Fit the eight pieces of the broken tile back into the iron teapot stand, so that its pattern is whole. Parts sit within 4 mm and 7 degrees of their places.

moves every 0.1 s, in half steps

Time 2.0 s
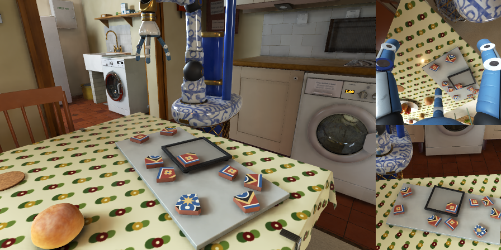C521 R458521509500600500585500447142t500418647i571541647m429541647e506459575

hold
B500502500
B502507500
B504514500
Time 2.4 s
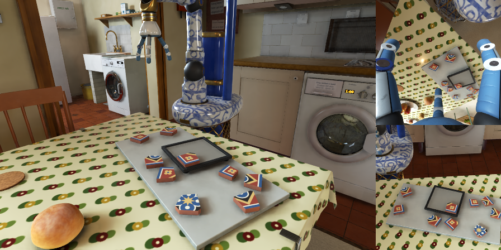C521 R459521508500600500585500447142t500418647i571541647m429541647e507459574

B505522500
B506528500
B508534500
B509540500
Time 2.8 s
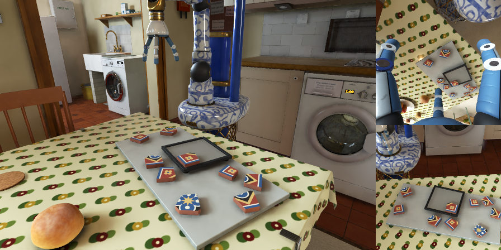C521 R469521498500600500585500447142t500418647i571541647m429541647e516459565

B510546500
B511549500
B513553500
B513556500
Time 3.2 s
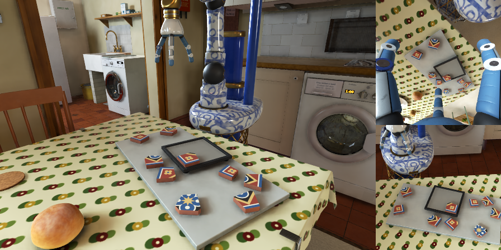C521 R486521481500600500585500447142t500418647i571541647m429541647e532459550

B513558500
B514559500
B514559499
B514558499
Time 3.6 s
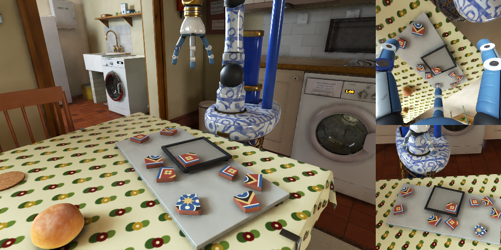C521 R506521462500600500585500447142t500418647i571541647m429541647e551459531

B513557500
B512555500
B512552500
B511547500
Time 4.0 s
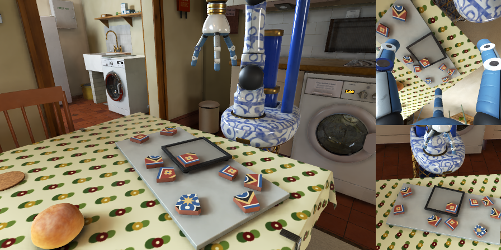C521 R523521445500600500585500447142t500418647i571541647m429541647e569459513

B510543500
B509538500
B507531500
B505524500
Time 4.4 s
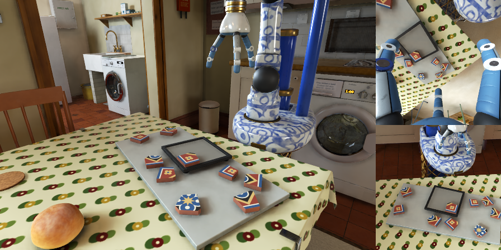C521 R535521434500600500585500447142t500418647i571541647m429541647e581459501

B504518500
B503511500
B501505500
hold
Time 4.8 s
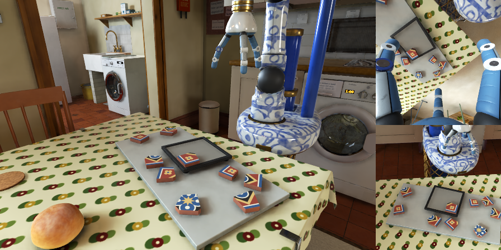C521 R538521431500600500585500447142t500418647i571541647m429541647e586459497

hold
hold
hold
hold
R496502499500498500500
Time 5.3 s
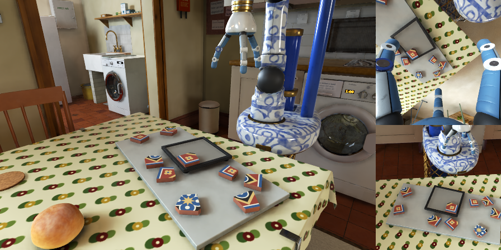C521 R538521431500600500585500447142t500418647i571541647m429541647e586459497

R483512489500492500500
R459528476500484500500
R429550466499474499500
R402572465499466499500
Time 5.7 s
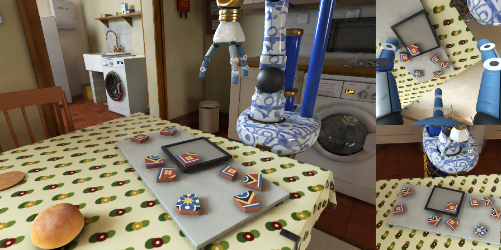C521 R526530426501600500592499461142t500418647i571541647m429541647e582459488

R384588475499460501500e442514408
R377600488499458501500e428524417
R381600503497462503500
R401586512497470503500
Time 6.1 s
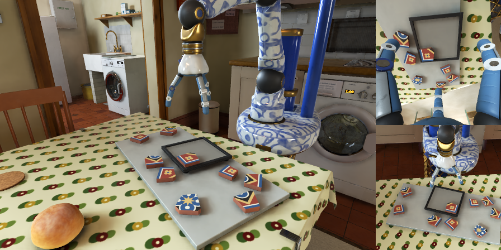C521 R500551424501600500600499490142t500418647i571541647m429541647e567464469

R431564516499478504500
R463534511499488504500
R489512506
hold
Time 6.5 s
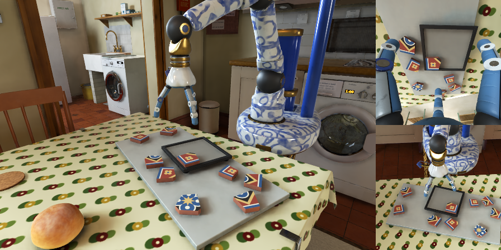C521 R493558426500600500600500498142t500418647i571541647m429541647e560467464

hold
hold
R496502499t500504500i496498500m504498500
R493504496t500510500i491495500m508495500
R490506493t500512500i490494500m510494500
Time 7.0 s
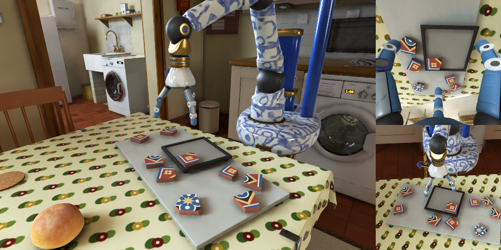C521 R493558425500600500600500498142t500420647i568540647m432540647e559468464

R484510490t500510500i491495500m509495500
R480516486t500507500i491495500m509495500
R477518483t500506500i491495500m509495500
R476518485500498500500t500505500i491495500m509495500
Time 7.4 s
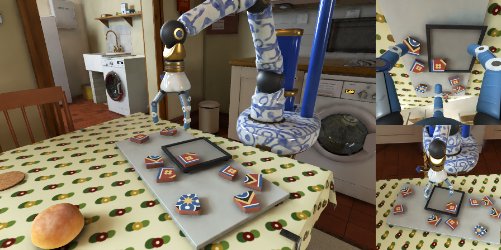C521 R489561422500600500600500498113t500434647i555532647m445532647e555470460

R476520485t500506500i491495500m509495500
R476520485t500507500i491494500m509495500
R476520485t500508500i491494500m510494500
R476520485t500508500i490494500m510494500
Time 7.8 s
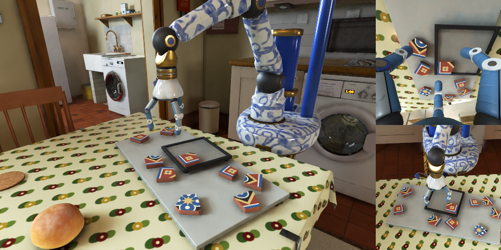C521 R483566419500600500600500499091t500442647i544525647m455526647e550475456

R477520486t500508500i496498500m504498500
R480520486499498501500t500508500i496498500m504498500
R480518486t500508500
R480520489t500501499i495497499m505497499
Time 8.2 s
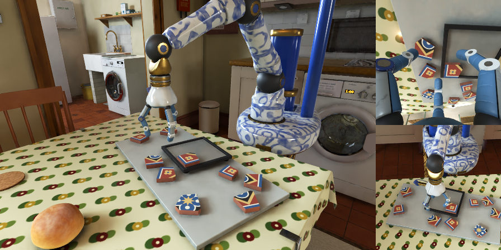C521 R478570416500600500600500500076t500452647i539522647m461523647e545479453

R480520489501500501500t500510498i484491496m516491496
R483520489501498501500t500501500i499499500m501499500
R484520487t500503501i503502501m496502501
R483518489t500499501
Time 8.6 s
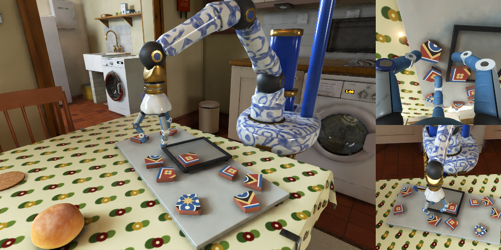C521 R474575413500600501600500501064t500456647i533519646m467519646e541484450

R484520490
R486520492i502501500
R486520492
R487518493500498500500
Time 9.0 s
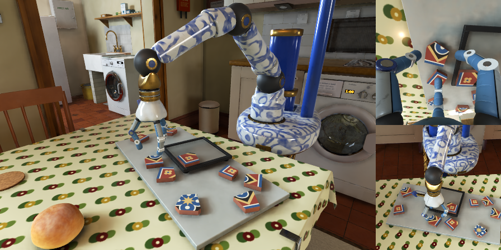C521 R471579411500600501600500501070t500457647i537521647m462522647e538488448

R489514494
R493512496
R496508496
R499504499
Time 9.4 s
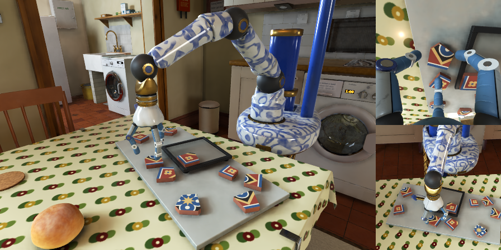C521 R469582410500600501600500502071t500457647i538521647m462522647e536491447

hold
hold
R500500500
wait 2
R501512501
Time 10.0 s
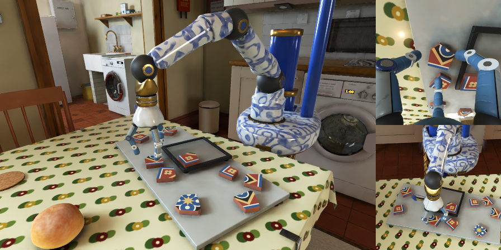C521 R469583410499600501600500502071t500457647i538521647m462522647e536491447

R501524501
R501530501
R500530500e497510492
R500520500e499506493
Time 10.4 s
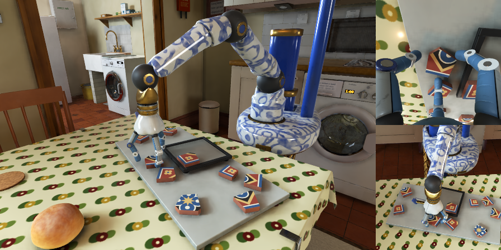C521 R469589410500600501600500502071t500457647i538521647m462522647e535493445

R500512500e500504497
Re500502500
hold
hold
Rt500506500i495497500m505497500
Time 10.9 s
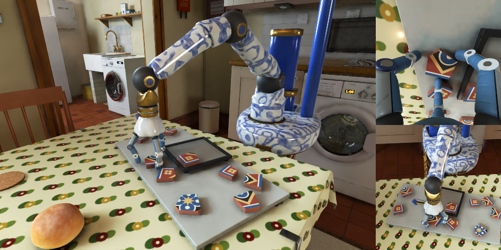C521 R469590410500600501600500502071t500457647i538521647m462522647e534493445

Rt500512500i490494500m510494500
Rt500513500i489494500m511494500
Rt500513500i489494500m511494500
Rt500502499i495498498m505498498
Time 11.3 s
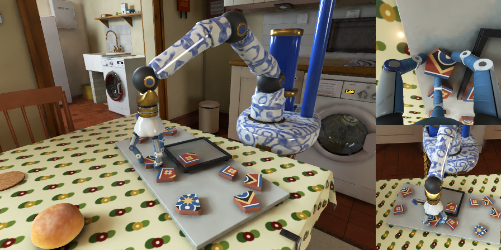C521 R469590410500600501600500502054t500468647i532517648m468517648e534493445

Rt500509495i482491493m518491493
Rt500519490i471484485m529484485
Rt500524489i467483482m534483482
R500496500t500522490m533484483
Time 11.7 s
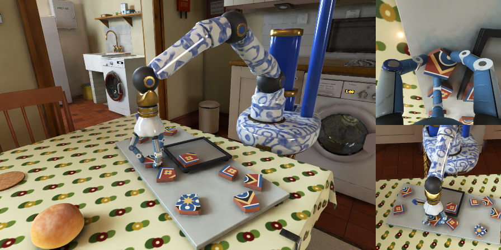C521 R469590410500600501600500502049t500471645i531515646m469515646e534493445

R500488500t500520491
R503480503497502500500t500520492i467485484
R507474504497510500500m534486483
R514472506500524500500
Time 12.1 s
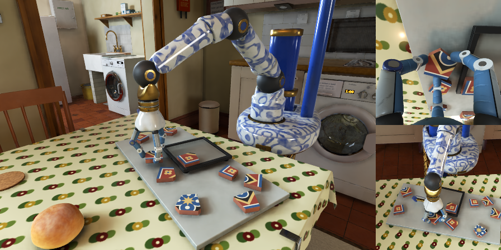C521 R470586411499600500600501496049t500471645i531515646m469515646e536491446

R524476510501540499500
R531480514501554499500
R540486520500568500500e542470494
R547490521500578500500
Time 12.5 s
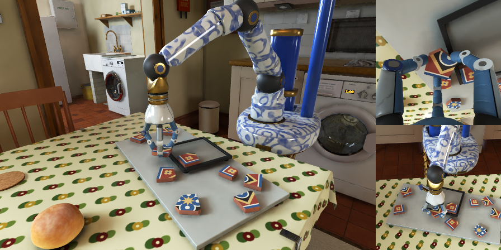C521 R478582414499600500588501452049t500471645i531515646m469515646e543485446

R550492521501584499500t500519492i466486483m534486483
R548496522501582499500
R544500521501576499500
R535500518501562499500
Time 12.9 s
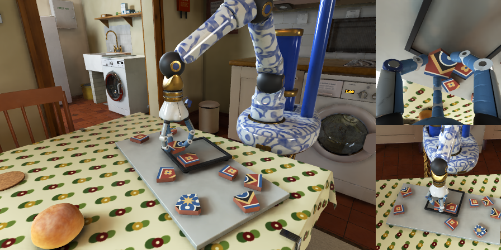C521 R487581418499600500550500414049t500471645i531515646m469515646e553479447

R526502511501546499500m535487483
R516502507501528499500
R507500504500514500500
R504500501500504500500
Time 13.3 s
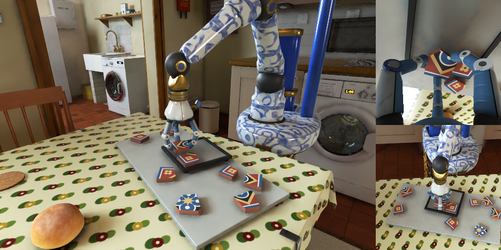C521 R491582420499600500527500404049t500472645i531515646m469515646e556477447

hold
hold
hold
R499506499496494499500t500518493i466487484m536488483
R497514497493488499500
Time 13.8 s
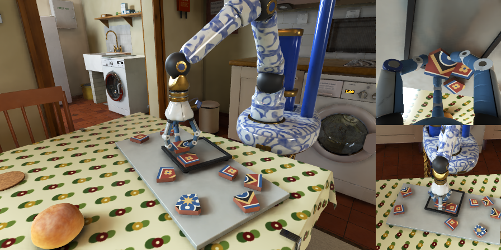C521 R491582420500600499529499404049t500472645i531516646m469516646e556477447

R500514497494492500500
R504512499496498501500
R504512499497500503500
R501512499
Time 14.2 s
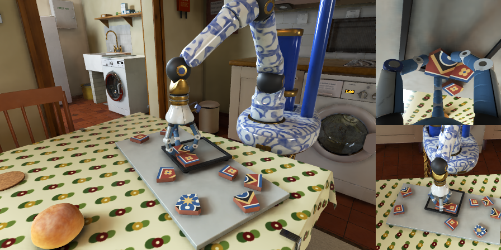C521 R492586419499600496533496406049t500472645i531516646m470516646e555477448

R500508500
R500504500t500517493i465487483
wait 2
Rt500509497i481493494m519493494
Rt500501500i499500500m501500500
Rt500499500i501500500m499500500
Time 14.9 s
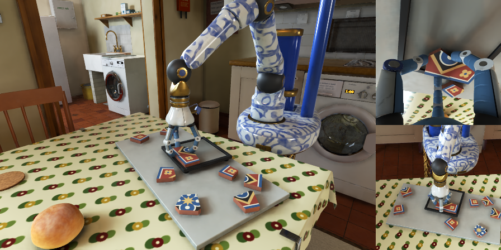C521 R492587419499600495533496406050t500471645i532516646m469516646e554477448

Rt500498500i501500500m499501500
Rt500498500i501501500m499501500
Rt500498500i501501500m498501500
Rt500491501i504504500m494504500
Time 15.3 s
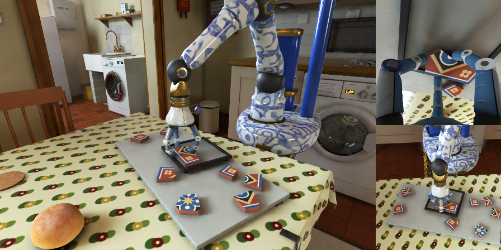C521 R492587419499600495533496406055t500469645i534517647m467517646e554477448

Rt500491501i504505500m494505500
Rt500492501i502503500m494505500
Ri500501500m496504500
R500494500t500498500m498502500
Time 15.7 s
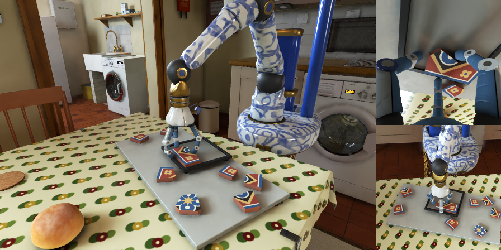C521 R492587419499600496533496406068t500460646i537521647m462522646e554477447

R500482500m502499500
R506474497t500499500e517492503
R513474493500504500500
R525478480501510501500
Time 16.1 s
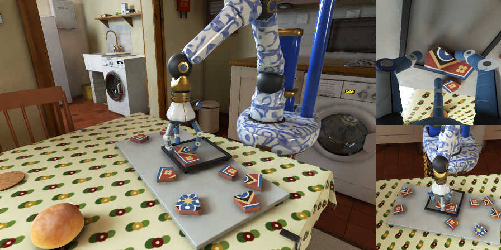C521 R493582418499600495531496405069t500459646i537521647m463522646e557476448

R542484469503516500500
R559488457503522497500
R573490446503528497500
R585492437503532497500
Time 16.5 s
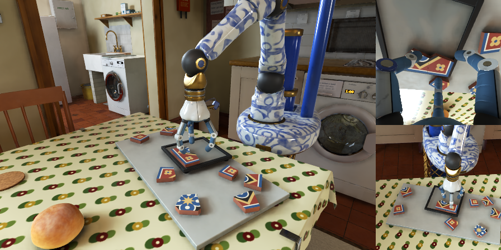C521 R505579409499600498515498401068t500458646i537521647m463521646e566474447

R590494432503534497500
R590500432503534500500e556504474
R592506433503534500500e556508471
R589508436501534499500e548512474
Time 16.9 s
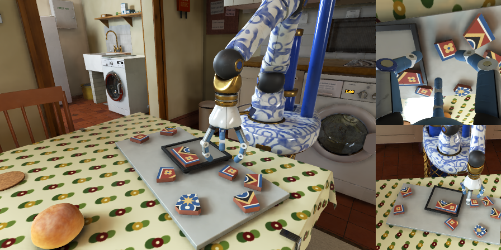C521 R526579394498600500489500401068t500458646i537521647m463521646e578474441

R578510442500530497500e541514479
R563512453499524499500
R548512466499518499500
R530506479499512499500
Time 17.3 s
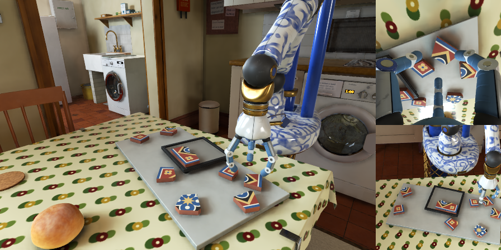C521 R541582384499600500470500405068t500458646i537521647m463521646e586477437

R514504489500506500500
hold
R500500500
hold
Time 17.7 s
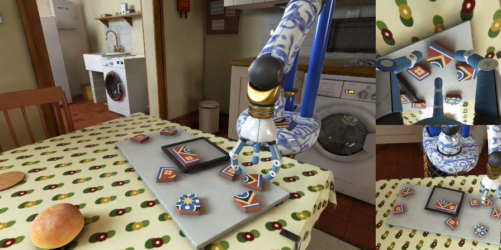C521 R542582382499600500467500405068t500458646i537521647m463521646e587478437

hold
R501512501499500499500
R501526501
R500530500
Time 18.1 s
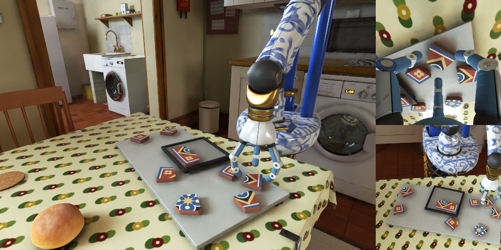C521 R543585382500600500467500406068t500458646i537521647m463521646e587479436

R500530500
R500522500
R500512500
hold
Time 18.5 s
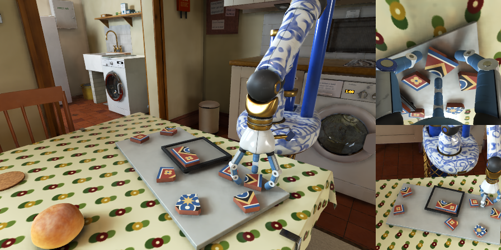C521 R543590382500600500467500405068t500458646i537521647m463521646e586481433

hold
hold
Rt500505500i495498500m505497500
Rt500511500i490495500m509494500
Rt500511500i489494500m510494500
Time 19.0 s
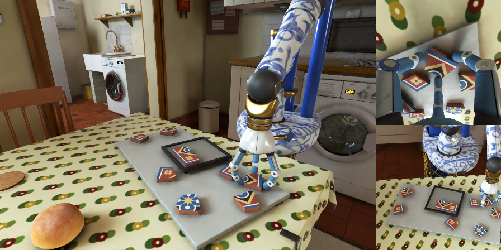C521 R543590382500600500467500405055t500465646i531518647m469518646e586481433

Rt500511500i490494500m510494500
Rt500502500i496498499m504498499
Rt500510496i484492493m516492494
R500502500t500519491i473485485m527485486
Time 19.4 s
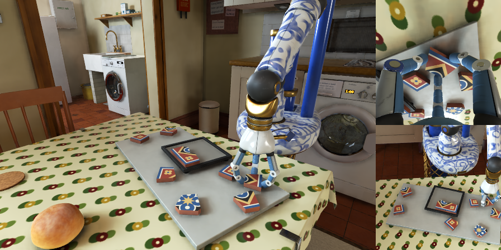C521 R543590382500600500467500405045t500471646i527515646m472515646e586481433

Rt500523489i469483482m531483482
R500496503t500518492i469486484m531486484
R500488503t500511495i468489484m531492485
R496480504500504500500t500504498i466492483m531497486
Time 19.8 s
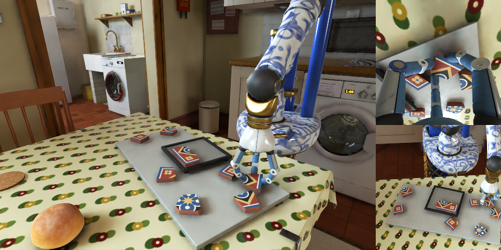C521 R543589383500600500467500406032t500483641i527509644m474506644e586480434

R489474509500510500500t500503499i469494486m531498487
R475470523500518500500t500502499m531499487
R456468541500530500500t500502500i470495487m530500488
R441472557500542500500t500501500m529500488e489486520
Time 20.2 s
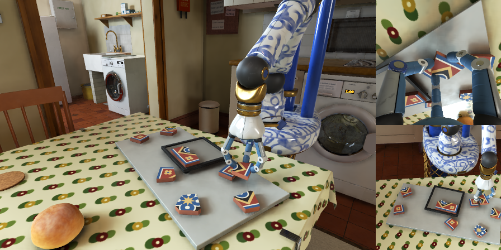C521 R535582389499600499450499413033t500483641i528510645m474508644e585477438

R427482571500552500500t500500501i469496487m529500488e483490514
R421490574500556500500t500499500m529501488e476494510
R421498574501554499500t500498501i470497488e472498503
R435504562501546501500t500497501i470498488m528502489
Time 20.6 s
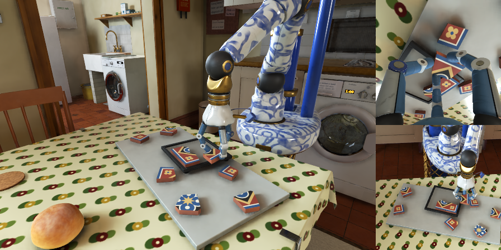C521 R518580405500600499420500441035t500482642i528510645m474510644e579475441

R451506547501536501500t500505497i475492489m523492490
R470504530500522500500t500507496i474491488
R486502514500510500500t500507496i473491487m525490488
R496500504t500505498m525493489
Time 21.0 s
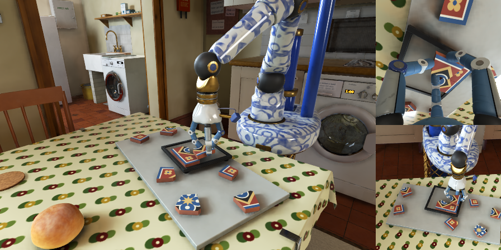C521 R513581411500600499412500453033t500483641i528509645m473508644e576476440

R497500500501500501500i473492488
Ri474492488m525494489
Rm525495489
hold
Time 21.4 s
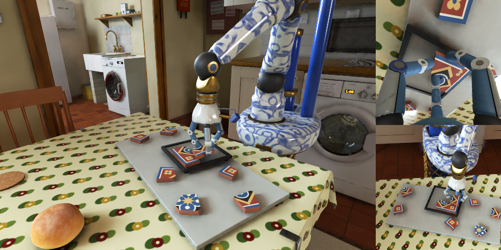C521 R512581411499600500412499453033t500483641i528508645m473508644e576476440

R508502503497500506500i474493489
R521504510493502513500t500504498
R523504511492502514500
R511504506
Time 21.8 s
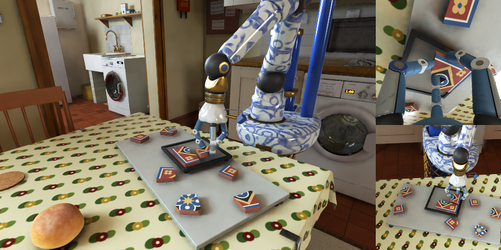C521 R516582412491600495412490454033t500483641i528508645m473508644e580473444

R501506501m526496490
R500508500
R500510500499500499500
R497512500497500497500
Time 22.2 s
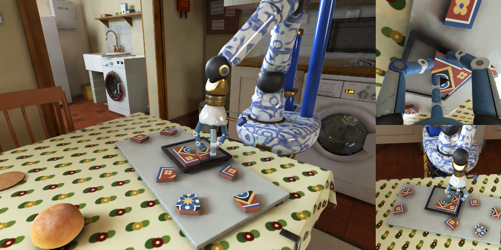C521 R516585412492600495412491454033t500483641i528508645m474509644e580473444

R494512500497500497500
R497512500
R500510500499500499500
Ri474494489
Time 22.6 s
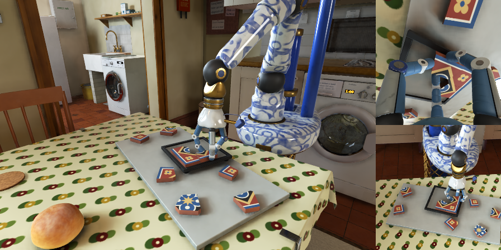C521 R515586412493600493411491454033t500483641i528508644m474509644e577473443

R500504500
R500504500
Rm526496489
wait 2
R500500500
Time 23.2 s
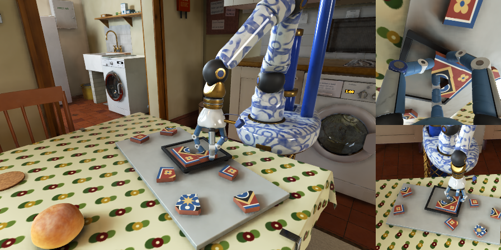C521 R515587412494600493411491454033t500483641i528508644m474509644e577473443

R500496500
R501498501501502499500
R501498501500504500500
R499502501501504501500
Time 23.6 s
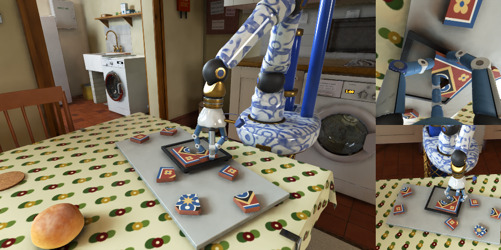C521 R515586412494600493411491456033t500483641i528508644m474509644e577473443

R499504501i473495489
R500504500
R500502500
hold
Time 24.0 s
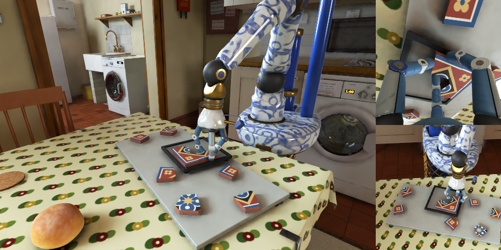C521 R515587413493600494410491456033t500483641i528508645m474509644e578474442

R500500500
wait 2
Rt500502499i487496495m513496495
Rt500501500i499500500m501500500
Rt500499500i501500500m499501500
Rt500498500i501501500m499501500
Rt500497500i501501500m499501500
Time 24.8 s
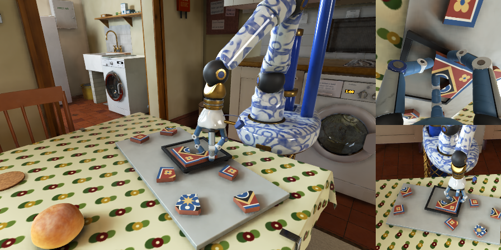C521 R515587413493600494410491456037t500481641i530509645m471510645e578474443

Rt500497500i502502500m498502500
Rt500487503i506508501m493507501
Rt500485504i508509501m494509501
Rt500486504i508510501m496507501
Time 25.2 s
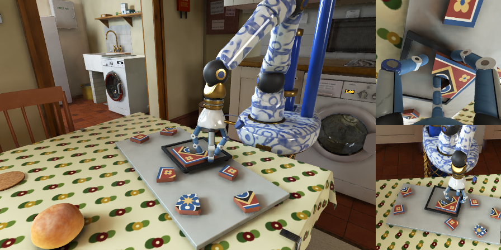C521 R515587413493600494410491456056t500468645i535516646m466517646e577474443

Rt500491502i506510501m499504501
Rt500495501i501505501
Rt500496501i497500500
Rt500496501i495497500
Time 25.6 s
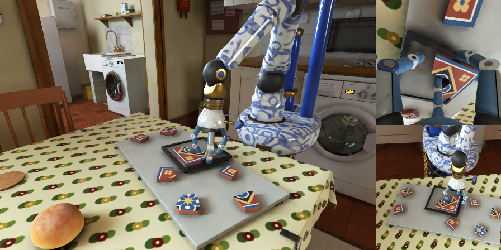C521 R515587413493600494410491456064t500463646i537522646m466519646e577474443

hold
Rt500496501
hold
hold
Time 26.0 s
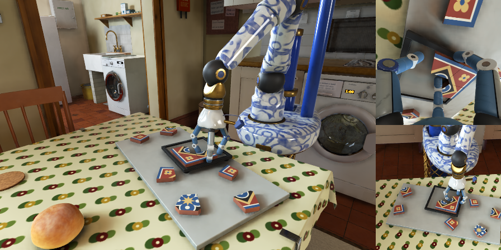C521 R515587413494600494410492456062t500461646i534520646m466519646e577474442

Rt500497501
Rt500497501
hold
Rt500497501
hold
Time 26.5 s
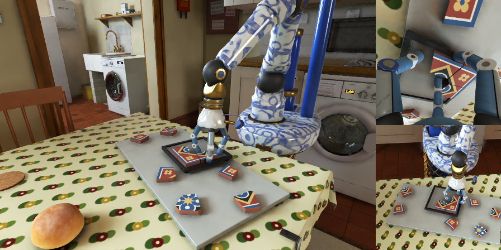C521 R515587413494600494410492456063t500461647i534520646m466519646e577474442

hold
hold
hold
hold
R500490500t500499500m501500500
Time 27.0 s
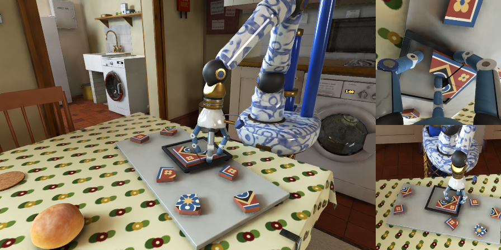C521 R515587413494600494410492456063t500460647i534520646m466519646e577474442

R501476496
R514470474503504497500t500502500
R531474449507508493500t500502500
R546490419507514493500e532528459
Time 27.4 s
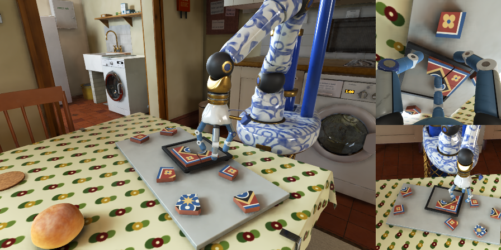C521 R520581405496600498408496460062t500461647i534520646m466519646e581474442

R556502406507516493500e534540446
R542506432503510494500
R518506470500504497500
R504502493
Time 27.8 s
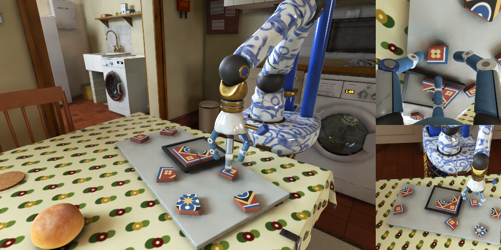C521 R527582393499600501406500467062t500461647i534520646m466519646e586480434

hold
hold
hold
hold
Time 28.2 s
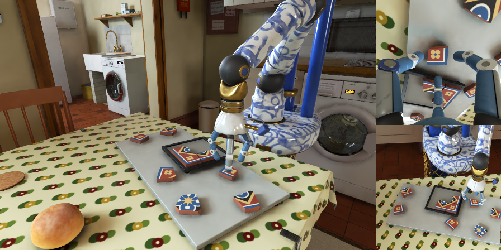C521 R527582393499600500406499467062t500461647i534520646m466519646e586480434

R499514501
R499526501
R499530501
R500530500
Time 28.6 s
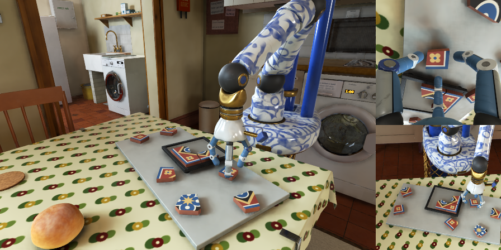C521 R527588393500600500406500466062t500461647i534520646m466519646e585482432

R500522500
R500514500
hold
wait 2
Rt500506499i496497500m505498500
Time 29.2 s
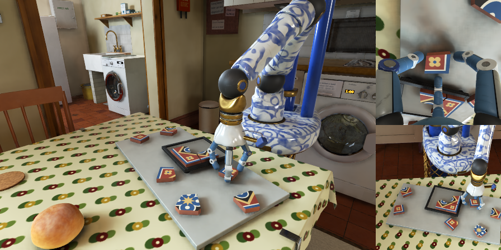C521 R527590393499600500406500466062t500461647i534520646m466519646e584483431

Rt500512499i491494500m510495500
Rt500512500i490494500m510494500
Rt500511500i490494500m510494500
Rt500502499i496497499m502498499
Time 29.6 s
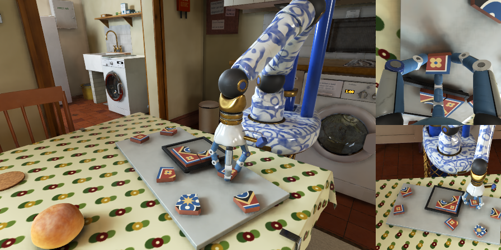C521 R527590393499600500406499466045t500470647i528518647m476514647e584483431

Rt500508496i488491495m509495496
Rt500515493i480486490m516491491
Rt500518493i478485489m519490491
R500496500i480485490m517491492
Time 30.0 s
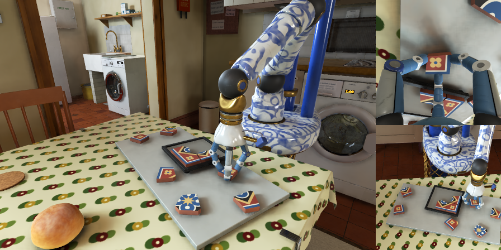C521 R527590393499600500406499466041t500470646i526517646m478513645e584483431

R500488500m516491493
R496480504500502500500i481484490m515491493
R487474513500504500500
R473470524500506500500
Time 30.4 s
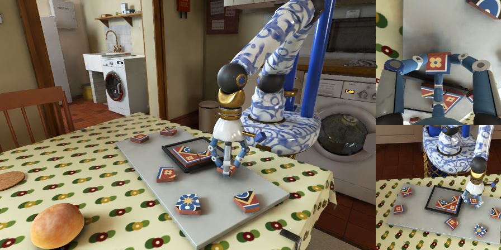C521 R526586394499600500405499468041t500470646i526517646m479513645e584481433

R456468538500512500500
R438472554500516500500e475492511
R421480568500518500500t500518493i482483490e465498507
R413488574500520500500
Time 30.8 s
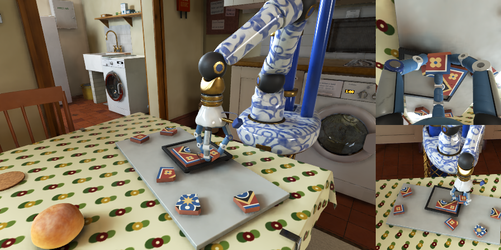C521 R513580405499600500402499479041t500470646i526517646m479513645e578479436

R406492581501524499500
R410500580503522500500
R418506571501520501500
R432506560500518503500i482482490m514491494
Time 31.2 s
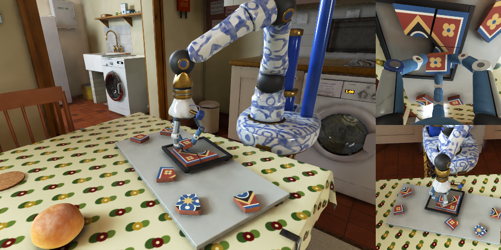C521 R493580422500600500400500495041t500470646i527516646m479513645e565481437

R449508545499512501500
R468506527500508500500
R486504511
R496502504
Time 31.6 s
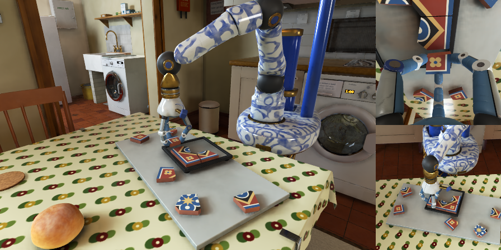C521 R485582429500600500400500502041t500470646i527516646m479513645e558484437

hold
hold
Ri482481490m512491494
hold
R500502500499502501500
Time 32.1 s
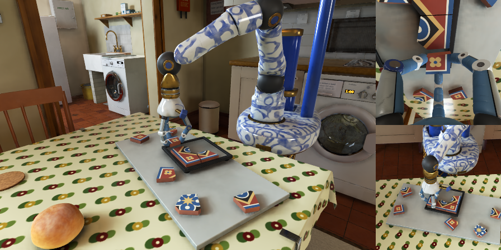C521 R485582430500600500400500502041t500470646i527516646m479512645e558484437

R503510500497506503500e504504493
R506514500497508503500
R506512497500504506500
R504510499503500506500
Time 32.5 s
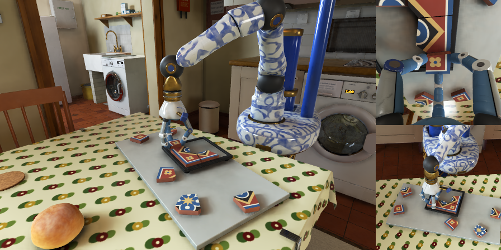C521 R486584429497600499400497506041t500470646i527515646m479512645e560484436

R503510497503500506500m511491495
R501510499
R500506500
hold
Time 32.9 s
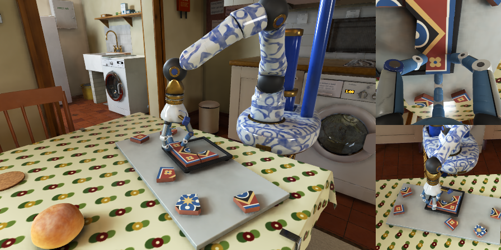C521 R486586429495600500400495506041t500470646i527515646m479512645e561484435

R500500500
hold
Ri482481489m510492495
hold
Rt500510497i490491496m505496498
Rt500501500i500500501m501500500
Rt500499500i501500500m499500500
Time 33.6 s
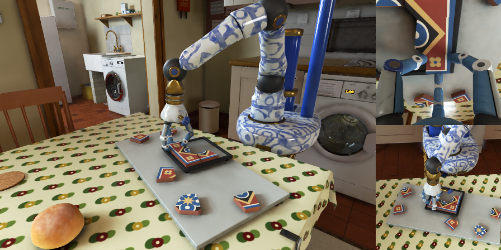C521 R486586429495600500400495506043t500469647i528516647m479513646e561484435

Rt500498500i501500500m499501500
Rt500498500i502500500m498501500
Rt500498500i502501500m498501500
Rt500492500i508504500m490506501
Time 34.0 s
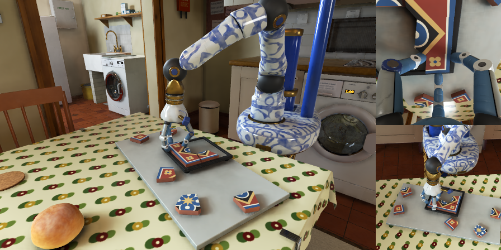C521 R486586429495600500400495506048t500466647i530517647m476514646e561484435

Rt500489500i512507500m487507501
Rt500492500i512507500
Ri510506499m493504500
Ri501500500m496502500
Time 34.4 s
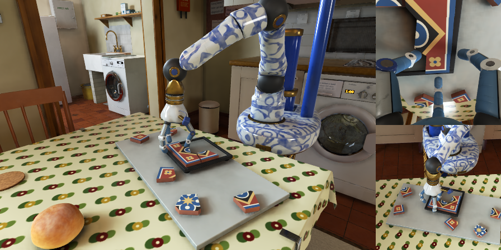C521 R486586429495600500400495506073t500457647i542524646m464521647e561484435

Ri496498500
R500494500
R500482500
R501476496500496500500
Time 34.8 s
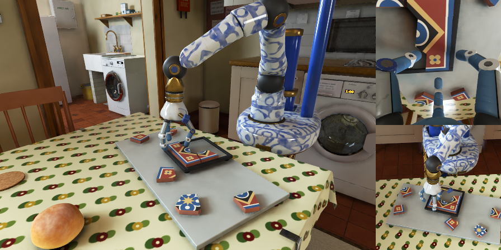C521 R486584429495600500400495506071t500457647i538522647m463521647e561484435

R504476484500488500500
R506480463501472499500
R510486442503454497500
R512488419503438497500
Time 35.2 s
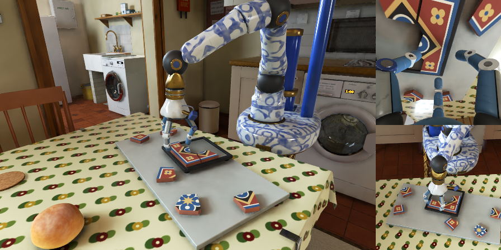C521 R488580419496600501402496479071t500457647i538522647m463521647e562483436

R515490400503422497500
R518492385503410497500e494524477
R521494380500406497500e490532473
R521500377500404497500
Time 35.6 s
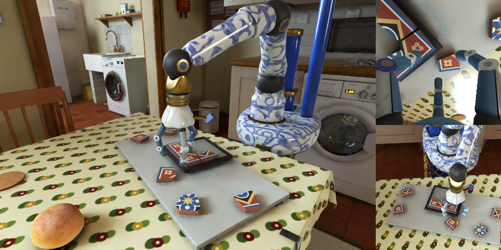C521 R491578396498600501432499427071t500457647i538522647m463521647e561488431

R519504375500402497500
R519508381500408497500
R518512391499416499500
R514512412497432500500
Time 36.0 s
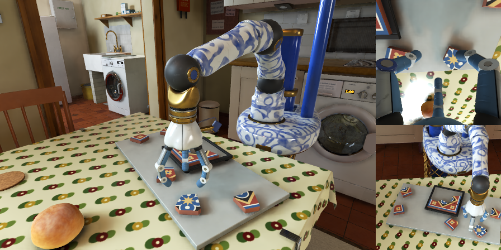C521 R496580368499600501503501400071t500457647i538522647m463521647e555501424

R511512435497450500500
R505508460497468500500
R503504480499484499500
hold
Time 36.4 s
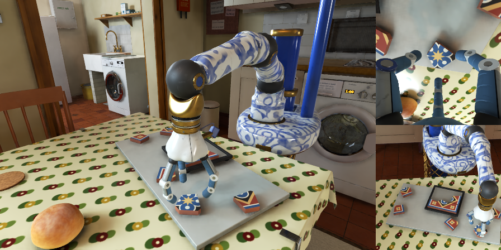C521 R498582360499600501524501403071t500457647i538522647m463521647e551510421

R499502499
R499500499499500501500
hold
hold
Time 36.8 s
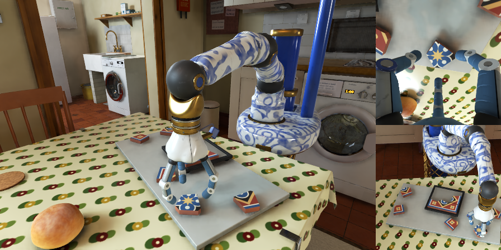C521 R498582360499600500524501403071t500457647i538522647m463521647e551510421

R501512501
R501526501
R500532500
R499530501
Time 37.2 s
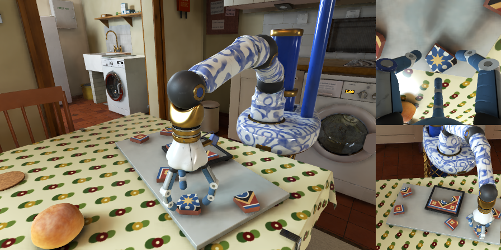C521 R498588360499600500524501403071t500457647i538522647m463521647e551511420

R499522501
R500514500
hold
hold
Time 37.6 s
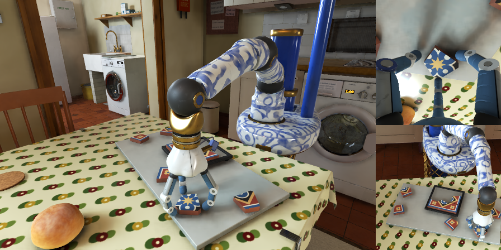C521 R498590360499600500524501403071t500457647i538522647m463521647e551512420

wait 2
Rt500503500i498498500m502499500
Rt500509500i493496500m507496500
Rt500512500i490494500m510494500
Rt500513500i489494500m510494500
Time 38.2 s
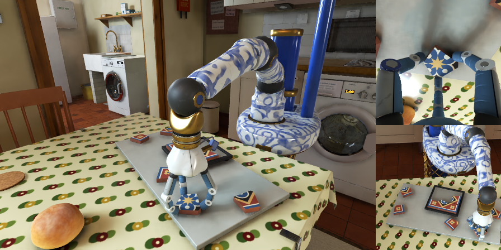C521 R498590360499600500524501403056t500466647i532518647m468518647e551512420

Rt500506500i500500499m500501500
Rt500504498i494497498m506497498
Rt500510495i485492494m516491494
Rt500516494i477487491m524485490
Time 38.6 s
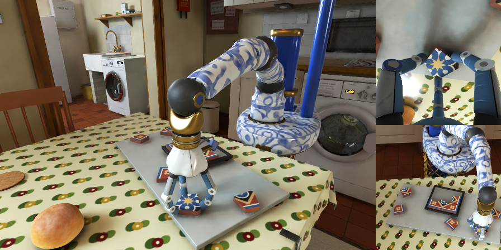C521 R498590360499600500524501403053t500468646i531517646m468518647e551512420

Rt500517494i476488491m525485490
R500492500m525486490
R500484503
R501476510500496500500i477490491m525487490
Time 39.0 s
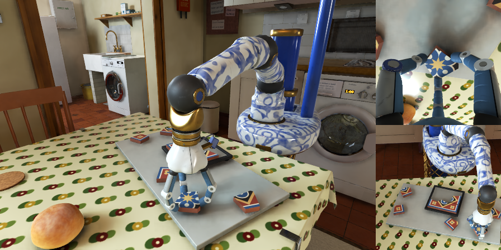C521 R498588360499600500524501403052t500469646i530517646m468518646e551511420

R503472523500494500500
R506468542500490500500e521444518
R509470562500484500500e527430527
R512476582501478499500e528424539
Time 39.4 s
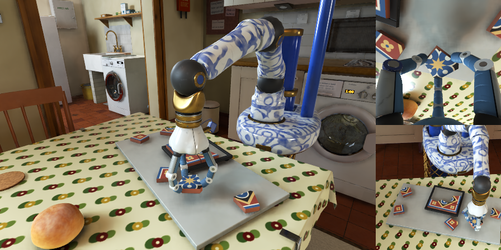C521 R499582369499600500532500405052t500469646i530517646m468518646e556499425

R512482599501474499500
R512486607500472500500
R513490612500472500500
R515496616503470500500i476491492m524488491
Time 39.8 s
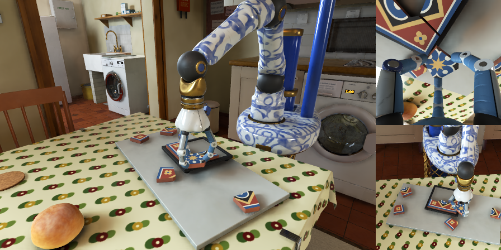C521 R502580395499600499553499415052t500469646i530517646m468518646e560482438

R515500613503470500500
R513504603503474500500
R510506592503476500500
R509506571503482500500e507480532
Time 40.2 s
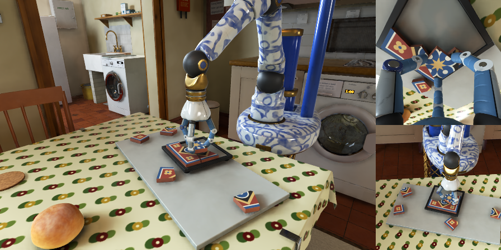C521 R504581415499600499568500427052t500469646i530518646m468518646e562472452

R506506548501488499500e506488517
R502504527501492499500
R499502513
Rt500515495i476491491m525488490
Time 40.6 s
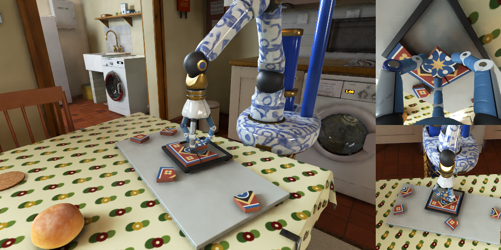C521 R505582423499600500572500431052t500469646i530518646m468518646e563470454

hold
hold
R500506500497494503500
R501512501496490504500
R500514500494494506500
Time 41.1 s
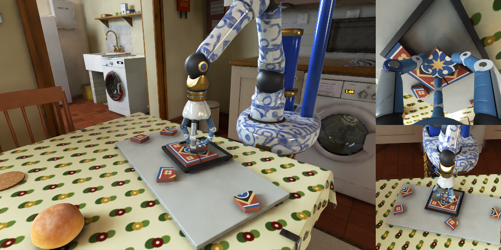C521 R505583423498600499574500433052t500470646i530518646m468518646e562470455

R499512499492498509500
R500510500489500511500i476491491m526489490
R503506500487500513500
R503506500493500510500
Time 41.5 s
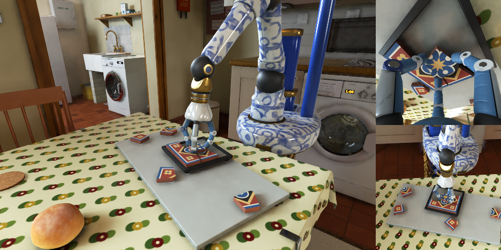C521 R505585422490599490576501435052t500470646i530518646m468518646e564468458

R501506501496500507500
hold
hold
hold
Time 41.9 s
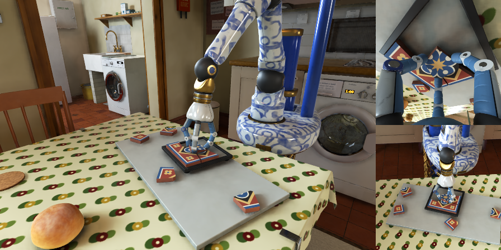C521 R505585422487598487576502435052t500470646i530518646m468518646e564467459

Rt500507498i487495497m514494497
Rt500501500i499500500m501500500
Rt500499500i501500500m499500500
Rt500499500i501501500m499501500
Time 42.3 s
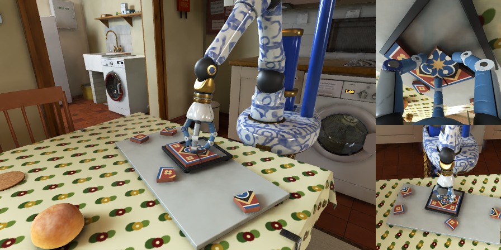C521 R505586422487598487576502435056t500468646i532519647m467519646e564467459

Rt500498499i501501499m498501500
Rt500498500i501502500
Rt500490500i506504500m493505501
Ri506504500m491505501
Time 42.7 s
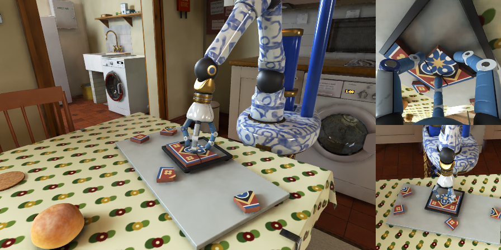C521 R505586422487598488576502435064t500462646i535521647m465520646e564467459

Ri504501500m491506501
Rm493504500
R500494500m495503500
R500484500i499499500m497502500
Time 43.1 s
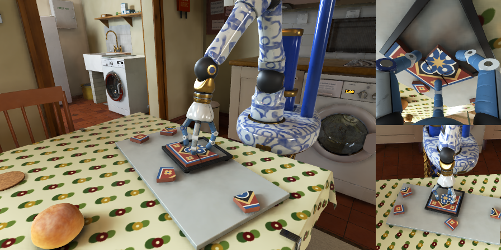C521 R505585422487598488576502435075t500457646i538522647m456525646e565467459

R497476506501500499500m503499500
R492474514m506497500
R483480531503496497500m506496500
R472484551506494494500
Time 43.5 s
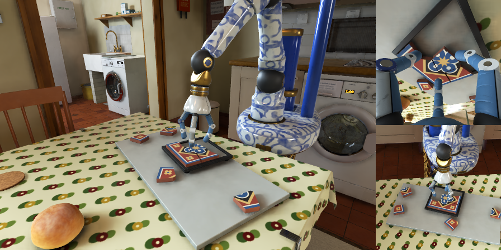C521 R503580426488599489577502436072t500457646i537522647m461523647e565466463

R461488571508492491500
R449492588511490491500
R444496602513488490500m501500500
R440502609511488489500
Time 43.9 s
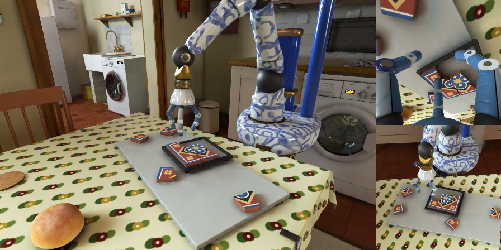C521 R491578448497600497582501443070t500457646i537522647m462522647e558467466

R441508608508488491500
R448514598506488497500e455518509
R458514582503490500500
R469512560501494501500
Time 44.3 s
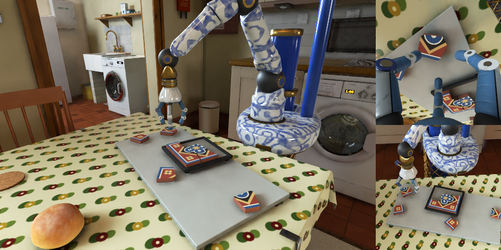C521 R481581469500600500587500450070t500457646i537522647m463522647e548471468

R480510537
R492506517501498501500
R497502506
hold
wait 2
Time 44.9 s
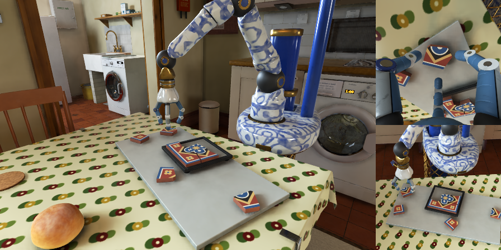C521 R479582472500600501587500451070t500457646i537522647m463522647e545472470

R500512500
R499526501
R497530500
R499528499
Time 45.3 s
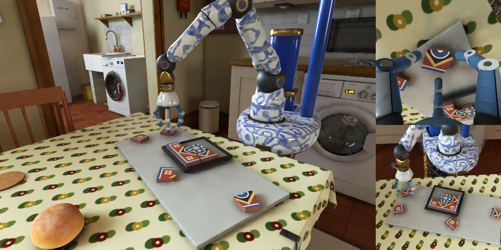C521 R478587472500600501587500451070t500457646i537522647m463522647e542474469

R500522500
R501514501
hold
R500500500
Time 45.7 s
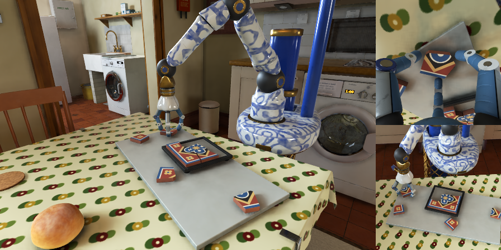C521 R478590472500600501587500451070t500457646i537522647m463522647e541475468

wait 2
Rt500505500i495497500m505497500
Rt500511500i490494500m510494500
Rt500503500i496498499m504498499
Rt500509498i489493497m511493497
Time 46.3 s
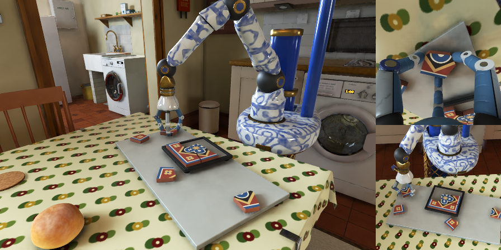C521 R478590472500600501587501451058t500463646i532519647m468519646e541475468

Rt500514495i481489493m518489493
Rt500518495i478487492m522488492
R500496500t500517495
R500488500i479488492
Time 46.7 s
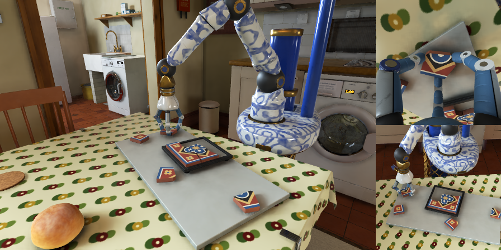C521 R478590472500600501587500451054t500465646i531518646m470517646e541475469

R501480499500504500500
R503474494500512500500
R507474487500524500500
R511476477500540500500
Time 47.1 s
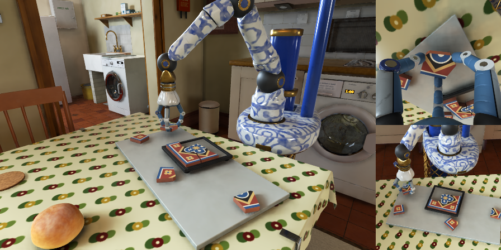C521 R479584470499600500579501439054t500465646i531518646m470517646e544473468

R515480467500556500500
R521486459500570500500e528496469
R525490455500578500500e528498463
R525492452499582499500e528500466
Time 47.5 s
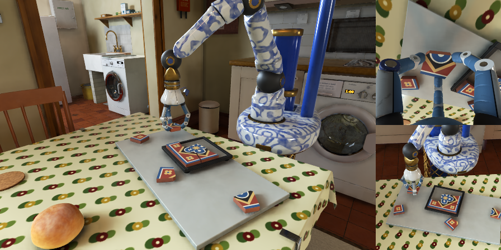C521 R484581461499600501536501407054t500465646i531518646m470517646e551472462

R524492453499586499500
R525494452500588500500
R527496450500588500500
R524498450499588499500
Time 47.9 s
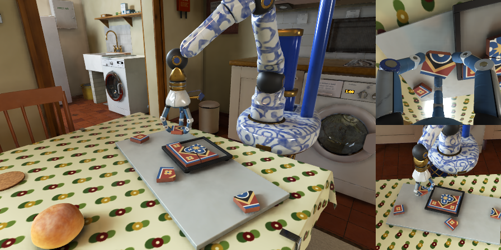C521 R490580450499600500469500405054t500465646i531518646m470517646e557472455

R524500450499588499500e527510459
R525502452500588500500e530512456
R525504455500582500500e530514462
R521504459499574499500e527516465
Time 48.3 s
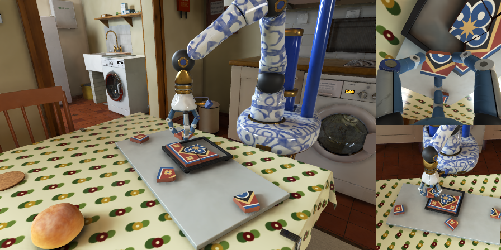C521 R495581439499600500418500443054t500465646i531518646m470517646e564474446

R517504466499562499500e521514470
R514504474500546500500
R508504486500528500500
R504502493500514500500
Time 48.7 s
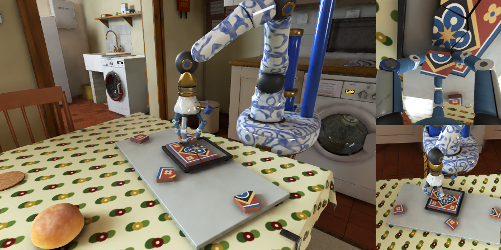C521 R498582434499600500404500471054t500465646i531518646m470517646e568477441

R500500497500506500500
hold
hold
R501506501496498499500
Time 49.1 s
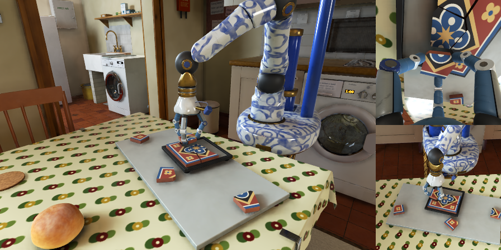C521 R498582434500600500404500472054t500465646i531518646m470517646e568477441

R501512501493500499500
R499510499492500500500
R499510496492500500500
R500508497487500501500
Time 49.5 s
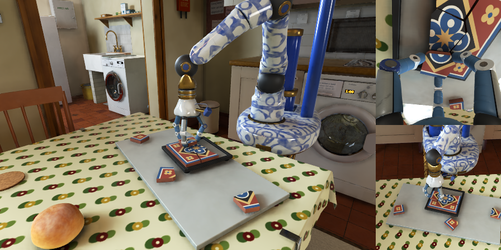C521 R498585434500600493404498472054t500465646i531518646m470517646e566477442

R500506500486500503500
R500504503489500503500
R499504501493500501500
Ri479487492m521490493
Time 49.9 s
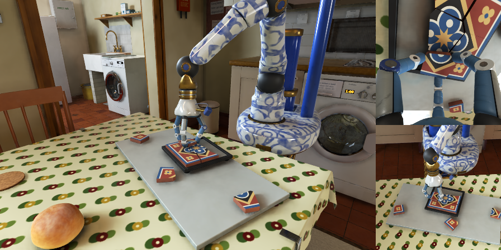C521 R498585434498599486404494472054t500465646i531518646m470517646e564474446

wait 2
Rt500508498i489493497m511495497
Rt500499500i499500500m500499500
Ri501501500m499500500
Rt500499500i501501500m499501500
Rt500499500i501501500m498501500
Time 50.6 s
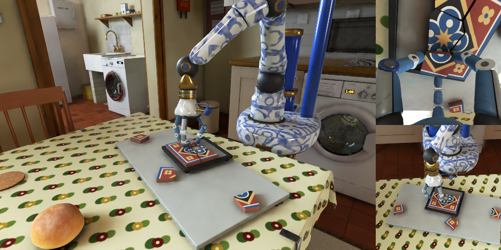C521 R498585434498599486404494472057t500463646i532518646m469518646e564474446

Rt500498500i502501500m498502500
Rt500497500i502502500m497502500
Rt500498500i503502500m497502500
Rm497502500
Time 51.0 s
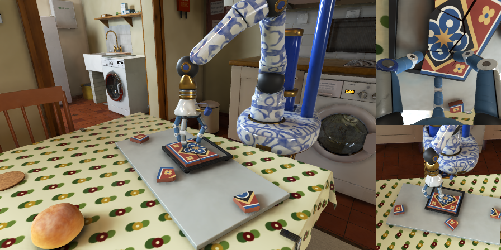C521 R498586434498599486404494472063t500460646i535520646m467519646e564474446

Rm497502500
R500496500i500499500
R501486501i499499500
R504478496
R507478484501504499500t500499500i500500501
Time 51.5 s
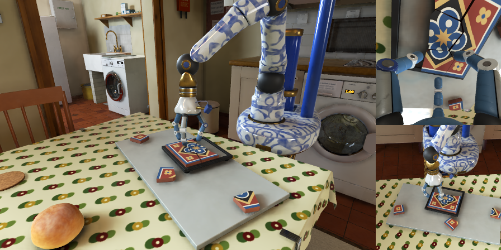C521 R498583433498599486404494472065t500460646i535520646m464521646e565473448

R515484467503508497500m500500501
R525488449504512499500i501501500
R534490429506516497500
R543490411507520496500e545520457
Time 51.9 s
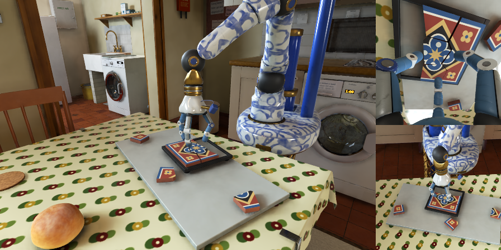C521 R503580422499599489402497481066t500460646i536520646m464521646e572474444

R546492399508524497500e552526450
R552494394507524499500e549532450
R553496392507524499500
R553500389508526497500
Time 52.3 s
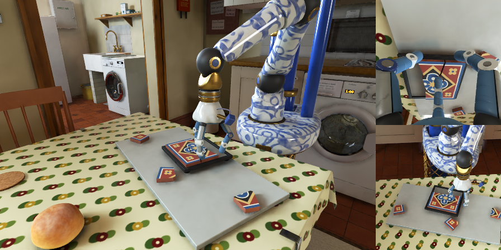C521 R515578399499600496400499500066t500460646i536521646m464521647e583481433

R553506389507526499500
R552508391503526500500
R549508397500526500500
R543510405499522499500e514550463
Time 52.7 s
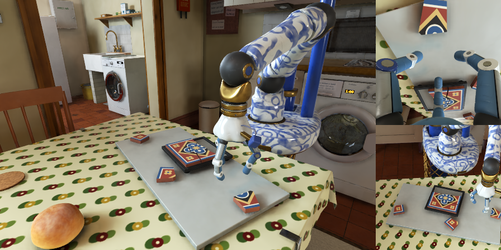C521 R527580375499600501402499520066t500460646i536521646m464521647e589493422

R535512422499518499500
R527510445497514500500
R515506465497510500500
R508504483
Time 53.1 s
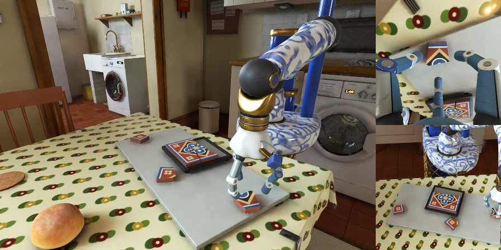C521 R533582362499600501405499530066t500460646i536521646m464521647e590501417

R501502493
hold
hold
hold
hold
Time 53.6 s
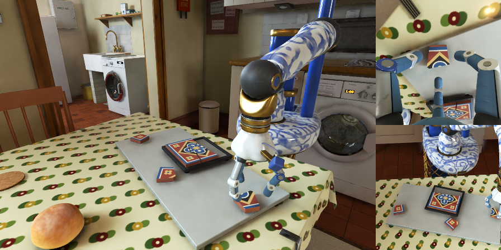C521 R533582361499600500405499531066t500460646i536521646m464521647e590501417

R500512503
R500526503
R499530501
R499528501
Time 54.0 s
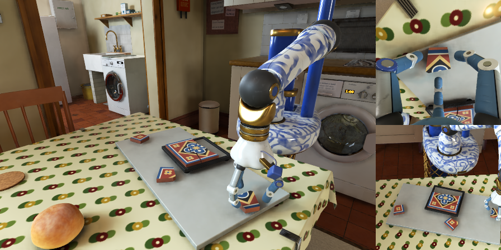C521 R533587361499600500405499531066t500460646i536521646m464521647e590502416

R500522500
R500514500
hold
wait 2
Rt500505500i496498500m505497500
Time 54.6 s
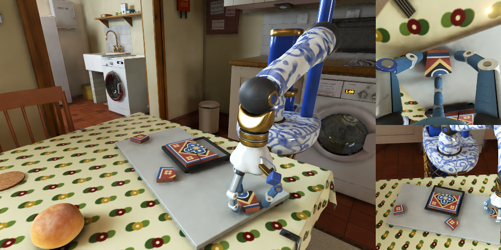C521 R533590361499600500405499531066t500460646i536521646m464521647e590504415

Rt500510500i491495500m510494500
Rt500511500i490494500m510494500
Rt500509500i490494500m509495500
Rt500503499i495497499m505497498
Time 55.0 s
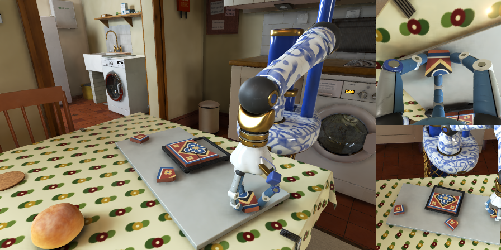C521 R533590361499600500405499531047t500469646i528516647m473516647e590504416

Rt500509497i488493496m513493495
Rt500515494i480489491m520488490
Rt500517493i480488490m520488490
R500496500t500516494
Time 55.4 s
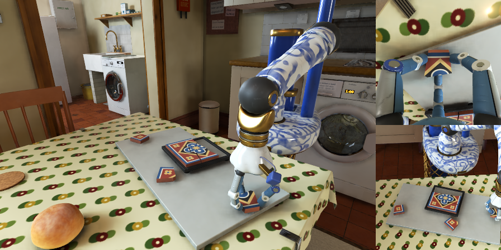C521 R533590361499600500405499531043t500470646i526515646m475514646e590504415

R500488500i481488491m519489491
R499480507500496500500
R496474516500488500500
R492470534500474500500
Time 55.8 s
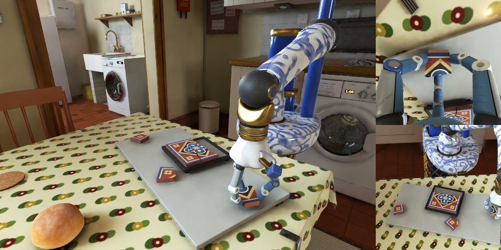C521 R533587362499600500404499528043t500470646i526515646m475514646e590501417

R486470557500456500500e504454530
R481472582500438500500e499442541
R476478601500424500500e489432554
R472484613501414501500
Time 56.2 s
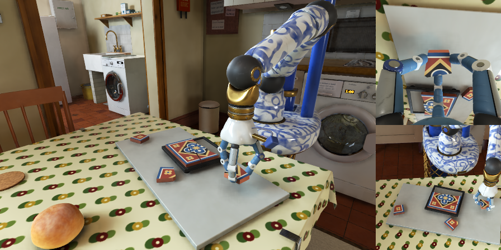C521 R529581380499600499402499483043t500470646i526515646m475514646e589488426

R469488622503406500500
R468494626503406500500
R469498625501406501500
R471502620501408501500i482487491m519490492
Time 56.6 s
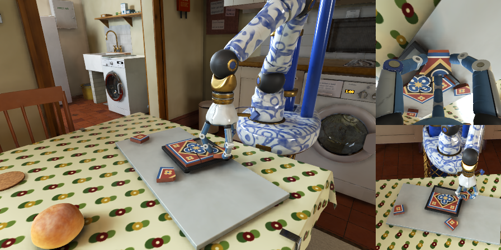C521 R522580407499600499438499422043t500470646i526515646m475514646e581473444

R474506609503416500500e469468557
R476508589503430500500
R482508567501448501500
R489504542501468501500
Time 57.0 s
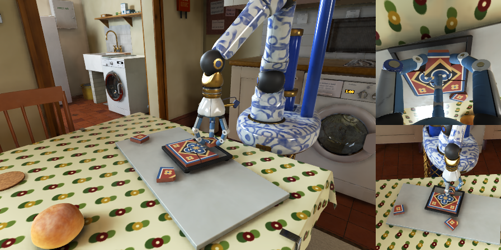C521 R517581425500600499483499402043t500470646i526515646m475514646e575467455

R494502520503486500500
R497502508503494500500
hold
hold
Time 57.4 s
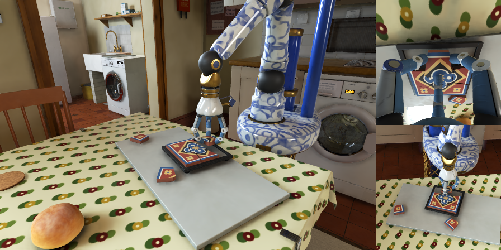C521 R516582430500600500494500400043t500470646i526515646m475514646e574467456

hold
R499506499500500503500
R499512499499498504500t500516494i482487491m518489492
R499514499499498507500
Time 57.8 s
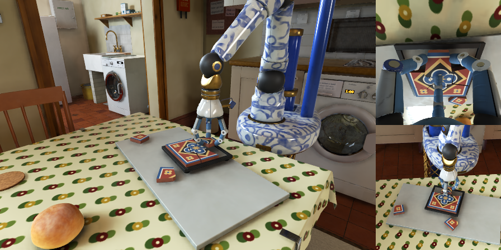C521 R516584430497600500495499400043t500470646i526515646m475514646e574467455

R494510500494500511500
R499508501492500514500
R501506501490500518500
R503504503492500514500
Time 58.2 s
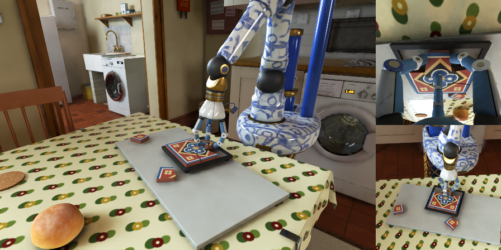C521 R515585429486599493495493400043t500470646i526515646m475514646e576466458

R501504501496500507500
R500502500499500504500
hold
hold
Rt500512496i486489494m513491495
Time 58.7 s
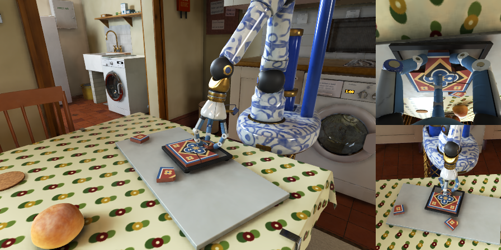C521 R515586430483598492495491401044t500470646i527515646m475514646e576465460

Rt500504499i495496499m505497499
Rt500499500i500501500m499500500
Rt500499500i501501500m499501500
Rt500499500i501501500m498501500
Rt500498500i502501500m498501500
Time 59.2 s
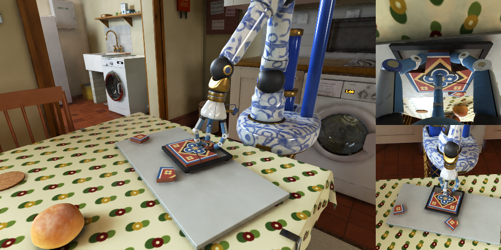C521 R515586430483598492495491400048t500467646i528516646m473515646e576465460

Rt500494500i505503500m494503500
Rt500491500i507504500m490506500
Rt500493500m490506501
R500500500m495503501
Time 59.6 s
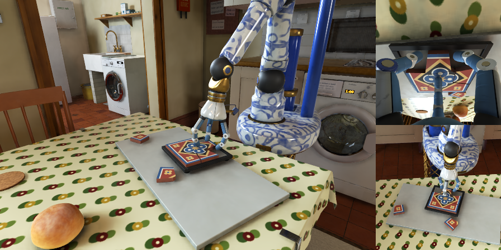C521 R515586430483598492495491400064t500460646i534520646m465520646e576465460

R500498500
R500490500
R499482499
R494478492500502497500
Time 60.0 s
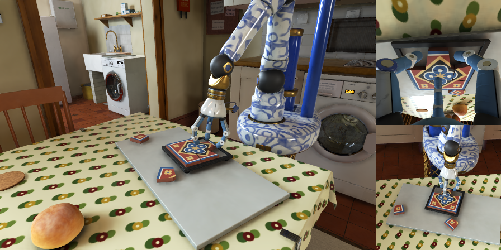C521 R515583429483598492495491401067t500459646i535520646m464521647e577464461

R486480483501502496500
R470484468503504494500
R459488451503506492500
R446490435504510487500
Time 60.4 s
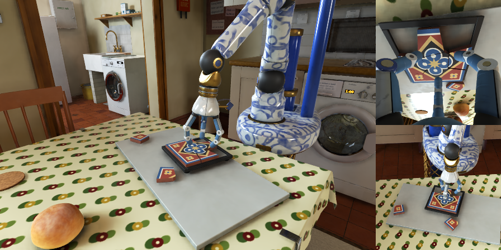C521 R510580422488599494492493401067t500459646i536520646m464521647e575467455

R435492424506512486500e457556415
R428498417506510486500e447570414
R428504414504510487500
R432508421501512493500
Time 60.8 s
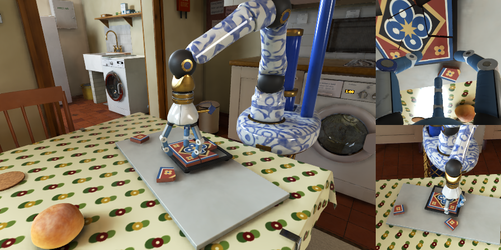C521 R493580403499600501482501402067t500459646i536520646m464521647e563482436

R439512431499510499500
R455512446499508501500
R469510463
R482504479496502501500
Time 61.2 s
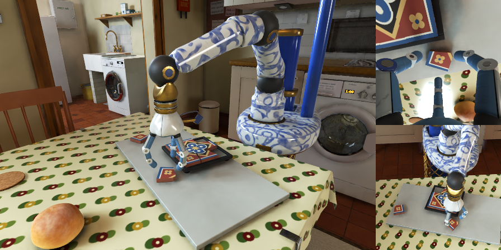C521 R484582392500600501477501403067t500459646i536520646m464521647e553495429

R491502492
hold
hold
hold
R500512500501500501500
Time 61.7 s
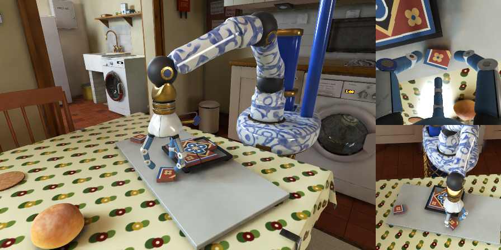C521 R483582391500600500476500403067t500459646i536520646m464521647e552496429

R500526500
R500532500
R500530500
R500522500
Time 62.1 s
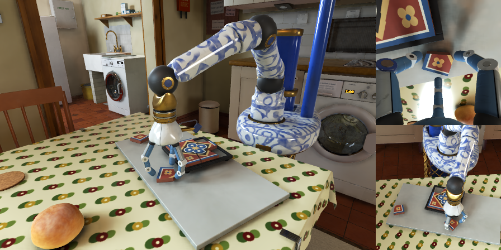C521 R483588391499600501476500403067t500459646i536520646m464521647e551498427

R500512500
R500506500
hold
hold
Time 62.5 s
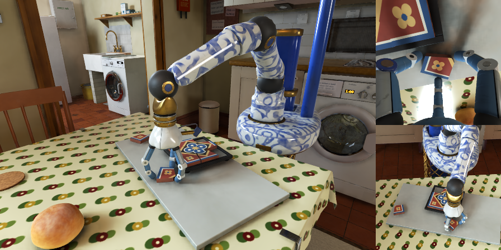C521 R483590391499600501476500403067t500459646i536520646m464521647e551499427

hold
R500498500t500505500i495498500m505497500
Rt500510500i492495500m509495500
Rt500504500i494497499m506497499
Ri499500500m501499500
Rt500505499i493496498m507496498
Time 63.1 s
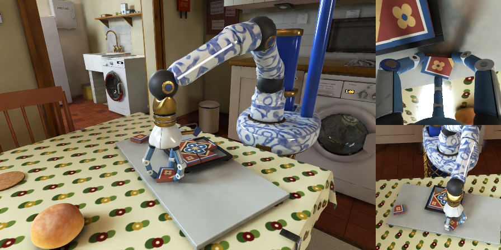C521 R483590391499600501476500403057t500463646i531518646m468518647e551499427

Rt500513497i485491496m516491495
Rt500519494i477487491m524487490
hold
R500496500m522488491
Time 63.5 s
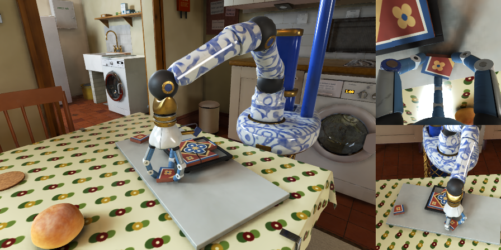C521 R483590391499600501476500403052t500466646i530517646m470517646e551499427

R500488500
R503480503500506500500
R507474504500514500500e516490499
R514472508500526500500
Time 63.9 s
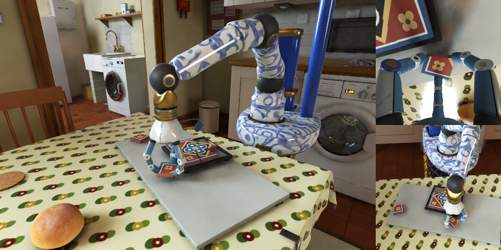C521 R484586392499600500469500405052t500466646i530517646m470517646e553497427

R524474515500544500500
R533480524500562500500
R540484528500576500500
R545488531501586499500e552476498
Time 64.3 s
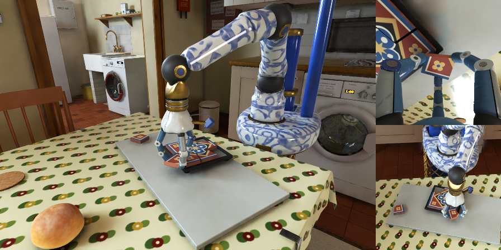C521 R492582397499600500426499433052t500466646i530517646m470517646e561491429

R550490532501592499500e557480497
R551492534500594500500e557482500
R550494535500596500500e555486501
R551496534500596497500e554488500
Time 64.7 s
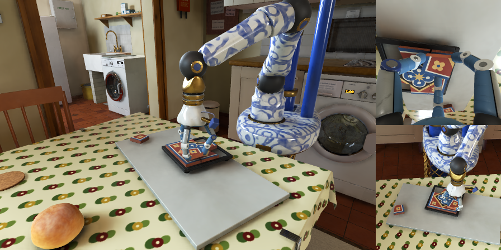C521 R503580405499600500400499499052t500466646i530517646m470517646e574486429

R551500534500596497500e555492498
R551500534501596499500e557496497
R551502534501596499500e558500498
R547504532501590499500e554506497
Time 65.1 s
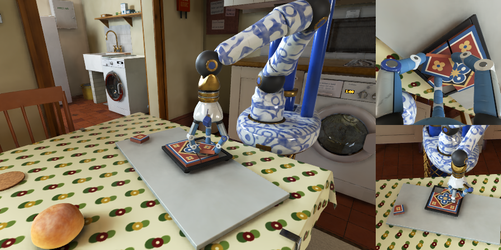C521 R515580412500600499425500566052t500466646i530517646m470517646e587485429

R544506530501584499500i477488491m522489492
R535506524503570500500
R526504517503550500500
R517504511500532500500
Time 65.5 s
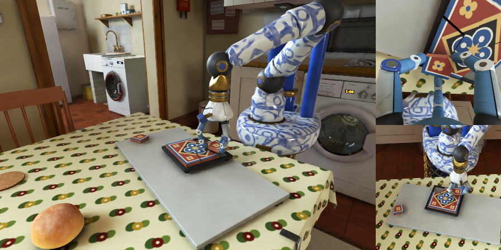C521 R522581417499600500461500592052t500467646i530518646m470517646e596487428

R509502506500516500500
R503500503
R500500500501500499500
hold
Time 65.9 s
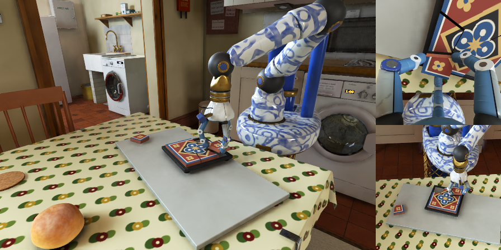C521 R523582418500600500468500595052t500467646i530518646m470517646e597487428

hold
R501504501499500501500t500516495m523490491
R501510501497498506500
R497512500497498508500
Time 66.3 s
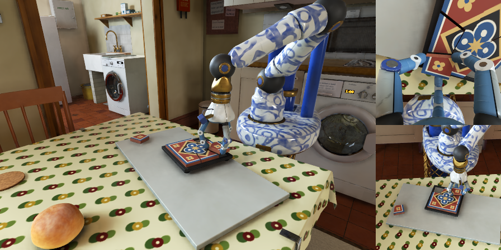C521 R523583418497600499467500595052t500467646i530518646m470517646e598487429

R496510501497500508500
R497508503496500510500
R499504501493500513500
R500506503494500511500
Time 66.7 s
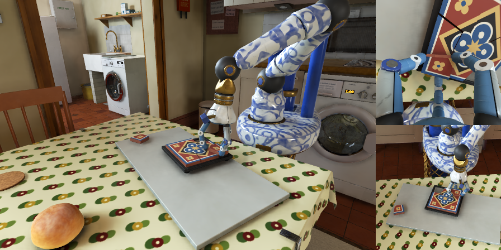C521 R522585418489599495468501595052t500467646i530518646m470517646e601486430

R501504501499500507500
R500504500
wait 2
Rt500508498i488494497m512494497
Rt500501500i499500500m501500500
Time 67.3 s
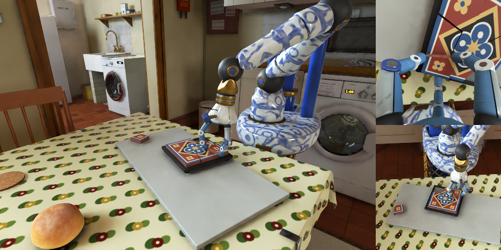C521 R522585418486599495467500595053t500466646i530518646m470517646e603486430

Rt500499500i501500500m499501500
Rt500499500i501501500m499501500
Rt500498500i501501500m498501500
Rt500498499i502501500m498502500
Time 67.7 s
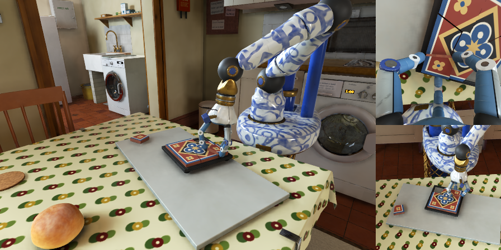C521 R522585418486599495468500595057t500464646i532519646m469518646e603486430

Rt500495499i504502500m495503500
Rt500496500i505503501m494504501
Ri505503501m494504501
Ri504503501m494504501
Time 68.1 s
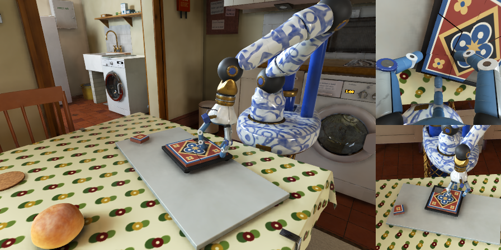C521 R522585418486599495468500595064t500459646i536521646m467519646e602486430

R501496501i503502501m494504501
R501486501m494504501e506498503
R494480503500498500500i499499500m498501500e501496504
R484478507500494500500i498499500m502499500e490492504
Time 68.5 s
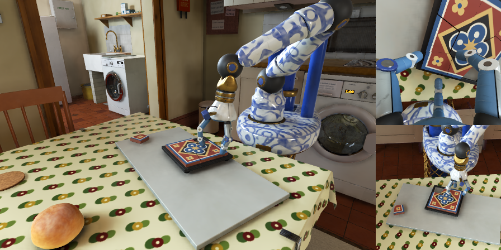C521 R521582418487599495466500594070t500459646i538522647m462523647e603485431

R468482516501488499500m503498500
R452486526504478496500i498499500
R431490536506468494500
R414490544507462496500
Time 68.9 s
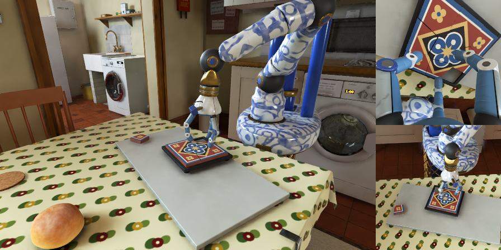C521 R509579425491599496448498586067t500459646i536521647m464521647e591483431

R401490551507458496500e395502500
R396494554506454494500e390512503
R394498556506452491500
R394500556504454493500
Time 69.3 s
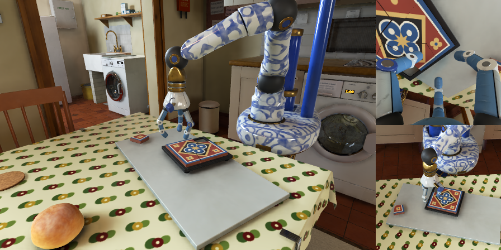C521 R486578437498600499422499562066t500459646i536521647m464521647e566485432

R394502556504454496500
R394506558501452499500e397534527
R400510556500456500500
R407512551499458501500
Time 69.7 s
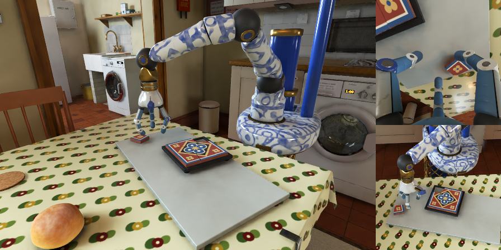C521 R463580449501600501405500531066t500459646i536521647m464521647e543492438

R422510541499466501500
R444508531500476503500
R466508517500484503500
R483504509500492503500
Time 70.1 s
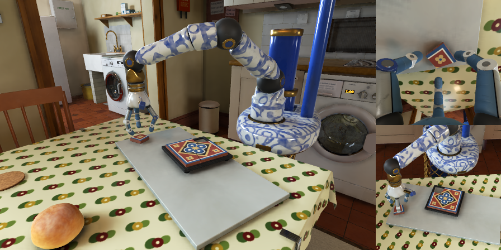C521 R452582455500600501401500514066t500459646i536521647m464521647e530498445

R494500503
hold
R500500500
hold
hold
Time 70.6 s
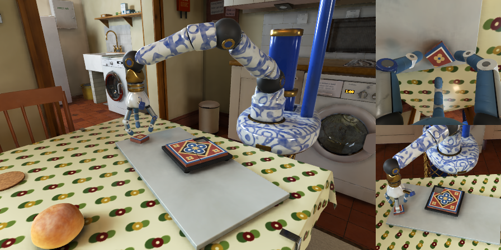C521 R451582455499600501401499514066t500459646i536521647m464521647e530498445

R499514499
R499528499500498500500
R499532499
R500530500
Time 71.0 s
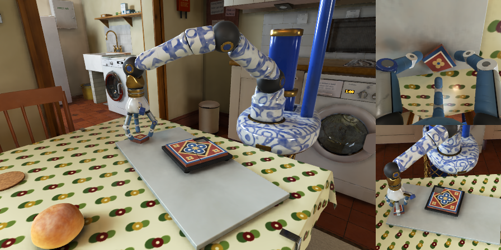C521 R451588455500600501401499513066t500459646i536521647m464521647e529500445

R500524500
R500514500
hold
hold
R501500499
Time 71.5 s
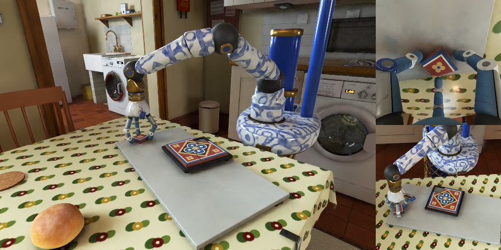C521 R451590455499600501401499513066t500459646i536521647m464521647e528502444

hold
R500500500t500502501i497498500m503498500
Rt500508501i492495500m507495500
Rt500506500i495497500m505497500
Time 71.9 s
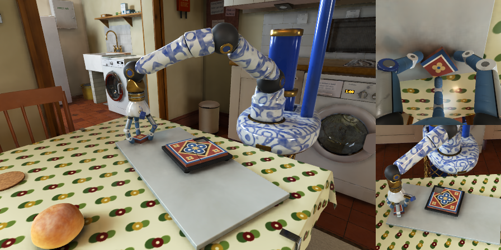C521 R451590455499600501401499513061t500462647i533519647m467519647e528502444

Rt500506498i492495498m508495498
Rt500503500i498499500m502499500
Rt500501500i498499500
Rt500508498i491495497m509495497
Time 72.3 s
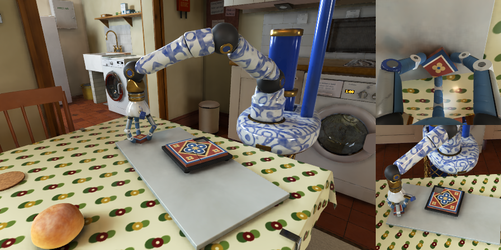C521 R451590455499600501401499513052t500466647i529517647m470517647e528502444

Rt500514495i482490493m518490493
R500498500t500518493i478487490m523487490
R500492500t500517494i480488491e501502496
R501482501i483490493m520485491
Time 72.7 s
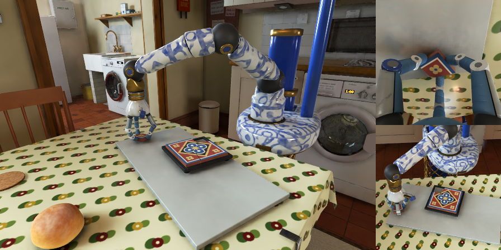C521 R451589455500600501401499513043t500468646i521511644m474520646e528502444

R507476499500492500500t500517494i488494495m519482490
R514472497500480500500i491496496m518480490
R527472493500464500500m518479490
R541474490500448500500i491497497m517479491
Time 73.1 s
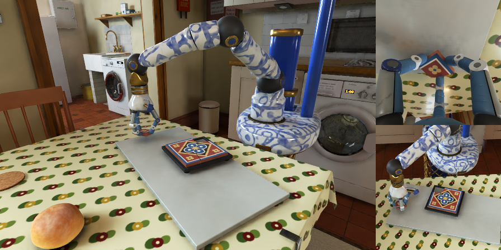C521 R456583454499600500400499492042t500468646i520511644m473519646e532496444

R557478486500430500500m516478491
R568484483501416499500e552446507
R573488483501408499500m516477490e552448513
R575490481501404499500e554446522
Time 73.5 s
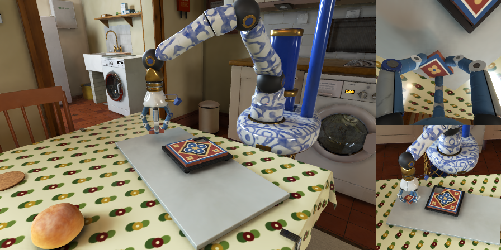C521 R469581451499600500420499440043t500468646i519511644m472518646e544484447

R573492483501404499500i493497497e551450528
R575494481501402499500e547454532
R575496481501402499500i495497498m518478489e545458537
R573498483499404499500e543462537
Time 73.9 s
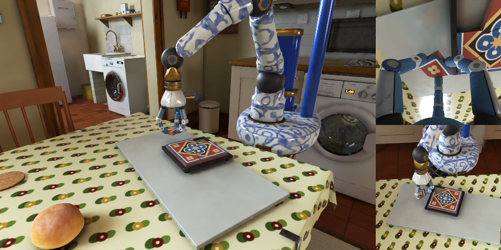C521 R487579446499600500492500400043t500467646i518512644m471517646e555473454

R575502481500404497500i496498499m517477489
R576504483501404499500
R569506484500412500500
R561506484500420500500t499518494i497498499
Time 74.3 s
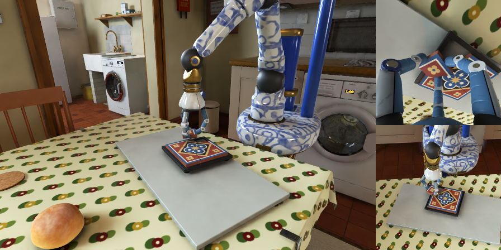C521 R503581443499600500559500419043t500467646i518512644m470517646e563467463

R545506488501440499500
R532506493501458499500
R518504496501476499500t499518493i498498499m518478489
R507500499500490500500
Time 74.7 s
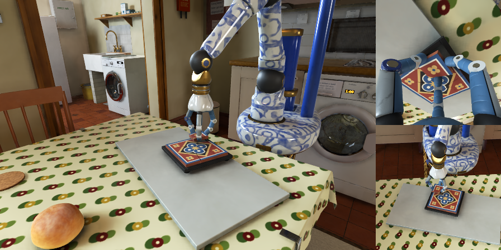C521 R510582441499600501579501439043t500467646i518512644m470517646e566465465

R501500499499498499500t499518493i499499499
hold
hold
hold
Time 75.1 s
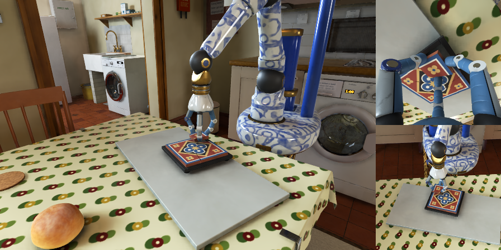C521 R510582441500600500579500439043t500467646i519512644m471517646e566465466

R511500508494498514500
R523502514489494526500
R520502511492496520500t499518494i500499500m519479489
R506504503
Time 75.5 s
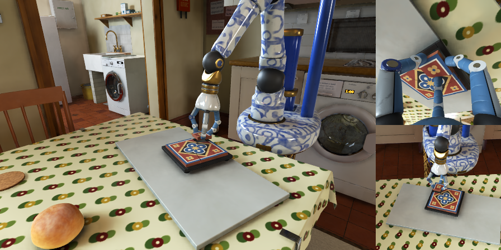C521 R513582443487599494581507441043t500467646i519512644m471517646e571462472

R497506500499500499500
R499508501496500496500
R497510500494500494500
R496512496493500493500
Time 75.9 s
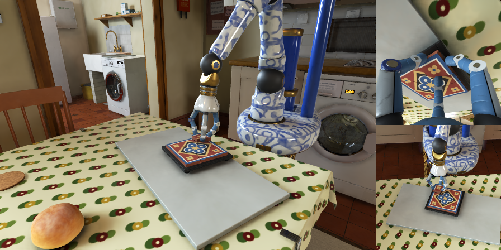C521 R512584442490599491581503441043t500467646i519511644m471517646e569463471

R496510499491500489500
R496504501490500487500
R497502500491500492500
R500502500496500496500
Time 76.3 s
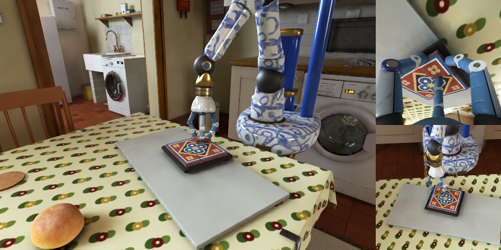C521 R512586442497599485581493441043t500467646i520511644m471517646e565464471

R500502500
hold
hold
R500502500500500500500t499514495m516487493
Rt500505499i499500500m505494498
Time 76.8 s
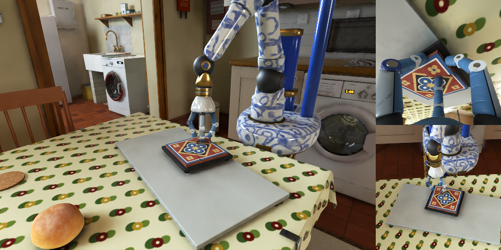C521 R512586442498599484580492441043t500467646i520511644m472517646e565464471

Rt500499500i501500500m499500500
Rt500498500i501501500
Rt500498500i502501500m498500500
Rt500498500i503502500m498500500
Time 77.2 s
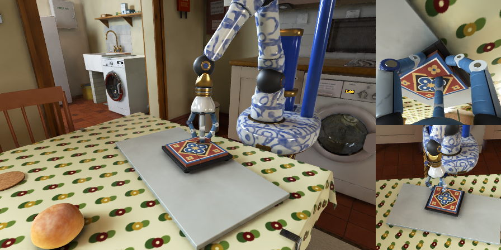C521 R512586442498599484580492441047t500465646i521512645m470519646e565464471

Rt500495500i507504501m494502501
R500500500t500493500i511507502m493503501
Rt500496500i511506502m492503501
Rt500499500m493502500
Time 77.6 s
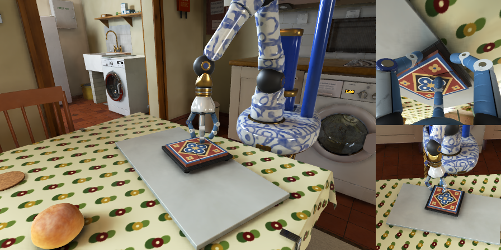C521 R512586442498599484580492441060t500459646i529517646m465521647e565464471

Ri504502500m498501500
Rm501499500
Ri501501500m504498500
Ri501501500
Rm502499500
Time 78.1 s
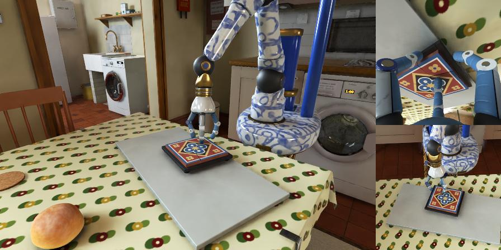C521 R512586442498599484580492441065t500459646i534520646m464521647e565464471

hold
R500498500t500497500i503502500m498501500
R500488500503500500500t500491500i508505500m492505500
R500474500506500500500t500491500i509505500
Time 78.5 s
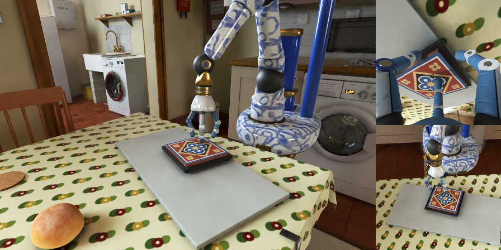C521 R512584442498599486580493441075t500454646i539523647m460523647e565463471

R501452499511500497500
R500428497517500497500
R499410499518500499500
R499402499516500499500
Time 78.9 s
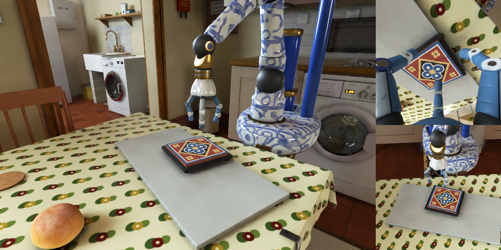C521 R512567442499600497580499440084t500450646i544525646m456525647e572461476

R500418500510500499500
R500444500
R500468500501500499500
R500486500
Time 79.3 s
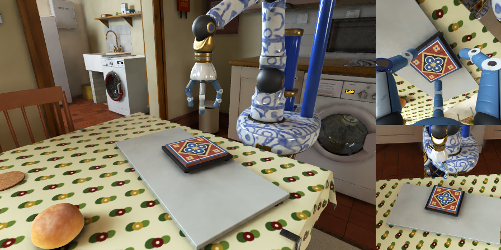C521 R512556442499600500580501440085t500450646i544525646m456525647e575460481

R499496499
hold
hold
hold
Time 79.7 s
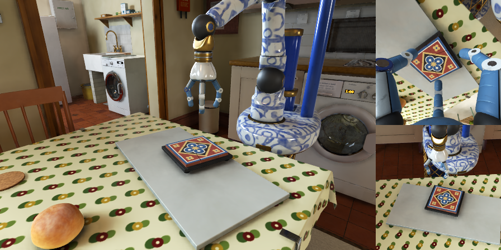C521 R511556442499600500580501440085t500450646i544525646m456525647e575460481

hold
hold
hold
hold
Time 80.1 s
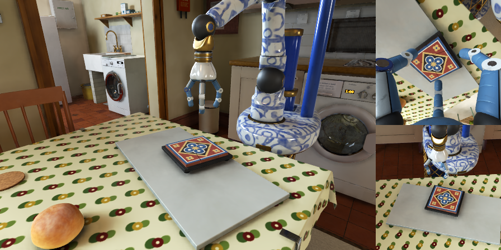C521 R511556442500600500580500440085t500450646i544525646m456525647e575460481

done
